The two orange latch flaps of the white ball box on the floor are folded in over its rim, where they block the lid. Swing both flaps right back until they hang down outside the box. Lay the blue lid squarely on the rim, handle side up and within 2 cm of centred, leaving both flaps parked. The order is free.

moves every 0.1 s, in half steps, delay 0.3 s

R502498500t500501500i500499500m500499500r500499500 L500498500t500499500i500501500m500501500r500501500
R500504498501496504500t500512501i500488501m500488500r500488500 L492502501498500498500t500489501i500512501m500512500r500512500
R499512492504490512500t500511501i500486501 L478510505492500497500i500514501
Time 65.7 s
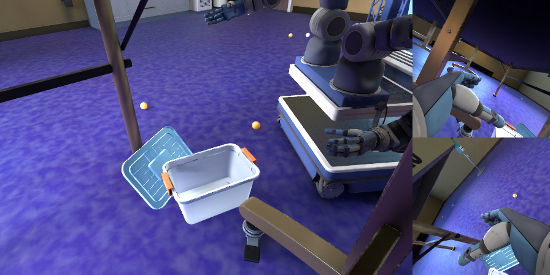C536 R504545506425501433441544568080t513490603i518589604m503590605r489590602e606473522 L576603385406507533534523591080t513510603i518411604m503411605r489410602e645533373

R498522488507486519500t500514501i500487501m500488500r500489500 L465516507487500494500t500486501i500513501m500512500r500512500
R496530482509482525500t500512500i500489500m500488500r500489500 L455522508485500490500t500488500i500511500m500512500r500512500
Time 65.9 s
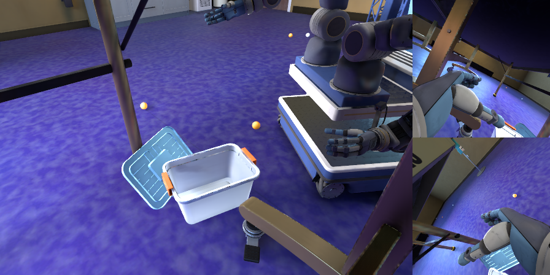C536 R504545506426501433440543567080t513490603i518588605m503589605r489589602e606473522 L576603385406507533534523591080t513510604i518412605m503411605r489411602e644533373

R495534478512480527500t500505500i500498500m500499500r500494500 L449524509482500488500t500495500i500502500m500502500r500507500
R499536478514478526500t501518498i500491499m500495499r500493500 L447524511480500489500t501482498i500510499m500505499r500507500
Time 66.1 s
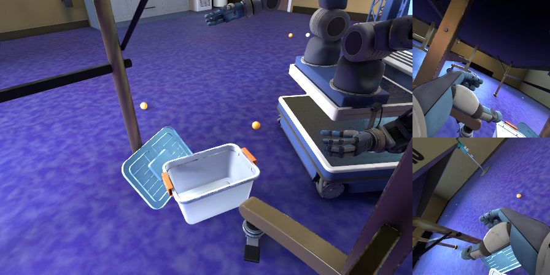C536 R504547505429499430435539565066t513500604i518577605m503579605r489579602e603473522 L572605386406510533534526590066t513501604i518423605m503421605r489420602e643534372

R505540477514480528500t500504500i500499500m500498500 L447522511482498488500t500496500i500501500m500502500
R507542475514482528500t501518498i500490499m500492499 L445522511482498488500t501482498i500510499m500508499
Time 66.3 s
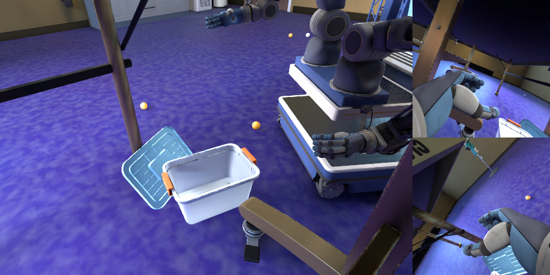C536 R503550503434495425427530562053t513506605i518571606m503573605r490574602e594475522 L567608387407516532535530588053t513494605i518429606m503427605r489427602e639536371

R508544473514482528500t500495500i500501500m500496500 L445522511482500488500t499504500i500499500m500503500
R510546470516482528500i500501500m500498500 L445522511482500488500
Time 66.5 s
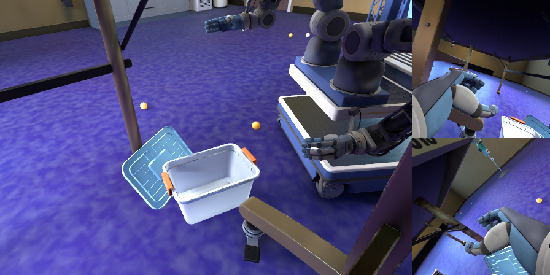C536 R503555500441493420420519557045t513513604i518569605m503573605r490571602e583479521 L561611388407522531537535586045t513487604i518432605m503428605r490430602e634538369

R512550470518484528500t499491501 L445520513484500486500
R512552468520486530500 L445520513484500486500
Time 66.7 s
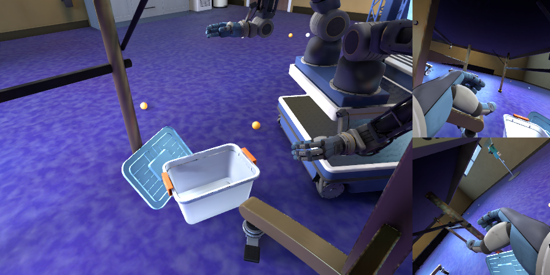C536 R504559497447492415415507552036t513519604i518565605m503569605r490569602e573485521 L555614389408528528538539584036t513482604i518435605m503432605r490431602e629540369

R516556468520486530500 L445520513484500486500
R518558465522488527500 L445520513484500486500
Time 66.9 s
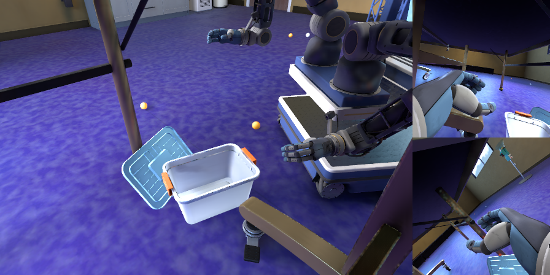C536 R506565493454492412412495547042t513513604i518567605m503568605r490569602e563492520 L549617390410534526540543581041t512486604i518433605m503432605r490431602e623542368

R521562463524490525500e447574483 L445518513484500486500
R523564461524492525500e451574496 L444516516486500486500
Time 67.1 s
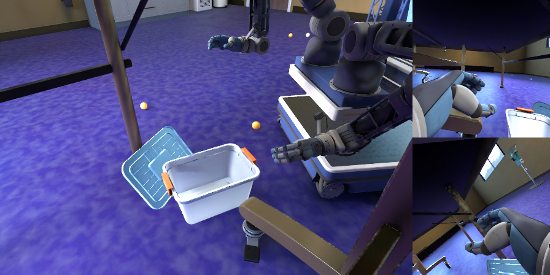C536 R507571490459494409411481541045t513511605i518568605m503568605r490569602e555499518 L543619392412540524542545578044t512488604i518432605m503432605r490431602e617543368

R525568460526492525500e455572510 L444518516486500484500
R529570458529494522500e460572517 L446518515486500484500
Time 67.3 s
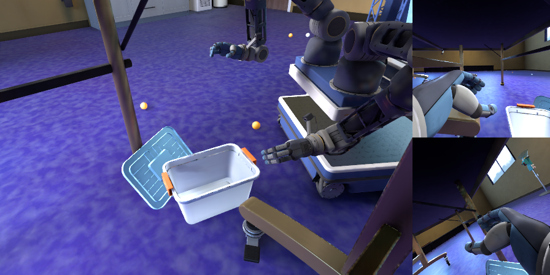C536 R509578486464499407412469535045t512511605i518568605m503568605r490569602e548508515 L537622393414547522545548576044t512489604i518432605m503432605r490431602e611543369

R533572457531496520500e466570517 L445518513486500484500
R535574457531498520500e468572518 L444518516488502483500
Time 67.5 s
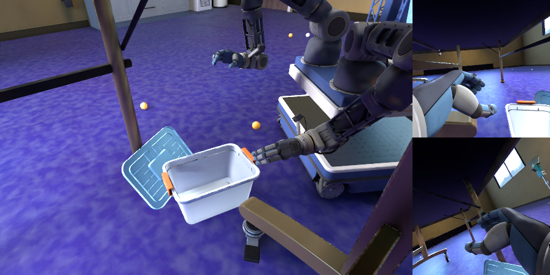C536 R512586481466504406414458529045t512511605i518568605m503568605r490569602e543516514 L531624395417552519548549573044t512489604i518432605m503432605r490431602e604543370

R534576455533498518500e474574516 L444516516488502483500
R536576455534500514500e478568515 L444516516488502483500
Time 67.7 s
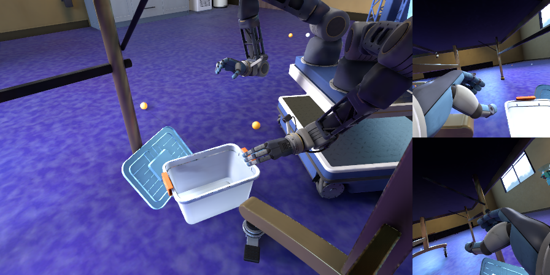C536 R515594476467512406417448523045t512511605i518568605m503568605r490569602e538523516 L525627396421558516551550570044t512489604i518432605m503432605r490431602e597543372

R538574455536502509500e482566517 L444516516490502483500
R538572455537502507500e486566516 L444516516490502483500
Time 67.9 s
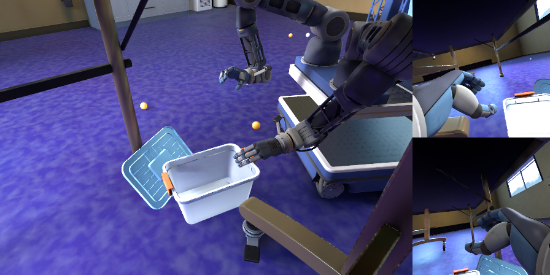C536 R519603472467520408421440516045t512511605i518568605m503568605r490569602e535532518 L519629398425564514555550567044t512489604i518432605m503432605r490431602e591543374

R537570457537502505500e488564518 L444518516489504481500
R535566457536504501500e491560511 L444518516489504481500
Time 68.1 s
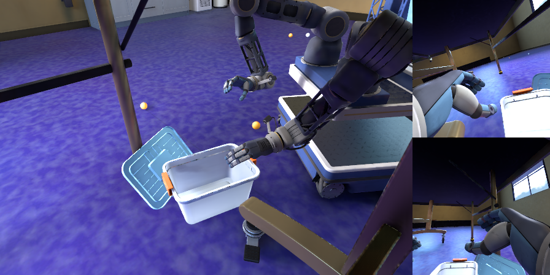C536 R523611467465530411424435508045t512511605i518568605m503568605r490569602e532539519 L513631399429569512558549565044t512489604i518432605m503432605r490431602e585542377

R533562459538504497500e496542484 L444518516491504481500
R531556462538502495500 L444518516491504481500
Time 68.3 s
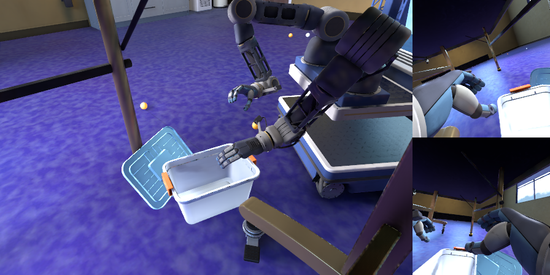C536 R526618463464539415425433502045t512511605i518568605m503568605r490569602e531547521 L508633400432573510561548563044t512489604i518432605m503432605r490431602e579541381

R529552464535502491500 L444518516492506483500
R526548466535504489500 L444520516491506481500
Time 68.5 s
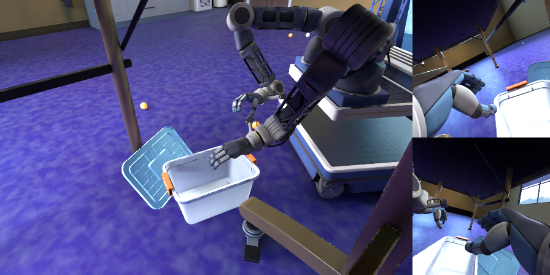C536 R530627457462552424425434492045t512511605i518568605m503568605r490569602e530554523 L500636403439579508567545560044t512489604i518432605m503432605r490431602e573540385

R522542467535504487500 L443522514493506481500
R518538469534504485500e509486448 L445520513493508481500
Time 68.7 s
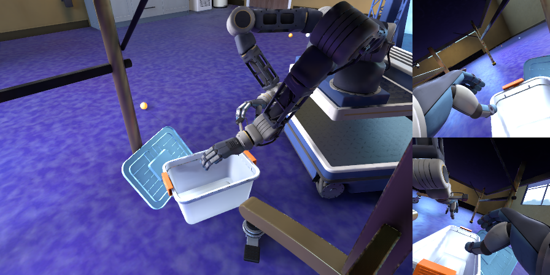C536 R534634453463563432424437483045t512511605i518568605m503568605r490569602e529557518 L494639404445584506571542557044t512489604i518432605m503432605r490431602e568539389

R516536472532502484500e513476444 L447522511493508481500
R515532474532502482500 L445522511496508482500
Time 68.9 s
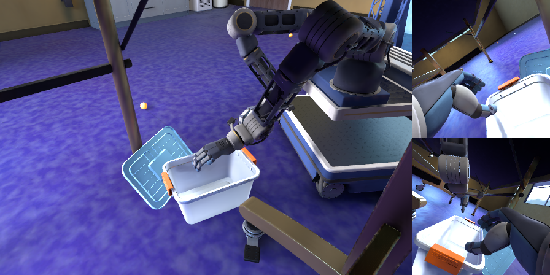C536 R536640450465573442421443477045t512511605i518568605m503568605r490569602e530558512 L488641406452587505575538554044t512489604i518432605m503432605r490431602e563539394

R511526474530502480500 L447524511496508482500
R509524477529500478500 L447526511496510482500
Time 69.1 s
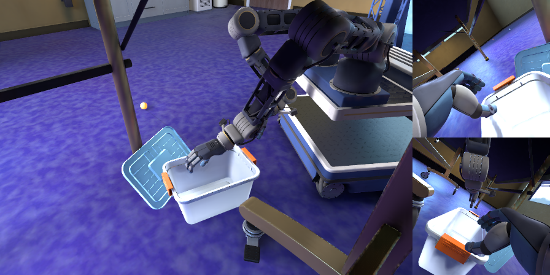C536 R538644447469582452417452471045t512511605i518568605m503568605r490569602e531556507 L482644407458591504579534550044t512489604i518432605m503432605r490431602e559539398

R508518481527500478500 L451524511498510482500
R506514485522500481500 L459520508498508486500
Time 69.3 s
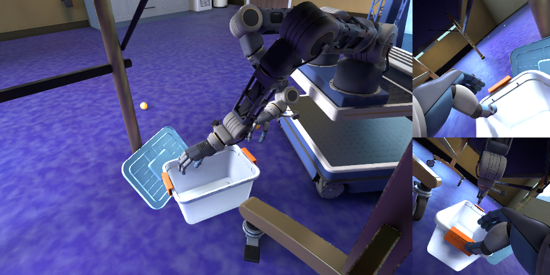C536 R540648444475589462414461467045t512511605i518568605m503568605r490569602e532554501 L477647408465593504583529548044t512489604i518432605m503432605r490431602e555540403

R502510488516500484500 L468516504499506490500
R501506490513500488500 L478512503499506492500
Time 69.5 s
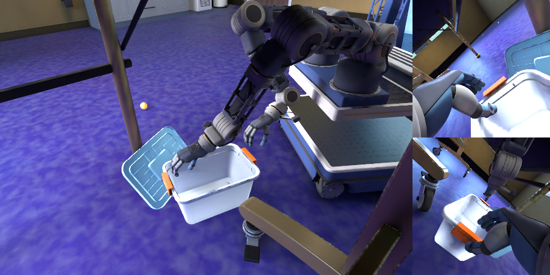C536 R541651442482594472411473463045t512511605i518568605m503568605r490569602e534550498 L471650410471596504587524544044t512489604i518432605m503432605r490431602e551542408

R499502494507500493500 L486504502
L496500501500502498500
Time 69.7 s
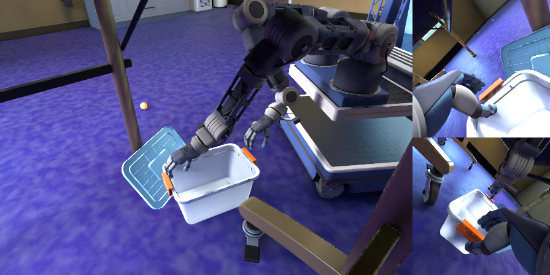C536 R542653441489597479410482461045t512511605i518568605m503568605r490569602e535547496 L467653410476597505589520541044t512489604i518432605m503432605r490431602e548545412

hold
L500498500
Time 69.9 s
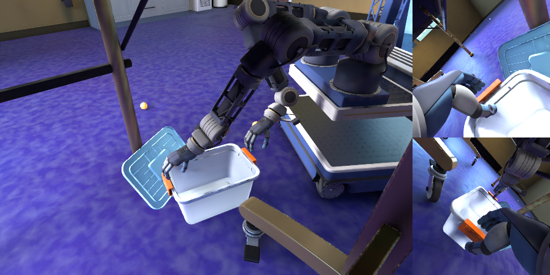C536 R542654440493598483409487461045t512511605i518568605m503568605r490569602e536545494 L465654411479598505590518539044t512489604i518432605m503432605r490431602e546546414

hold
hold
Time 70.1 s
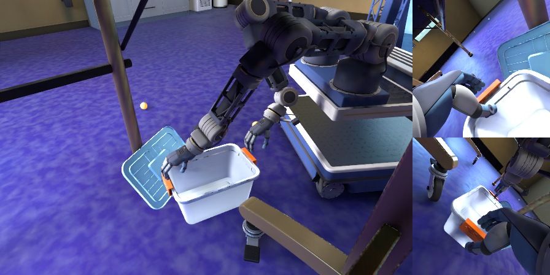C536 R542654440494598484409488461045t512511605i518568605m503568605r490569602e536545494 L465654411480598505591517539044t512489604i518432605m503432605r490431602e546547415

hold
hold
R502496502 L502496500
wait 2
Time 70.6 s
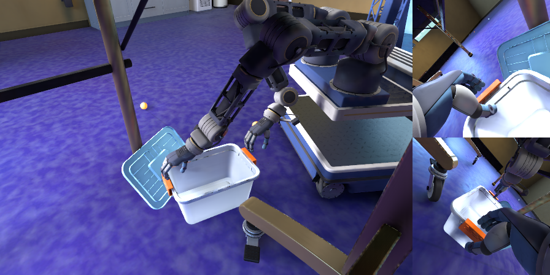C536 R542654440494598483409488461045t512511605i518568605m503568605r490569602e536545494 L464654411480598505591517539044t512489604i518432605m503432605r490431602e546547415

R500500500
R500506502 L502504502
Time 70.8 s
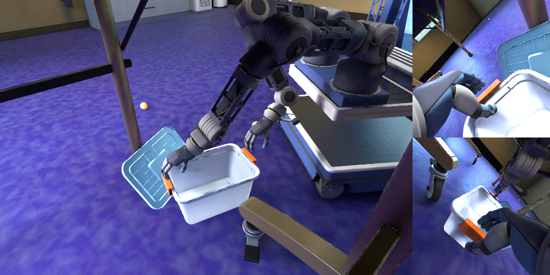C536 R542653440494598483409487461045t512511605i518568605m503568605r490569602e536545494 L465654411480598505591517539044t512489604i518432605m503432605r490431602e546547415

R501514504 L503512504498498500500
R500518502 L503516504
R500516502 L500516502500500500500
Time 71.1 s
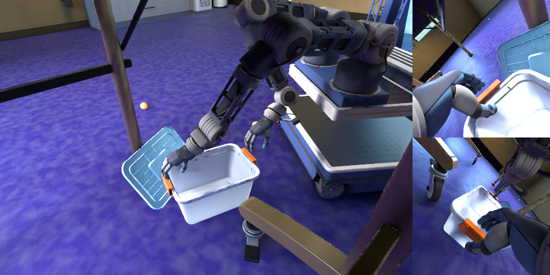C536 R542653440494598483409487461045t512511605i518568605m503568605r490569602e536545494 L465654411480598505591517539044t512489604i518432605m503432605r490431602e546547415

R500512502 L500512500
R500508500 L500508500
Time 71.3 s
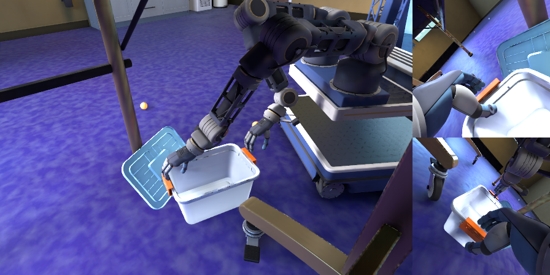C536 R542655441494598483409487461045t512511605i518568605m503568605r490569602e536546494 L465655411480598504590517539044t512489604i518432605m503432605r490431602e545548415

R500504500
hold
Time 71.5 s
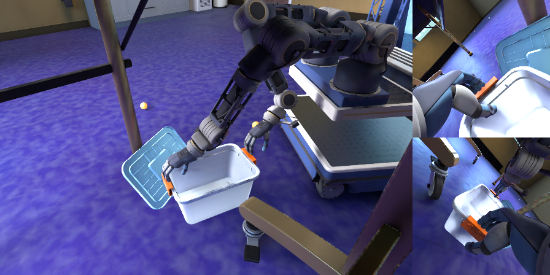C536 R542657441494598483409487461045t512511605i518568605m503568605r490569602e535548494 L465657411480598504590517539044t512489604i518432605m503432605r490431602e545550415

hold
R500504500 L500502500m500500501
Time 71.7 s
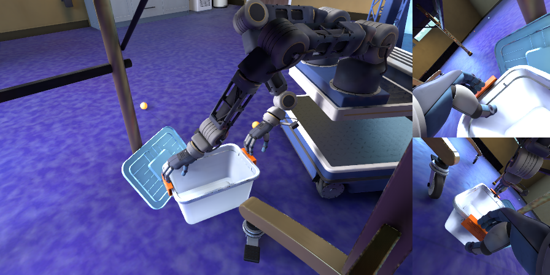C536 R542658441494598483409487461045t512511605i518568605m503568605r490569602e535549494 L465658411480598504590517539044t512489604i518432605m503432605r490431602e545551415

R500506500 L500504500
L502504502
Rm500501502
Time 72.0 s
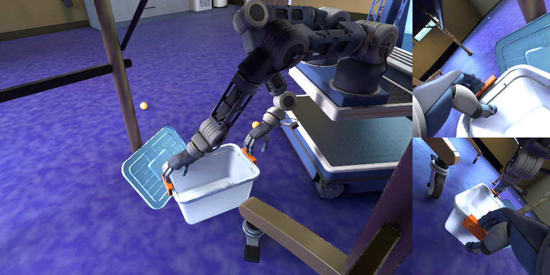C536 R542658441493598483409487461045t512511605i518568605m504568605r490569602e535549494 L465659411480598504590517539044t512489604i518432605m503432605r490431602e545551415

hold
hold
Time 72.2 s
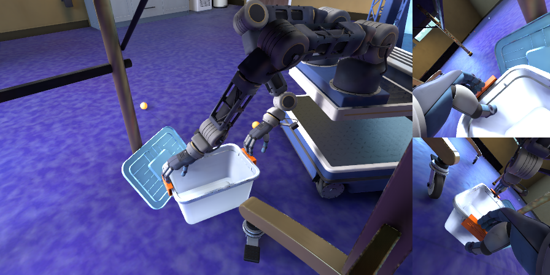C536 R541658441493598483409487461044t512511605i518568605m504568604r490569602e535550493 L465659411479598504590517539044t512489604i518432605m504433605r490431602e545551415

R494496497502498498500 L504496501
R483488492 L508490503
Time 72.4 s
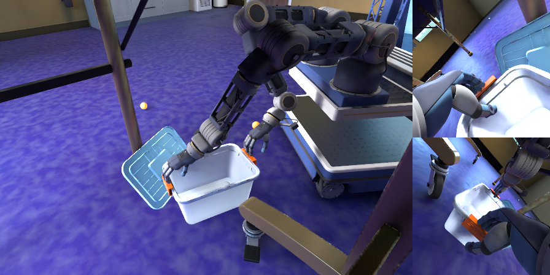C536 R541659441493598483409487461044t512511605i518568605m504568604r490569602e535550493 L465659411479598504590518539044t512489604i518432605m504432605r490431602e545551415

R472492488e497490510 L515490504m500500501
R470500486 L519494508m499500500
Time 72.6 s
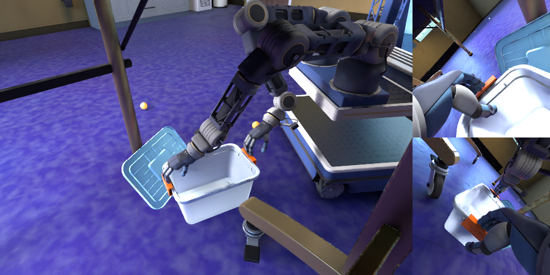C536 R541658441493598483409487461044t512510605i518568605m504567605r490569602e535550493 L465659411479598504590518539044t512489604i518432605m504432605r490431602e545551415

R474522489m500499499 L521508509m500500499
R485538494 L517516510
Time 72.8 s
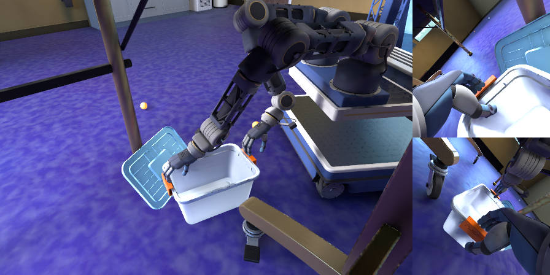C536 R540658440494599484409488460045t512510605i518568605m504569606r490569602e536548494 L466658411480598504590517539044t512489604i518432605m503432606r490431602e545550415

R498538498 L509514505
R504528501 L500506500
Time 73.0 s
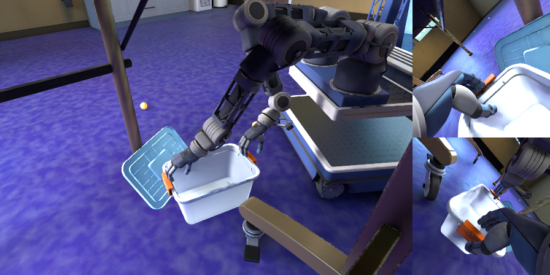C536 R536658438494599484409488460045t512510605i518568605m504569606r490569602e535548495 L468658412480598504590517539044t512489604i518432605m503431606r490431602e545549414

R506516503 L492500497
R509506505 L487498494
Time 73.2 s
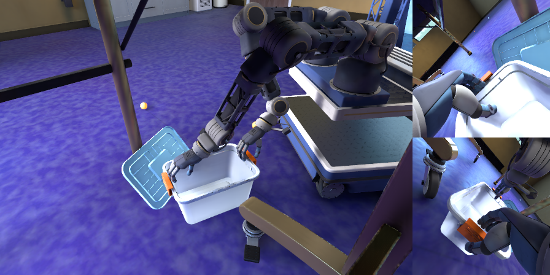C536 R534662438494599484409488460045t512510605i518568605m504568605r490569602e535551494 L470660413480598504590517539044t512489604i518432605m503432605r490431602e546550414

R506500503 L485498494
R506500501 L485498494
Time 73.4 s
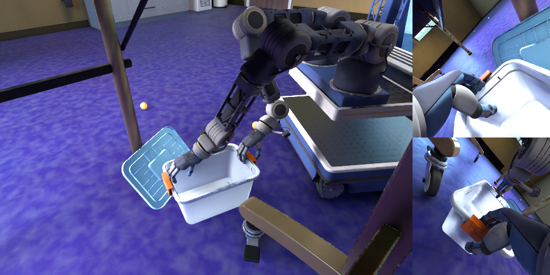C536 R535666438494599484409488460044t512510605i518568605m504568605r490569602e535555493 L469661413480598504590517539044t512489604i518432605m503432605r490431602e546550414

R506500501 L485498492m500498501
Ri500498500 L485500492m500496501r500498500
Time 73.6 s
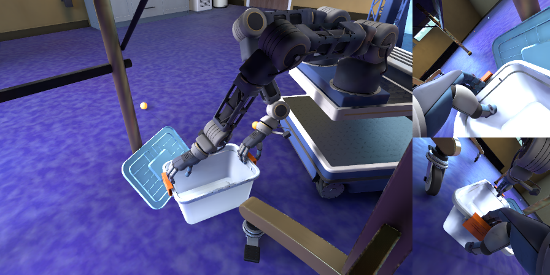C536 R536666438494599484409488460045t512510605i518569605m504568605r490569602e535556493 L468661412480598504590517539043t512489604i518432605m504433604r490431602e545551414

Ri500496500r500497500 L483502490i500497500m500494502r500496500
R506502503i500495500m500495500 L481502490i500495500m500492502
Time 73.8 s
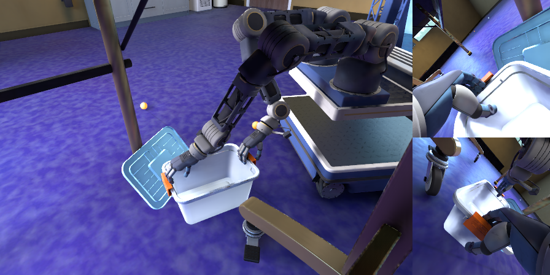C536 R536666438493598484409487460047t512510605i518570605m504570605r489570602e535556493 L466661412480598504590517539041t512489604i518434605m504436604r490434602e545552415

Ri500493500r500495499 L480504489i500493501m499489503r500493501
Ri500492500m500492500r500493499 L478504489m499487503r500491501
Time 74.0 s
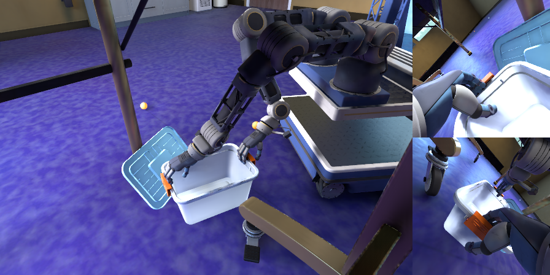C536 R536666438493598484409487460048t512510605i518572605m504572605r489571602e535556493 L466661412480598504590517539039t512489604i518436605m504438604r490435602e545552415

Ri500491500m500491499 L478504489i500491501m499487503r500491501
Rm500496499r500499500 L481498494i500499500m500498500r500499500
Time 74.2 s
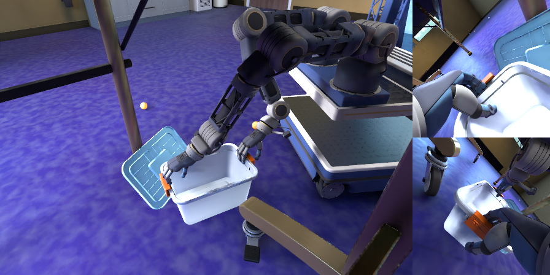C536 R535666438492598483409486460050t512510605i518574605m504573606r489573602e535556493 L464661411479598504590517539037t512489604i518438604m504440603r490438601e544553416

R496494499r500501501 L483500492i500502499m500501499r500502500
R489490495m499500500r500502501 L485502492m501504499
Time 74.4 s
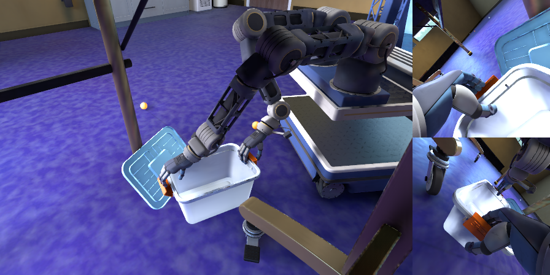C536 R536667439494598484409488460044t512510605i518568605m504568606r489568602e535556493 L461662410479598504590517539046t512489604i518430606m503429606r490430602e544555416

R487484494i500502500m500502500 L489504493i500502500m500504499r500502500
R489478495i500503500m500503501 L496508497
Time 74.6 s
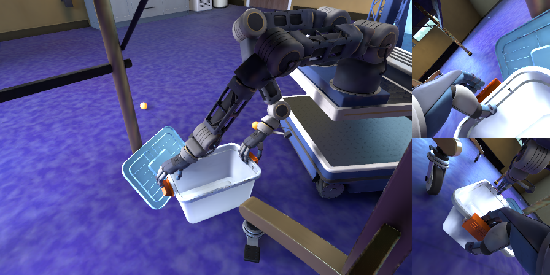C536 R537667439494599484409488460042t512510605i518565605m504565605r489567602e535556493 L459662409480598504590517539048t512489604i518429606m503427606r490429602e543556417

R496474499i500503500 L498508498
R502472502m500502500e499482510 L496502499t501500501
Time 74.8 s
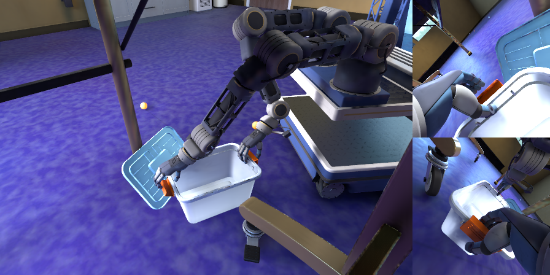C536 R535666438494599484409488460041t512511605i518565605m503565605r489568602e535555493 L458662408480598504590517539046t512489604i518431605m503429606r490430602e543558418

R509484505e497492510
R513494506 L498498500
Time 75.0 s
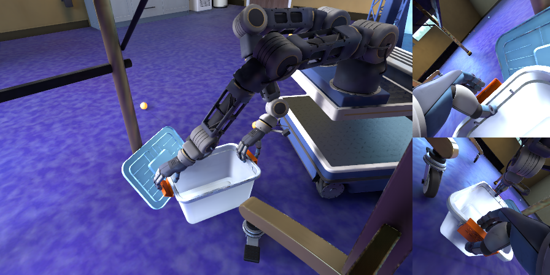C536 R534664438494599484409488460043t512511605i518566605m503566605r489568602e535553493 L457663408480598504590517539045t512490604i518432605m503431605r490431602e543559418

R517500508 Lt500499500
R521500509 L498498500
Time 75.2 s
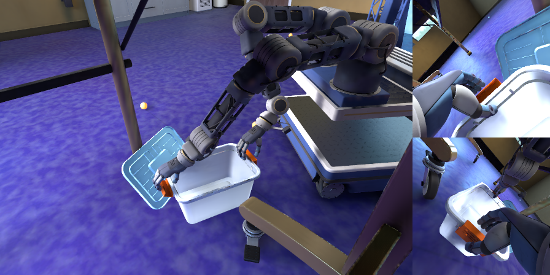C536 R535660438494599484409488460044t512511605i518567605m503568605r489568602e535550494 L457664407480598504590517539045t512490604i518432606m503432605r490431602e543560418

R519502508
R517502506
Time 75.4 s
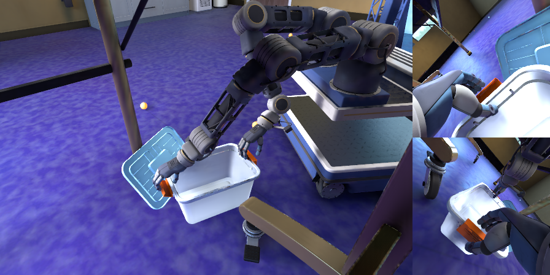C536 R536660438494599484409488460044t512511605i518567605m503568605r489568602e535550495 L457664407480598504590517539046t513490605i518432606m503432605r490431602e543560418

R517502508m500499500 Lt500497500
R519504508m500498500r500499499
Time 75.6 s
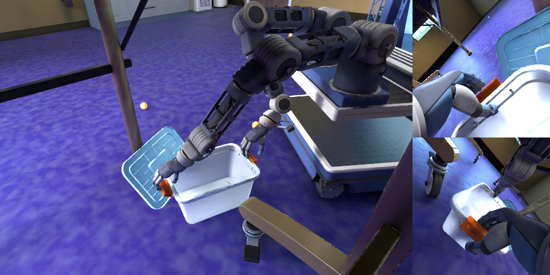C536 R538661439494599484409488460045t512511605i518568605m503568605r489568602e535551494 L457664407480598504590517539046t513490605i518432606m503432605r490431602e543561418

R519504508m500497500r500498499 Lt501493500
R521504507i499495500m500495500r500497499 Lt501491500
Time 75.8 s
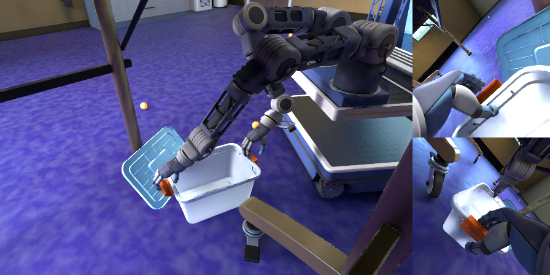C536 R539661440493598484409487460046t512511605i518570605m503570605r489570603e535551494 L457664407480598504590517539048t513492605i518432606m503432605r490431602e542561418

R523506509i499494500r501495500 Lt501489500
R525506509i499492500m500493500 Lt500486500
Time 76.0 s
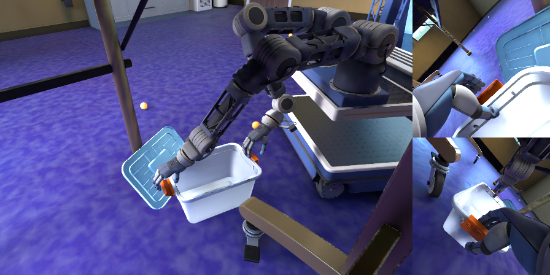C536 R541661441493598484409487460048t512511605i518572605m503572605r489572602e535552494 L457664408480598505590517539051t512496604i518432606m503432605r490431602e542560418

R526504511i500491500m500492499r501493500 Lt500483500
R526504511i500490500m500490499r500491500 Lt500480500
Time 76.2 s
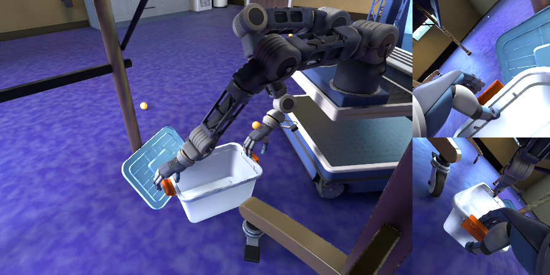C536 R542661441493598484409487460049t512511605i518573605m503573606r489573602e535552494 L457664408480598505591516539053t513498604i518432606m503432605r490431602e542560418

R525504509i500488499m500489498r500490499 Lt500477499
R525504509i500487499m500487498r500489499 Lt501474499
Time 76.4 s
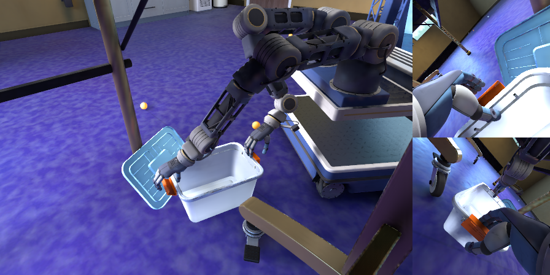C536 R543661442492598483409486460050t512511605i517574605m503574606r490574602e535553493 L457664408481598505591516539056t513500604i518432606m503432605r490431602e542560418

R517502506i500493499r500494499 Lt501475498
Ri500502501m501500500r500502500 Lt501492499
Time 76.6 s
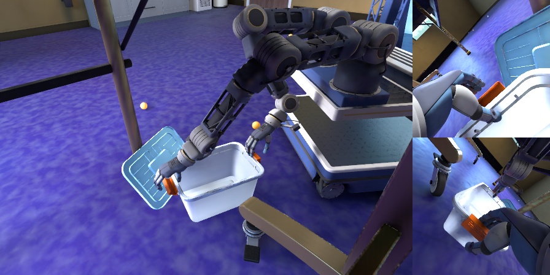C536 R544661442492598483409486460051t512511605i518574605m503574606r490574602e535553493 L457664408481598505591516539057t513502604i518432606m503432605r490431602e542560418

Ri500505501m500505501r500504501 Lt500496499m501501500
Ri500505501m500506501r500504501 Lt500498499m501502500
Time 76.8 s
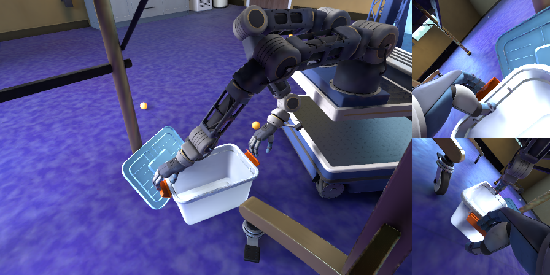C536 R547662443494599484409488460040t512510605i517563605m503563604r490564601e535554493 L456664407480598504590517539039t513483604i518432606m503431605r490431602e542560418

Ri500503500 L500496500t500499500
R496492503498492502500 L497488496500508500500t501500500i500502500m500503500
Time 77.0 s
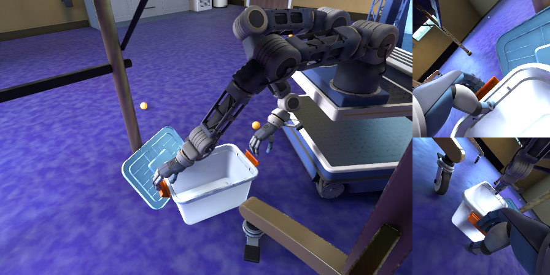C536 R547662443494599484409488460040t512511605i518564605m503563604r489565601e535554493 L456664407480598504590517539039t513482604i518431606m503430605r490431602e542561418

R493486505497482504500 L497482494500518500500t500501500
R487494506495474507500 L507484493500526500500t500502500
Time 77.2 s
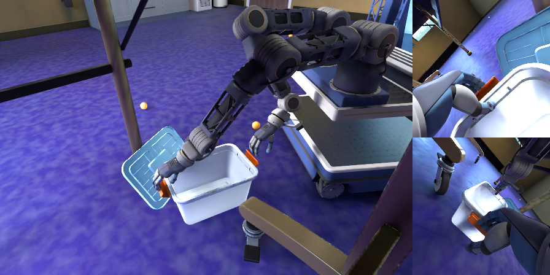C536 R547662443494599484409488460044t512511605i518567606m503567605r489568602e535554493 L456664407480598504590517539039t513483604i518431606m504430605r490431602e542561418

R482508504495468509500 L516492498500534500500t499502500
R491522509495466509500e488520530 L509510495500536500500t499504501m500499500
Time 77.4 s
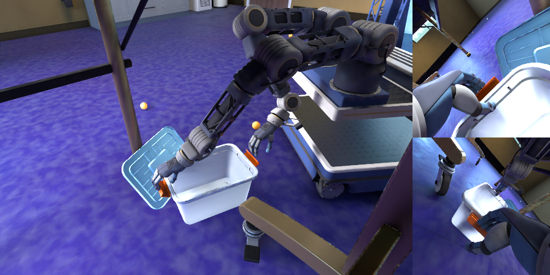C536 R547661443494598483410487458044t512511605i518568606m503568605r489568602e535553493 L456663407480598505591517537040t513484604i518431606m504431605r490431602e543561417

R506530513493466507500e488534530 L496524488502532502500t499504501i500499500
R511536511495478505500e490540519 L494534489502520500500
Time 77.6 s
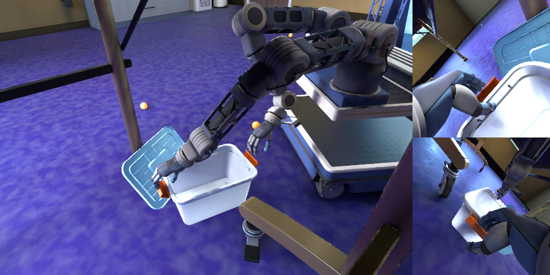C536 R545661444493598480417483447044t512511605i518568605m503568605r489568602e534552495 L457661406481598507595517525039t513484604i518432606m503433605r490431602e546561412

R509538507 L497538492500506500500t500502500
R500536502 L500536500
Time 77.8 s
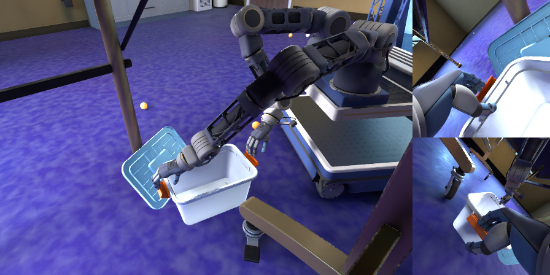C536 R544663445492597478425480437044t512511605i518568605m503568605r489568602e533553498 L457663406482598510598517512041t513487605i518432606m503433605r490431602e550565405

R494534497500500500500 L506532503
R491526495 L509524505
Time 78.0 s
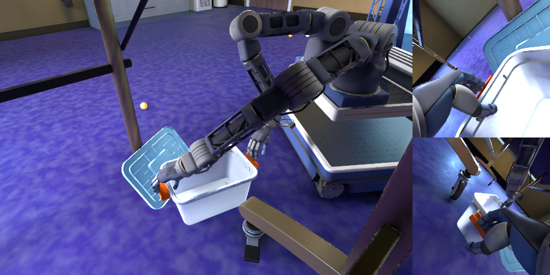C536 R546667446493597476430478433045t512511605i518568605m503568605r489568602e532558501 L457667405483598511598517507044t512489605i518432606m503432605r490431602e553573401

R491518495 L509516505
L506508503
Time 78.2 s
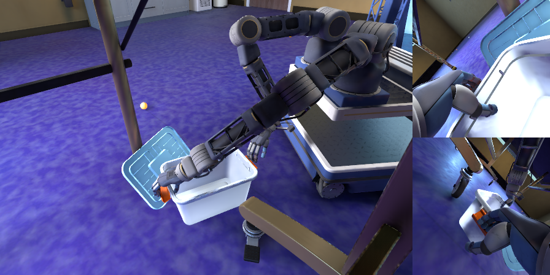C536 R545671446492597476430478433045t512511605i518568605m503568605r489569602e532562500 L457670405482598511598517507045t512489605i518432606m503432605r490431602e554578402

R498502500r500501500 Li500501500
hold
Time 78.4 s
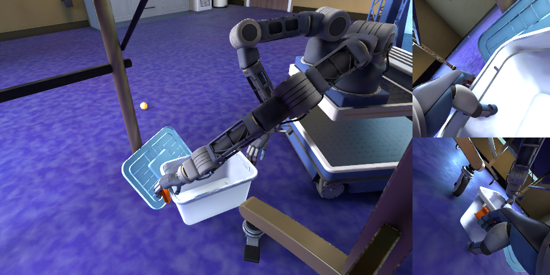C536 R545674445493597476430478432045t512511605i518568605m503568605r489568602e532565500 L458673405482598511598517507045t512489605i518432606m503432605r490431602e554581402

R498500500r499502500
R500494500t500504500i500495500m500496500r499498500 L502496502
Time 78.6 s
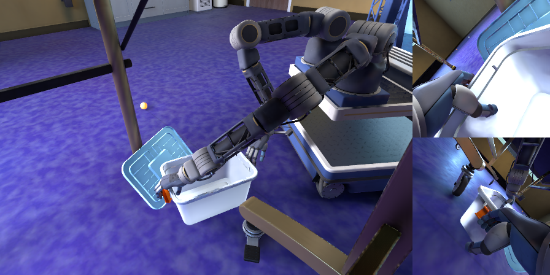C536 R544675445493597476430478432045t512511605i518568605m503568605r490567602e532565500 L458674405482598511598517507046t512490605i518430605m503432605r490431602e555581402

R504472501t501510499m500497500 L498468500i500503500
R509450505t502524495i500487498m500493499r500497500 L494436497
R517442518491506495500t503536487i500480495m500489497 L491412491503500504500i500501500
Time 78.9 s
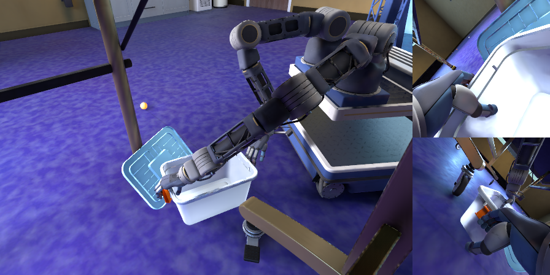C536 R544675445493597476430478432045t512511605i518568605m503568605r490567602e532566500 L458674405482598511598517507046t512489605i518430605m503432605r490431602e555581402

R521448534485512490500t499495500i500501500m500499500 L492408483507502505500i500499500
R516460544478516487500 L498410468516504512500
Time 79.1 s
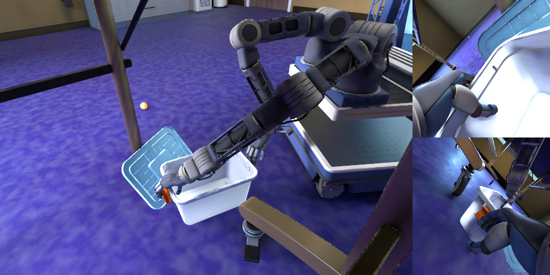C536 R544673445493597476430478433039t513514605i518565606m503565605r489566602e532564500 L458672405482598511598517507045t513489605i518432605m503432605r490431602e554579402

R510474547476518485500 L506416451520504517500
R500484548474520485500t500489502 L516426435525504521500
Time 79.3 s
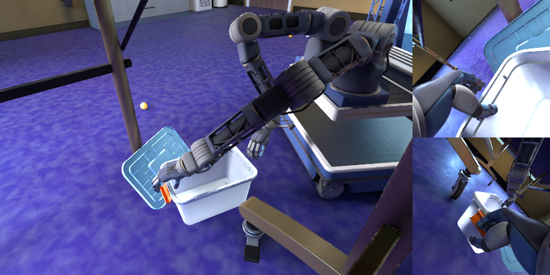C536 R546667447493596473428477434014t514531601i518556604m503561604r489564602e532559502 L457663405481597512598518507044t513489605i518433605m503432605r490431602e554571400

R490488548474520485500t500496501 L523434428525504523500
R480492547474518485500i500501500 L532444423525504523500
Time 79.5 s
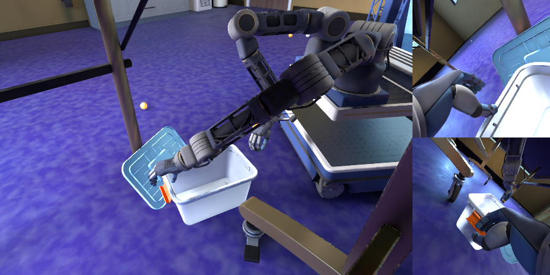C536 R548662451496594466423476441021t513526602i518558605m503561605r489564602e530558510 L457653402478596517597521507045t513489605i518432605m503432605r490431602e559568394

R472496544474518485500 L536450423525504523500
R463502543474520483500 L538458422525504523500
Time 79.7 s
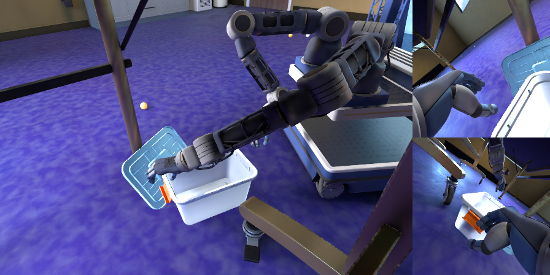C536 R548660456499591458418475449034t512516604i518563605m503563605r489564602e529561519 L458645395471592526596528507045t513489605i518432605m503432605r490431602e567571387

R457506544474520483500 L537462427525504523500
R451508543474520485500 L530468437523504519500
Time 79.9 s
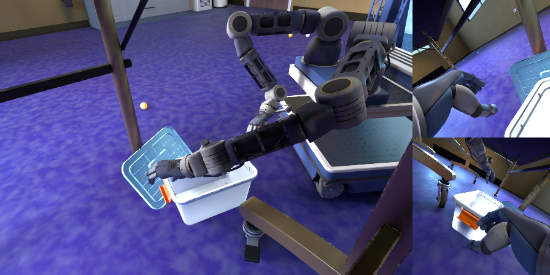C536 R546659461500586449413475458035t512515604i518563605m503563605r489564602e529563529 L461639387464587535593535509045t513489605i518432605m503432605r490431602e576578381

R447510541474518485500 L522472453520504515500
R443514538474518483500 L516478468516504512500
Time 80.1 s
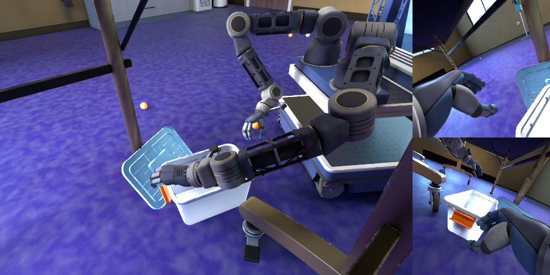C536 R542659466501580441409477467036t512515605i518564605m503563605r489564602e530565539 L465634379458580543590542511045t513489605i518432605m503432605r490431602e582585379

R438516536474520483500 L509484479509502509500
R436516535474520485500 L505490489505500505500
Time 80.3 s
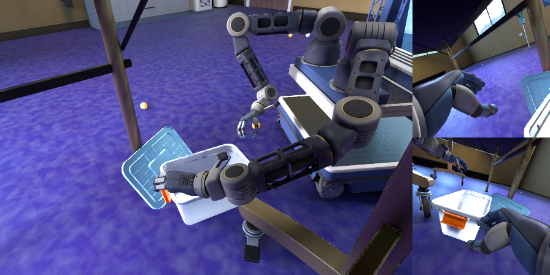C536 R537660470501574433405479476036t512515605i518564605m503563605r489564602e532567547 L468630372453572550587547514045t513489605i518432605m503432605r490431602e584589380

R434518535474520485500 L502496498
R434520533474520483500
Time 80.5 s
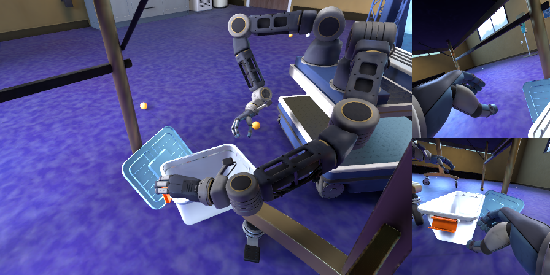C536 R531661474501567426403483484036t512515605i518564605m503563605r489564602e535569555 L470628368450567555585551516045t513489605i518432605m503432605r490431602e584591381

R431522529474520483500
R429522528476520485500
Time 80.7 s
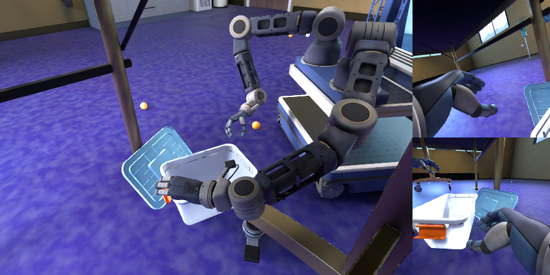C536 R526663477499561421401487491036t512515605i518564605m503563605r489564602e538573560 L470627367449565557584552516045t513489605i518432605m503432605r490431602e583591381

R431524527476520485500
R432524523474520485500
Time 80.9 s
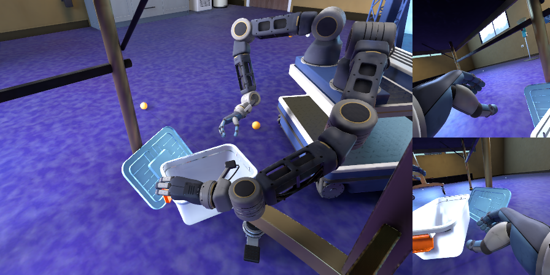C536 R518665480496553415400492499036t512515605i518564605m503563605r489564602e540577565 L470627367449564557584552517045t513489605i518432605m503432605r490431602e583591381

R434526523474520483500
R436526521474520483500
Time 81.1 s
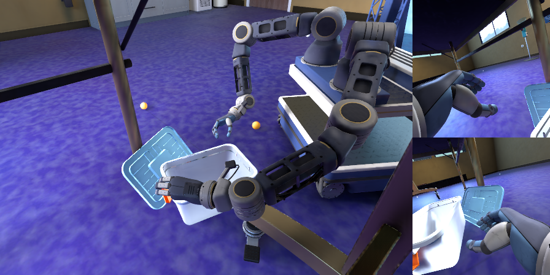C536 R508668484492543410400500509036t512515605i518564605m503563605r489564602e543581567 L470627367449564557584552517045t513489605i518432605m503432605r490431602e583591381

R438524518474520483500
R441524514474520483500
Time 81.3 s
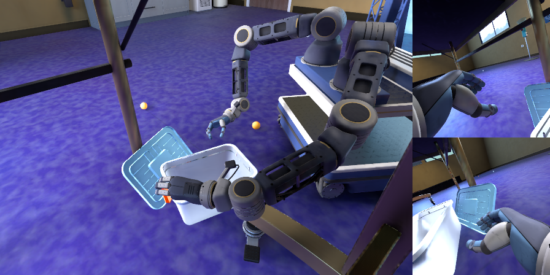C536 R503670486489537408401506514036t512515605i518564605m503563605r489564602e544586568 L470627367449564557584552517045t513489605i518432605m503432605r490431602e583591381

R443524512474520485500
R449524511476520485500e500536468
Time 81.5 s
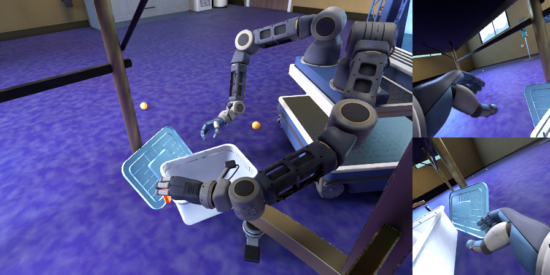C536 R495672489484528405403514520036t512515605i518564605m503563605r489564602e546591567 L470627367449564557584552517045t513489605i518432605m503432605r490431602e583591381

R453522510476520483500e493526461
R457522508474520483500e490522455
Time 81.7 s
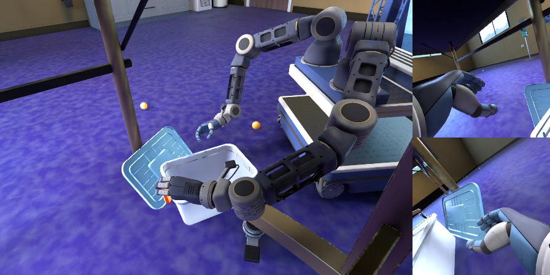C536 R487675491477518404407524527036t512515605i518564605m503563605r489564602e547596566 L470627367449564557584552517045t513489605i518432605m503432605r490431602e583591381

R462522505474520483500e492522455
R468518502474520485500e494520458
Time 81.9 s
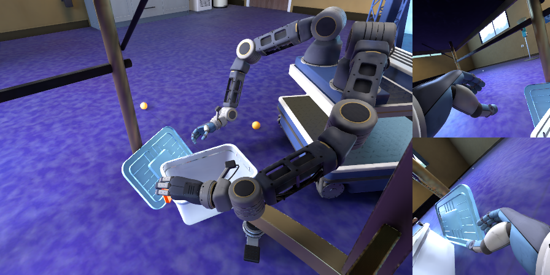C536 R481678492471510405410532531036t512515605i518564605m503563605r489564602e547600562 L470627367449564557584552517045t513489605i518432605m503432605r490431602e583591381

R474516499476520485500e497518460
R481514496478518485500e495512464
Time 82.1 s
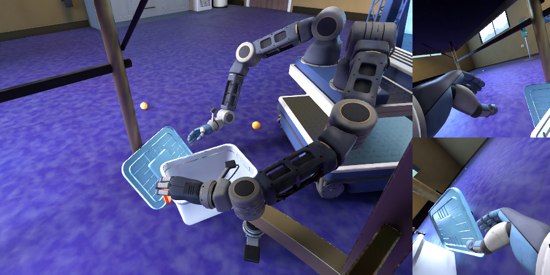C536 R476681493465503407415541533036t512515605i518564605m503563605r489564602e546603557 L470627367449564557584552517045t513489605i518432605m503432605r490431602e583591381

R487510496480514489500e496508470
R494508497487510492500e495506478
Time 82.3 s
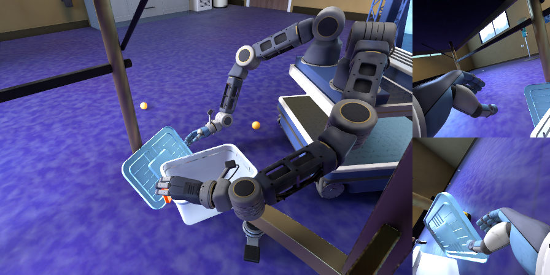C536 R472683493458496409420549535036t512515605i518564605m503563605r489564602e545605553 L470627367449564557584552517045t513489605i518432605m503432605r490431602e583591381

R496504499491508493500e496502484
hold
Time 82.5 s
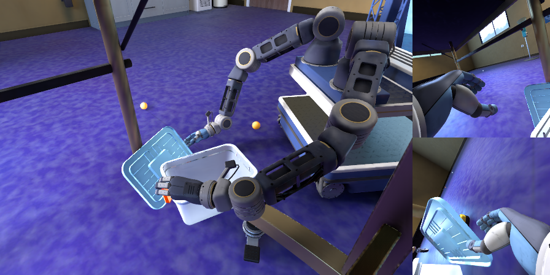C536 R470684493453492412424555536036t512515605i518564605m503563605r489564602e545606549 L470627367449564557584552517045t513489605i518432605m503432605r490431602e583591381

hold
hold
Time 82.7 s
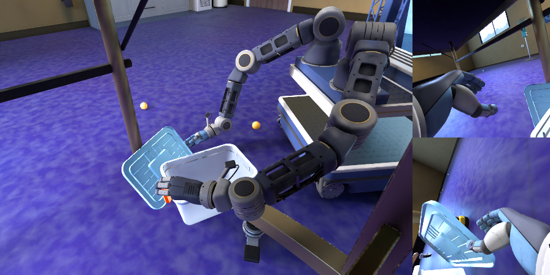C536 R469685493448487416429561535036t512515605i518564605m503563605r489564602e544607546 L470627367449564557584552517045t513489605i518432605m503432605r490431602e583591381

R495496491
R489494481
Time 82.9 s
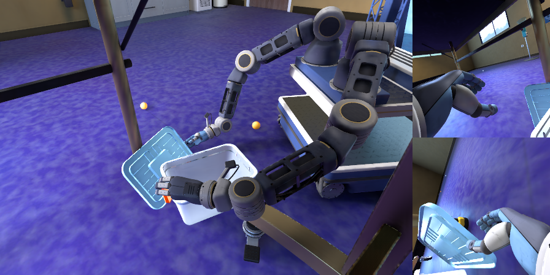C536 R468685493446487417431563535036t512515605i518564605m503563605r489564602e544607545 L470627367449564557584552517045t513489605i518432605m503432605r490431602e583591381

R487494476
R482494474
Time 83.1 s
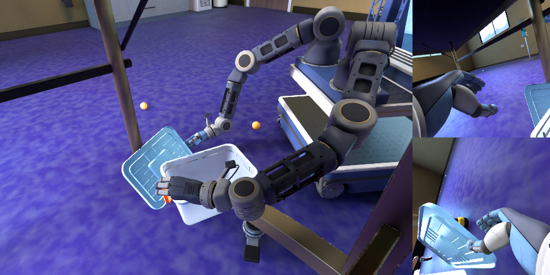C536 R468686493446487417431563535036t512515605i518564605m503563605r489564602e544607545 L470627367449564557584552517045t513489605i518432605m503432605r490431602e583591381

R485494476
R487494480
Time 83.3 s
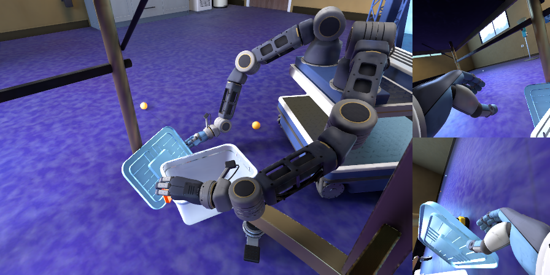C536 R467685491446487417431563535036t512515605i518564605m503563605r489564602e544607544 L470627367449564557584552517045t513489605i518432605m503432605r490431602e583591381

R490494483
R492496487e495498480
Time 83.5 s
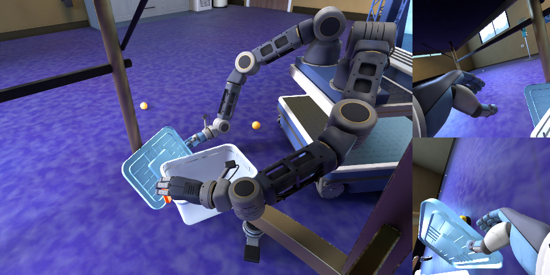C536 R465685488446487417431563535036t512515605i518564605m503563605r489564602e543607541 L470627367449564557584552517045t513489605i518432605m503432605r490431602e583591381

R495498495e496498484
hold
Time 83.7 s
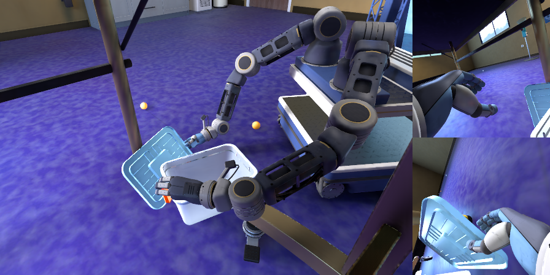C536 R464684486446487417431563535036t512515605i518564605m503563605r489564602e543608539 L470627367449564557584552517045t513489605i518432605m503432605r490431602e583591381

R500498500
hold
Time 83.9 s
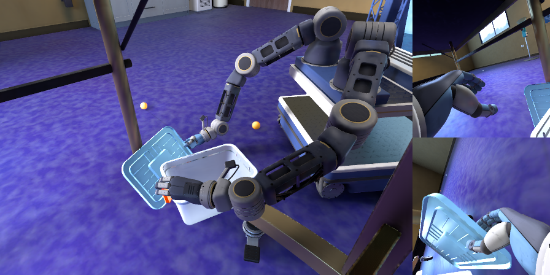C536 R463684484446487417431563535036t512515605i518564605m503563605r489564602e543608537 L470627367449564557584552517045t513489605i518432605m503432605r490431602e583591381

Rt500506500i500495500m500495500r500495500
hold
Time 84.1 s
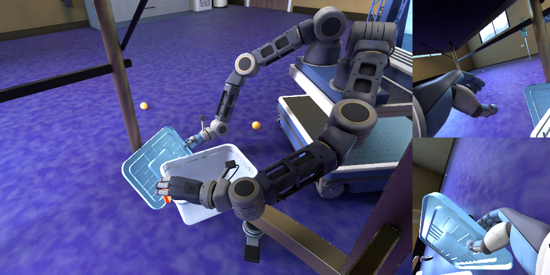C536 R462684484446487417431563535036t512515605i518564605m503563605r489564602e542607537 L470627367449564557584552517045t513489605i518432605m503432605r490431602e583591381

hold
Rt500505500i500495500m500495500r500495500
Rt500504500i500495500m500495500
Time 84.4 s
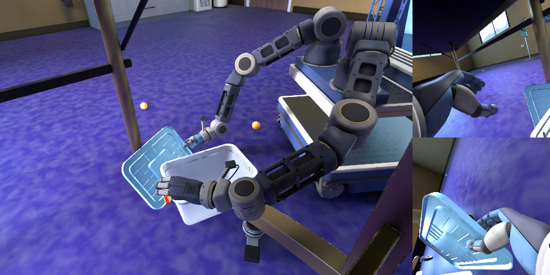C536 R462684484446487417431563535034t512516605i518563605m503563605r489563602e542607537 L470627367449564557584552517045t513489605i518432605m503432605r490431602e583591381

Rt500504500r500496500
Rt500504500i500495500m500495500r500496500
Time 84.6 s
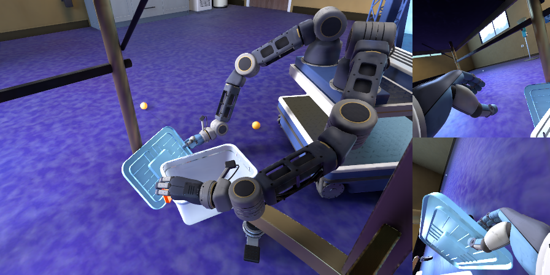C536 R462684484446487417431563535026t513520605i518559605m503558605r489559602e542607537 L470627367449564557584552517045t513489605i518432605m503432605r490431602e583591381

Rt500504500i500495500m500495500r500496500
Rt500505500i500495500m500495500r500496500
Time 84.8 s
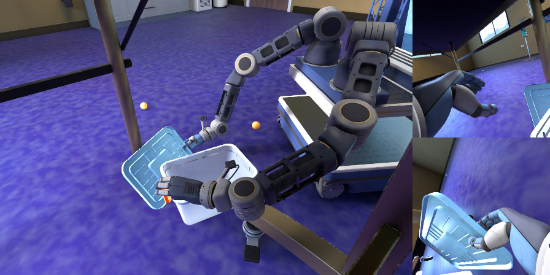C536 R463684484446487417431563535020t513523605i518556605m503555605r489556602e542607537 L470627367449564557584552517045t513489605i518432605m503432605r490431602e583591381

Rt500505500i500495500m500495500r500495500
Rt500501500i500495500m500495500
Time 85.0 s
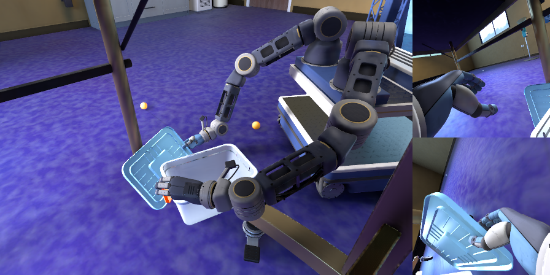C536 R463684484446487417431563535015t513525605i518553605m503553605r489554602e542607537 L470627367449564557584552517045t513489605i518432605m503432605r490431602e583591381

Rt500507498i500496499m500498499r500493500
Rt502522491i499489495m500495497
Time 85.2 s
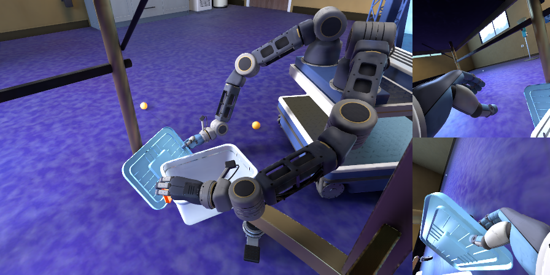C536 R463684484446487417431563535011t513526605i518550605m503550605r489552602e542607537 L470627367449564557584552517045t513489605i518432605m503432605r490431602e583591381

Rt504535482i499483491m501492495
Rt505537479i499481490m501490495r501493497
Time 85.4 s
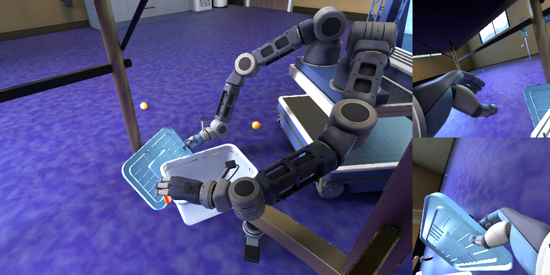C536 R463684484446487417431563535010t513527605i518549606m503549606r489550602e542607537 L470627367449564557584552517045t513489605i518432605m503432605r490431602e583591381

Ri500480490m501489495r501492496
hold
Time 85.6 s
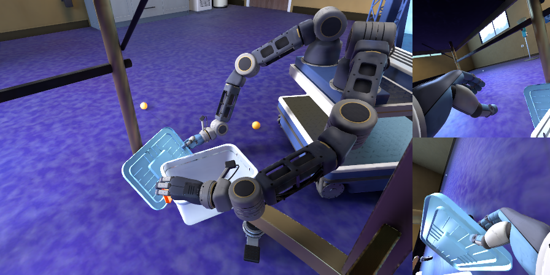C536 R463684484446487417431563535005t513530604i517548605m503548605r489548603e542607537 L470627367449564557584552517045t513489605i518432605m503432605r490431602e583591381

Rt504532481
Ri500479489m500489494
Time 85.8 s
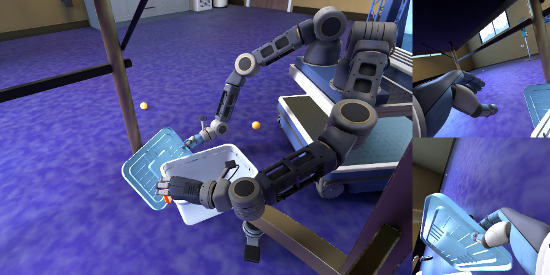C536 R463684484446487417430563535003t513532603i517548605m504548605r489548603e542607537 L470627367449564557584552517045t513489605i518432605m503432605r490431602e583591381

hold
R500496500
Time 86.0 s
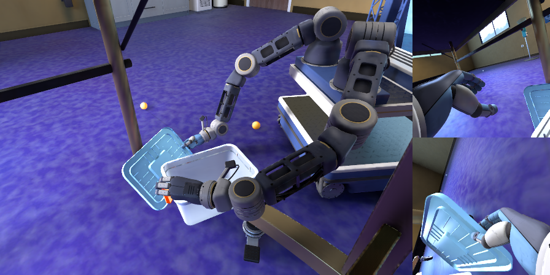C536 R463684484446487417430563535002t513533603i516548605m504548605r489547603e542608537 L470627367449564557584552517045t513489605i518432605m503432605r490431602e583591381

R500494500
R501486504503500506500
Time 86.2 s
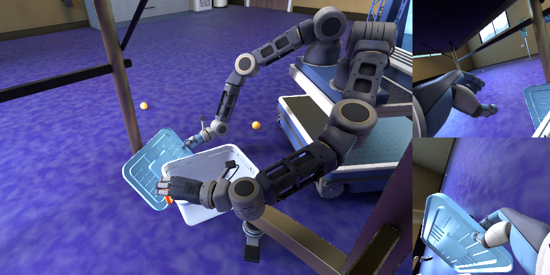C536 R463684484446487417431563535002t513533603i516548605m504548605r489547602e542608537 L470627367449564557584552517045t513489605i518432605m503432605r490431602e583591381

R503478508508500511500
R506466511514502516500
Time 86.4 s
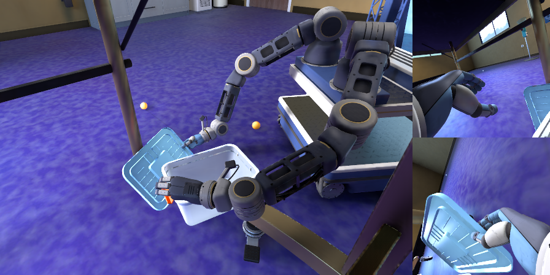C536 R462684484446487417431563535002t514532603i518548605m503548605r489547602e542607537 L470627367449564557584552517045t513489605i518432605m503432605r490431602e583591381

R510456511519502522500r501494498
R510448511522500525500
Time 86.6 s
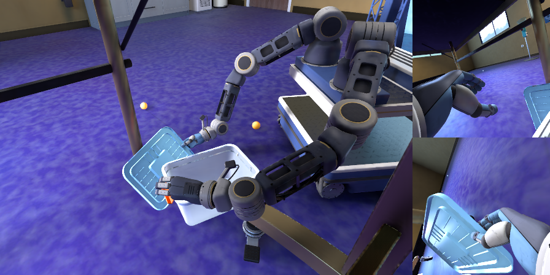C536 R463683484446487417429560537002t514532603i518548605m503547605r489547602e542607537 L470627367449564557584552517045t513489605i518432605m503432605r490431602e583591381

R511444509524500527500
R515442504524502527500
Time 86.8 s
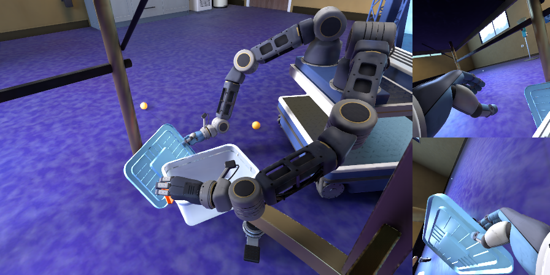C536 R463680485446488417427555540002t514532603i518548605m503547605r489546602e541604539 L470627367449564557584552517045t513489605i518432605m503432605r490431602e583591381

R516444500524502527500
R516444498524502527500
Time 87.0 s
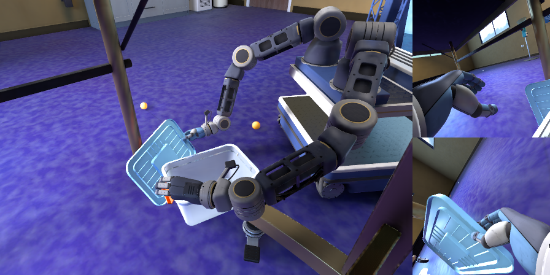C536 R465673487447491416421542545002t514532603i518548605m503547605r489547602e540600542 L470627367449564557584552517045t513489605i518432605m503432605r490431602e583591381

R517444494524502527500
R521444489524502527500
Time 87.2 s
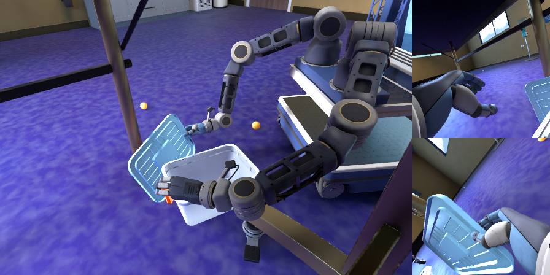C536 R466667487447494415418529549002t514532603i518548605m503547605r489547602e538596544 L470627367449564557584552517045t513489605i518432605m503432605r490431602e583591381

R522444485524502527500
R522444483524502527500
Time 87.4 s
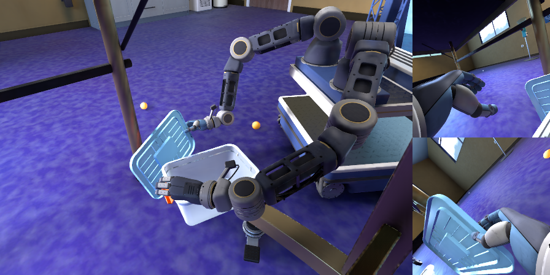C536 R468662487447497415416516552002t514532603i518548605m503547605r489547602e537592545 L470627367449564557584552517045t513489605i518432605m503432605r490431602e583591381

R523446479524502527500
R525448474524502527500
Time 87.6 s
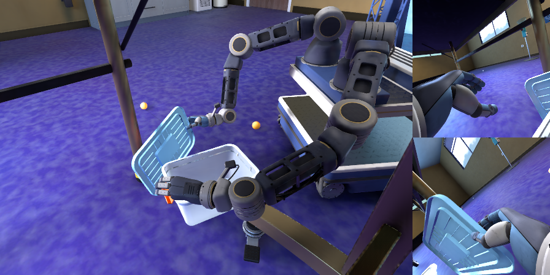C536 R470656485446500416416503554002t514532603i518548605m503547605r489547602e536588545 L470627367449564557584552517045t513489605i518432605m503432605r490431602e583591381

R529448472524502527500
R530448468524502527500
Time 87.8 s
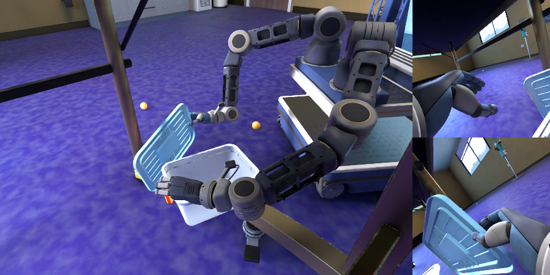C536 R473650484445503416417489554002t514532603i518548605m503547605r489547602e534584544 L470627367449564557584552517045t513489605i518432605m503432605r490431602e583591381

R529450464524504527500
R531450462526504527500
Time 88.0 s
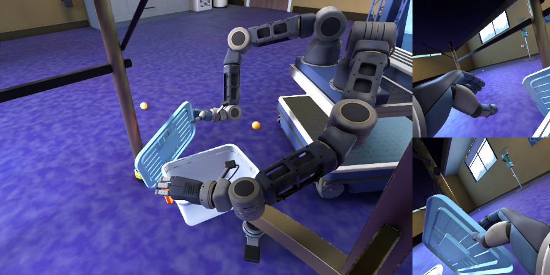C536 R475645481444506417419476553002t514532603i518548605m503547605r489547602e533581542 L470627367449564557584552517045t513489605i518432605m503432605r490431602e583591381

R533452459526504527500
R534454455526504525500
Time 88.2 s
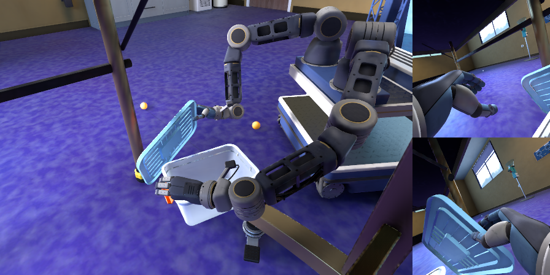C536 R478641478443507418421466551002t514532603i518548605m503547605r489547602e532578540 L470627367449564557584552517045t513489605i518432605m503432605r490431602e583591381

R536456453526504525500
R538458449526502525500
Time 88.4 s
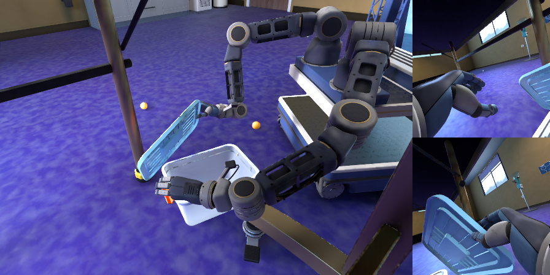C536 R482634473440511420428450548002t514532603i518548605m503547605r489547602e531574537 L470627367449564557584552517045t513489605i518432605m503432605r490431602e583591381

R539460446526502525500
R543464444526504525500e499488462
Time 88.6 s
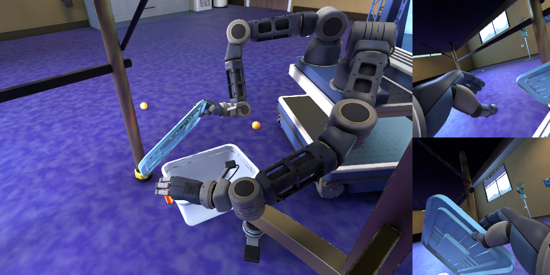C536 R486630468438513423433439543002t514532603i518548605m503547605r489547602e530571532 L470627367449564557584552517045t513489605i518432605m503432605r490431602e583591381

R543466444526504525500e501502476
R545470442527504523500e500504486
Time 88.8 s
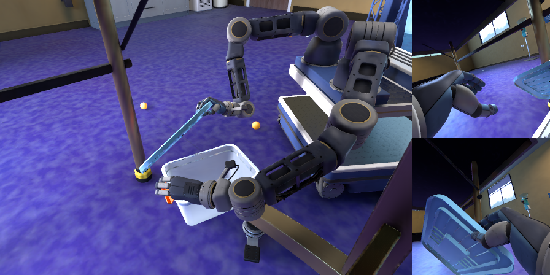C536 R490626462436515425440429537002t514532603i518548605m503547605r489547603e529568527 L470627367449564557584552517045t513489605i518432605m503432605r490431602e583591381

R549474441529504522500e502512482
R553478441529504522500e502514484
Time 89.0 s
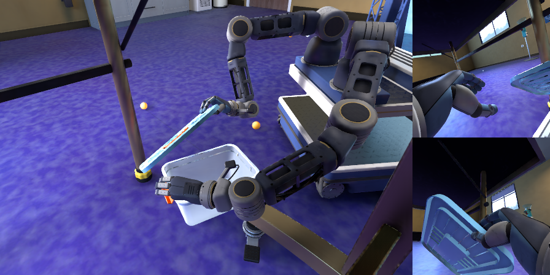C536 R494622456433517427447421530002t514532603i518548605m503547605r489547603e529566523 L470627367449564557584552517045t513489605i518432605m503432605r490431602e583591381

R555482444529502522500e503518479
R558494450529502520500e504526481
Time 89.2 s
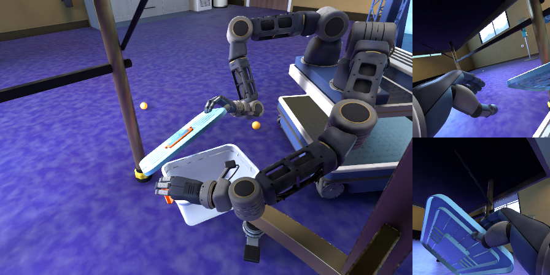C536 R499619450431519431454414522002t514532603i518548605m503547605r489547603e529566521 L470627367449564557584552517045t513489605i518432605m503432605r490431602e583591381

R561502456531502518500e504530485
R559510470528502516500e504534497
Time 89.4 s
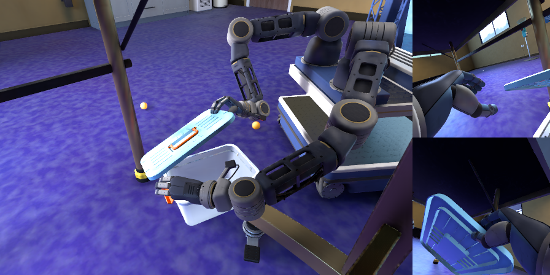C536 R505617443428521434462409513002t514532603i518548605m503547605r489547603e529568519 L470627367449564557584552517045t513489605i518432605m503432605r490431602e583591381

R552516485524500513500t502532482r502493497e504540514
R540520499519498508500e505540522
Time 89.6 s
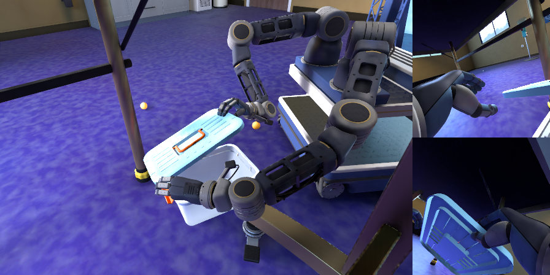C536 R511617438426523437468405503002t514532603i518548605m503547605r489547603e530570517 L470627367449564557584552517045t513489605i518432605m503432605r490431602e583591381

R531518506513498504500e505532522
R517510506e504520512
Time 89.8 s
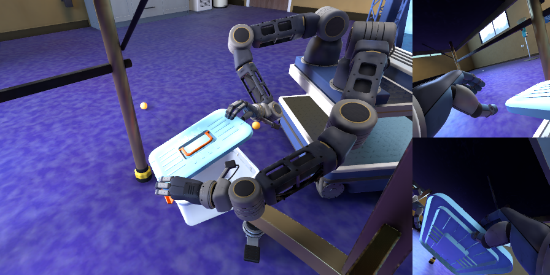C536 R517619435424526440473404492002t514532603i518548605m503547605r489547603e530574516 L470627367449564557584552517045t513489605i518432605m503432605r490431602e583591381

Re501506504
R500498502500500502500
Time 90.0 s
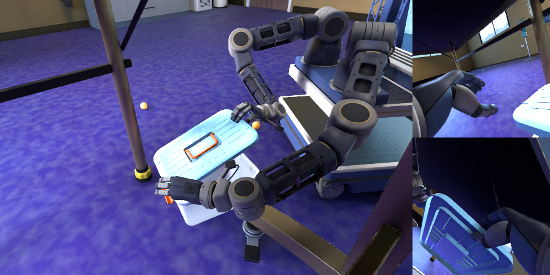C536 R521621435424528442475404486002t514532603i518548605m503547605r490547603e531578519 L470627367449564557584552517045t513489605i518432605m503432605r490431602e583591381

hold
hold
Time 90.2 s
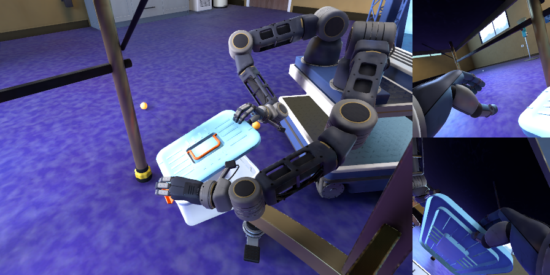C536 R523622436424529442475404484002t514532603i518548605m503547605r490547603e531580520 L470627367449564557584552517045t513489605i518432605m503432605r490431602e583591381

R500510500498500502500e503516506
R498522502e508532511
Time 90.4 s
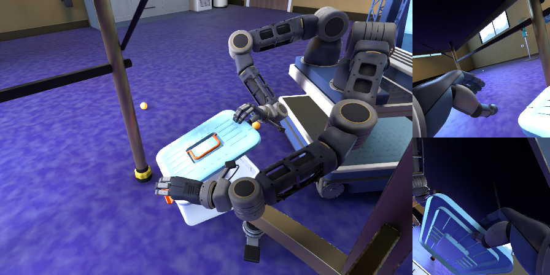C536 R523622436424529442476404484002t514532603i518548605m503547605r490547603e531580520 L470627367449564557584552517045t513489605i518432605m503432605r490431602e583591381

R498532502499500504500e510544517
R497536504e511542509
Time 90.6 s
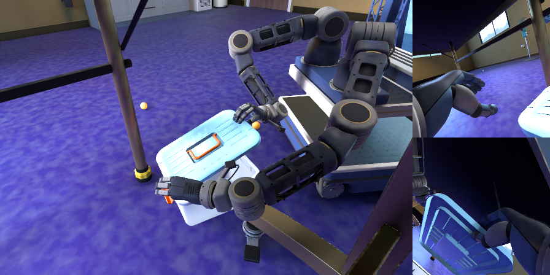C536 R523622436424529442476404484002t514532603i518548605m503547605r490547603e531580520 L470627367449564557584552517045t513489605i518432605m503432605r490431602e583591381

R499538504499498504500e510534499
R500536502
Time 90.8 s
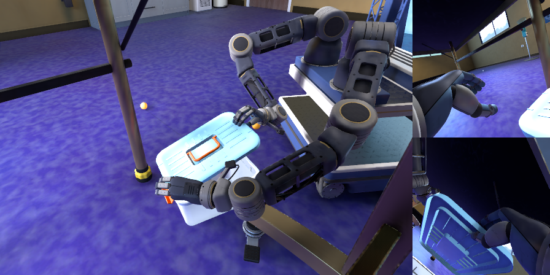C536 R523626436424528442477404485002t514532603i518548605m503547605r490547603e532583522 L470627367449564557584552517045t513489605i518432605m503432605r490431602e583591381

R500534502498500502500
R500530502
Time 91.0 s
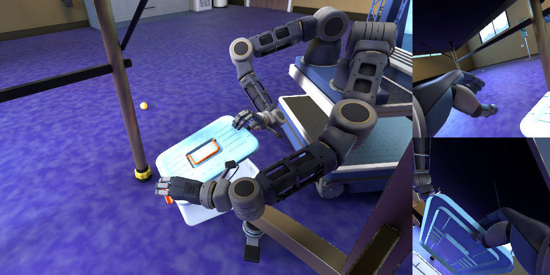C536 R522630437423527442478404485002t514532603i518548605m503547605r490547603e533588523 L470627367449564557584552517045t513489605i518432605m503432605r490431602e583591381

R498522500
R500514500
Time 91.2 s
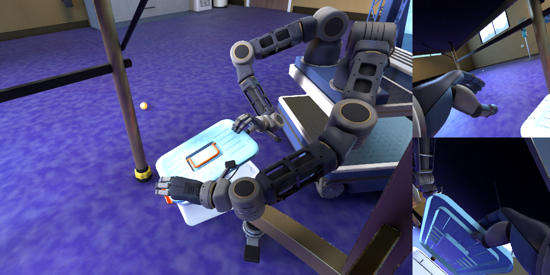C536 R522634437423526441479403485002t514532603i518548605m503547605r490547603e534591522 L470627367449564557584552517045t513489605i518432605m503432605r490431602e583591381

R500506502
Ri498478488r500494497
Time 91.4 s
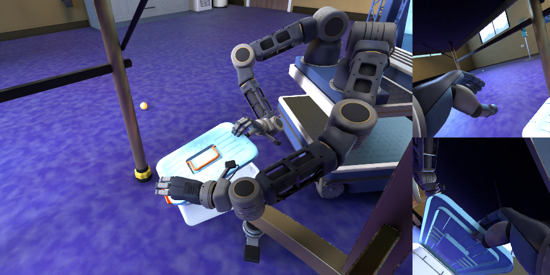C536 R522637437423525441479403485002t514532603i518548605m503547605r490547603e535594521 L470627367449564557584552517045t513489605i518432605m503432605r490431602e583591381

R500498500
hold
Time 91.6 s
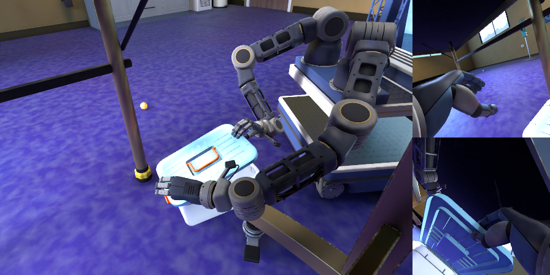C536 R522639437423525441479403485002t514532603i518548605m503547605r490547603e535595521 L470627367449564557584552517045t513489605i518432605m503432605r490431602e583591381

R502500500500500500500t501529484i498480490m501491495r501495498
R504512501502500498500t499522490i498484493m501493497r501496498
R506526503503500496500t498516494i499488495m501495498r501497499
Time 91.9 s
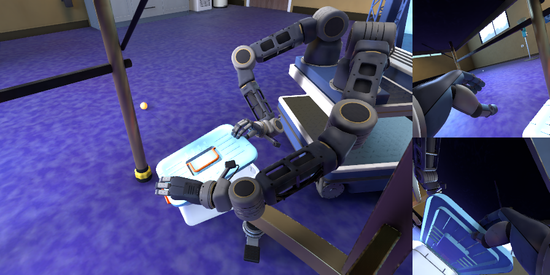C536 R522639437423525441479403485002t514532603i518548605m503547605r489547602e535595521 L470627367449564557584552517045t513489605i518432605m503432605r490431602e583591381

R511538507503500494500t498511496i500490496m501496498r500497499
R513546506503500492500t498508497i503492497
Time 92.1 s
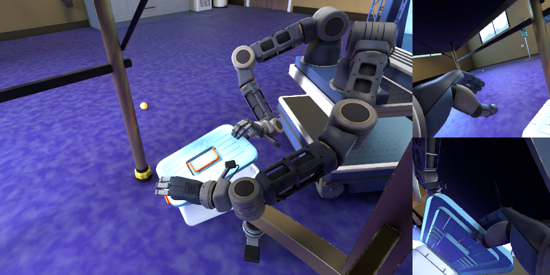C536 R522639437423526441479403485002t514532603i518548605m503548605r489547602e535595521 L470627367449564557584552517045t513489605i518432605m503432605r490431602e583591381

R515546506505500489500t498506498i500493497m500497498r500497499
R513540504505500491500t498506498m500497499
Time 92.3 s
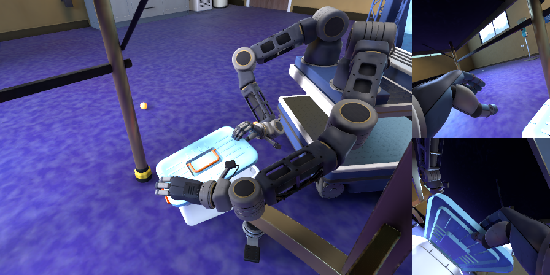C536 R523643437424528442477404484003t513532603i516548605m503548605r490548603e536597521 L470627367449564557584552517045t513489605i518432605m503432605r490431602e583591381

R511534505505500491500t499508498i499494498m500498500r501498499
R506524503t499509498i500496499m500499500
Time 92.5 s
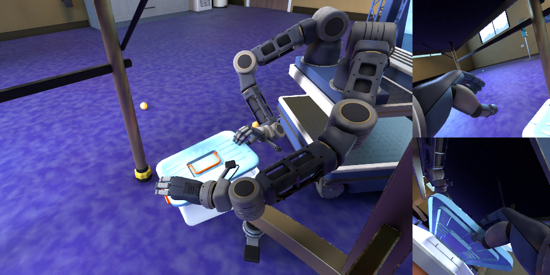C536 R524648438424530442475405483005t512530604i518548605m504548605r489548603e537600521 L470627367449564557584552517045t513489605i518432605m503432605r490431602e583591381

R504512501501498496500t500509498r500499500
Rr500499500
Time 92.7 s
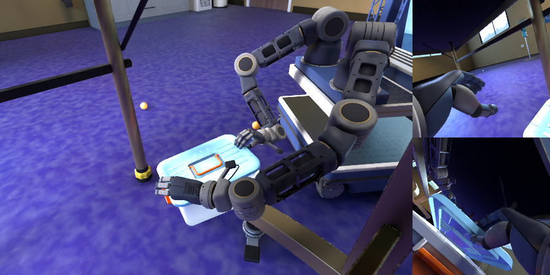C536 R526653439425533443472406482008t512527604i517548605m504548605r489548603e539603520 L470627367449564557584552517045t513489605i518432605m503432605r490431602e583591381

R500498502502500498500i500496499
hold
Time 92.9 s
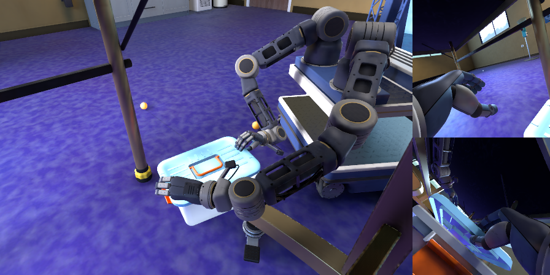C536 R526655439426535443471406481010t511526605i517549605m504549605r490548603e540604520 L470627367449564557584552517045t513489605i518432605m503432605r490431602e583591381

R502498500t500509498
R506498503
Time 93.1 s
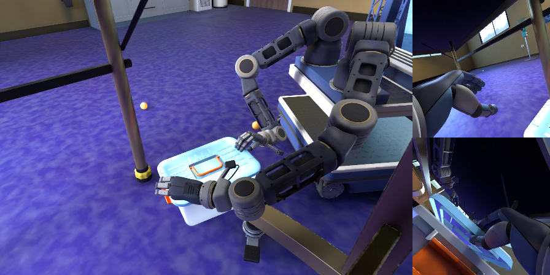C536 R526656439426535442471406481011t512526605i517549605m503549605r489549603e540605520 L470627367449564557584552517045t513489605i518432605m503432605r490431602e583591381

R511498505
R508498503
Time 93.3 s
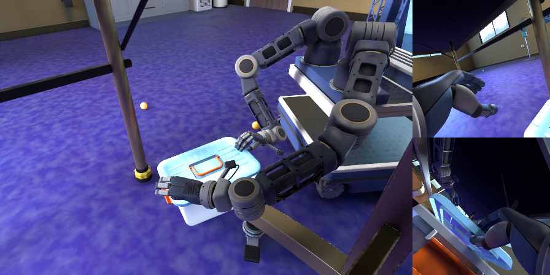C536 R526656439426535443470406481011t512526605i517549605m503549605r489549603e540605520 L470627367449564557584552517045t513489605i518432605m503432605r490431602e583591381

R504498501t501509498i500497499
hold
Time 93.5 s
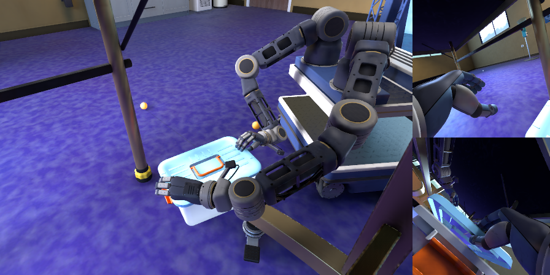C536 R527656439426535443470406481011t512525605i517548605m503549605r489549603e540605520 L470627367449564557584552517045t513489605i518432605m503432605r490431602e583591381

hold
hold
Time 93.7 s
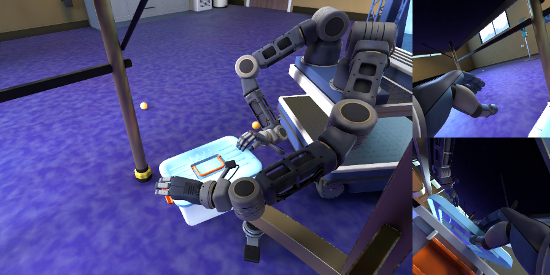C536 R528655440426535443470406481011t512525605i517548605m503549605r489549603e540605521 L470627367449564557584552517045t513489605i518432605m503432605r490431602e583591381

R499496496501500496500t501507498i500498499m500499500
R499494494503500494500t500502500i500499500r500499500
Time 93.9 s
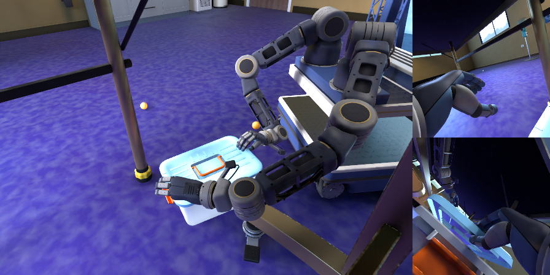C536 R528655440426535443470406481011t512525605i517548605m503549605r489549603e540605521 L470627367449564557584552517045t513489605i518432605m503432605r490431602e583591381

R497494496503500494500t500499500i500501500m500501500r500501500
R498492498503500494500t500497500i500503500m500503500r500504500
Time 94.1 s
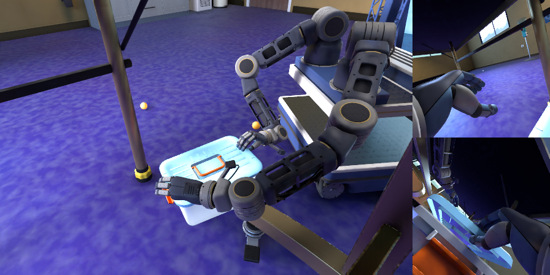C536 R528655440426535443470406481011t512525605i518548605m503549605r489549603e540605521 L470627367449564557584552517045t513489605i518432605m503432605r490431602e583591381

R498492498503500492500t500496500i500506500m500506500r500505500
R500494498503500494500t500490499i500515500m500513500r500513499
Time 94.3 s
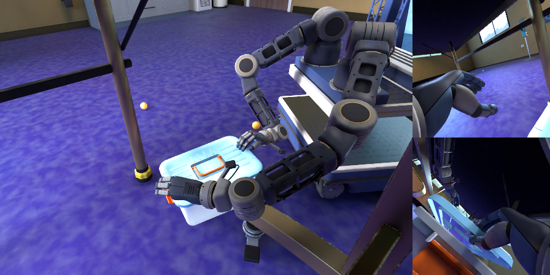C536 R528655439427537443468407480012t512524605i518549605m503549605r489549603e539604521 L470627367449564557584552517045t513489605i518432605m503432605r490431602e583591381

R515496506t500490499m500511500
R530500516t500491498i500508500m500507500
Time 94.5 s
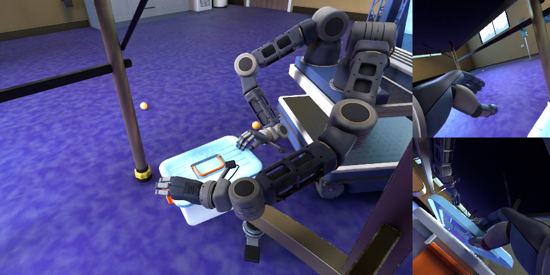C536 R528654439428540444466408479016t512522605i518550605m503551605r489551603e539603521 L470627367449564557584552517045t513489605i518432605m503432605r490431602e583591381

R533506518
R528510514t500499499
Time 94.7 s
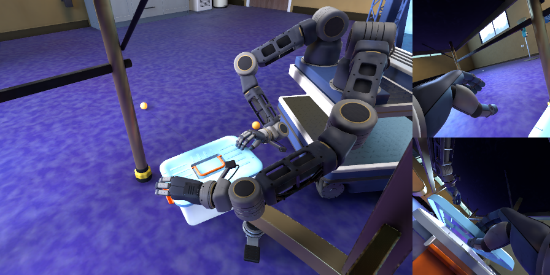C536 R528654439428542444464409478028t512517605i518558605m503558605r489557603e538602521 L470627367449564557584552517045t513489605i518432605m503432605r490431602e583591381

R530506514t501501500
R534496516t501503501
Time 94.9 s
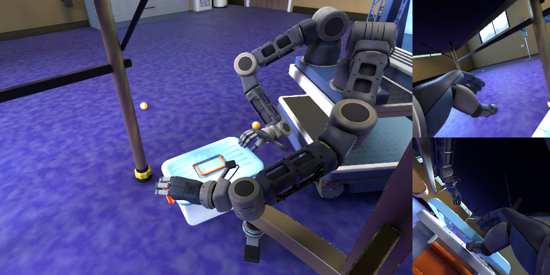C536 R532655441429542444464409478038t512512604i518563605m503562605r489563602e539603522 L470627367449564557584552517045t513489605i518432605m503432605r490431602e583591381

R530474514t500504501
R524454511t500504501
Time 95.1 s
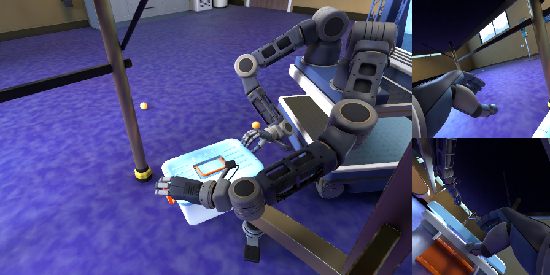C536 R534656442428542444464409478039t512511603i518563605m503562605r489563602e539604522 L470627367449564557584552517045t513489605i518432605m503432605r490431602e583591381

R515446506
R511450505
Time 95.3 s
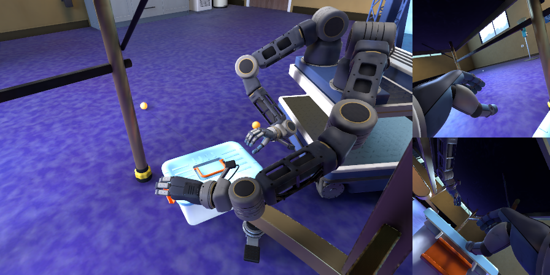C536 R538655444429542444464409478037t513512604i518563605m503562605r489563602e540605523 L470627367449564557584552517045t513489605i518432605m503432605r490431602e583591381

R506458503
R504466501
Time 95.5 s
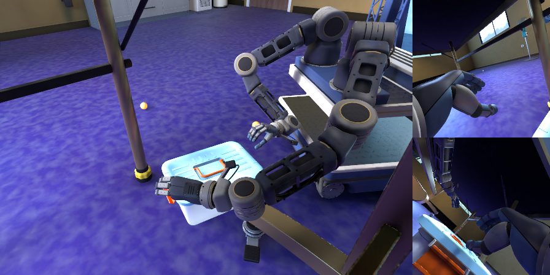C536 R541649445429542444464409478035t513515604i518563605m503562605r489563602e539603523 L470627367449564557584552517045t513489605i518432605m503432605r490431602e583591381

R502480502
hold
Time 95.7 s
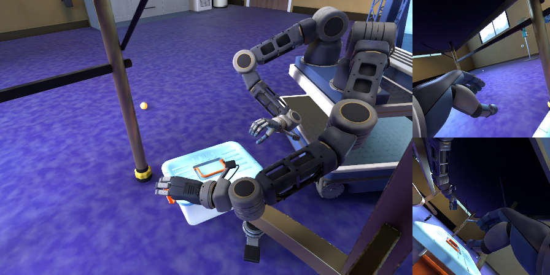C536 R541644445429542444464409478034t513516605i518563605m503562605r489563602e537600524 L470627367449564557584552517045t513489605i518432605m503432605r490431602e583591381

hold
hold
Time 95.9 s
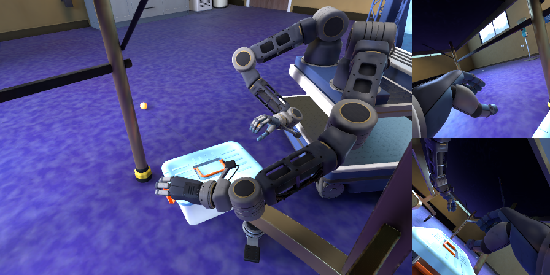C536 R542641445429542444464409478034t513516605i518563605m503562605r489563602e536598524 L470627367449564557584552517045t513489605i518432605m503432605r490431602e583591381

hold
hold
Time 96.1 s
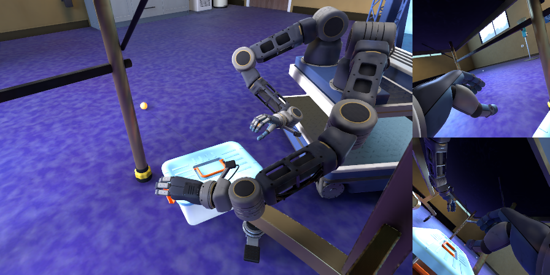C536 R542641445428542444464409478034t513516605i518563605m503562605r489563602e536597525 L470627367449564557584552517045t513489605i518432605m503432605r490431602e583591381

hold
hold
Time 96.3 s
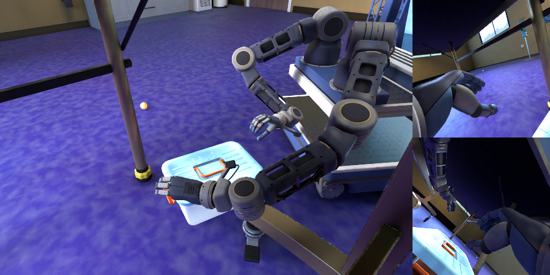C536 R542641445428542444464409478034t513516605i518563605m503562605r489563602e536597525 L470627367449564557584552517045t513489605i518432605m503432605r490431602e583591381

hold
hold
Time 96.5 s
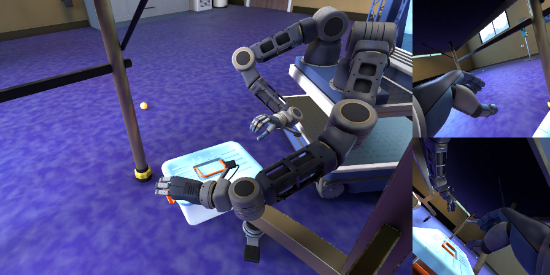C536 R542641445428542444464409478034t513516605i518563605m503562605r489563602e536597524 L470627367449564557584552517045t513489605i518432605m503432605r490431602e583591381

hold
hold
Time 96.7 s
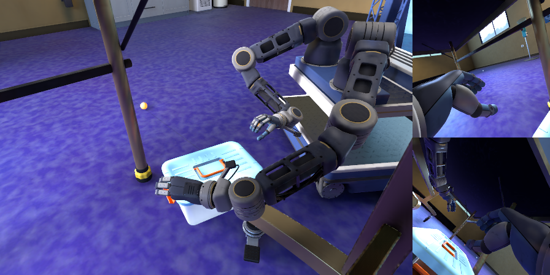C536 R542641445428542444464409478034t513516605i518563605m503562605r489563602e536597524 L470627367449564557584552517045t513489605i518432605m503432605r490431602e583591381

done
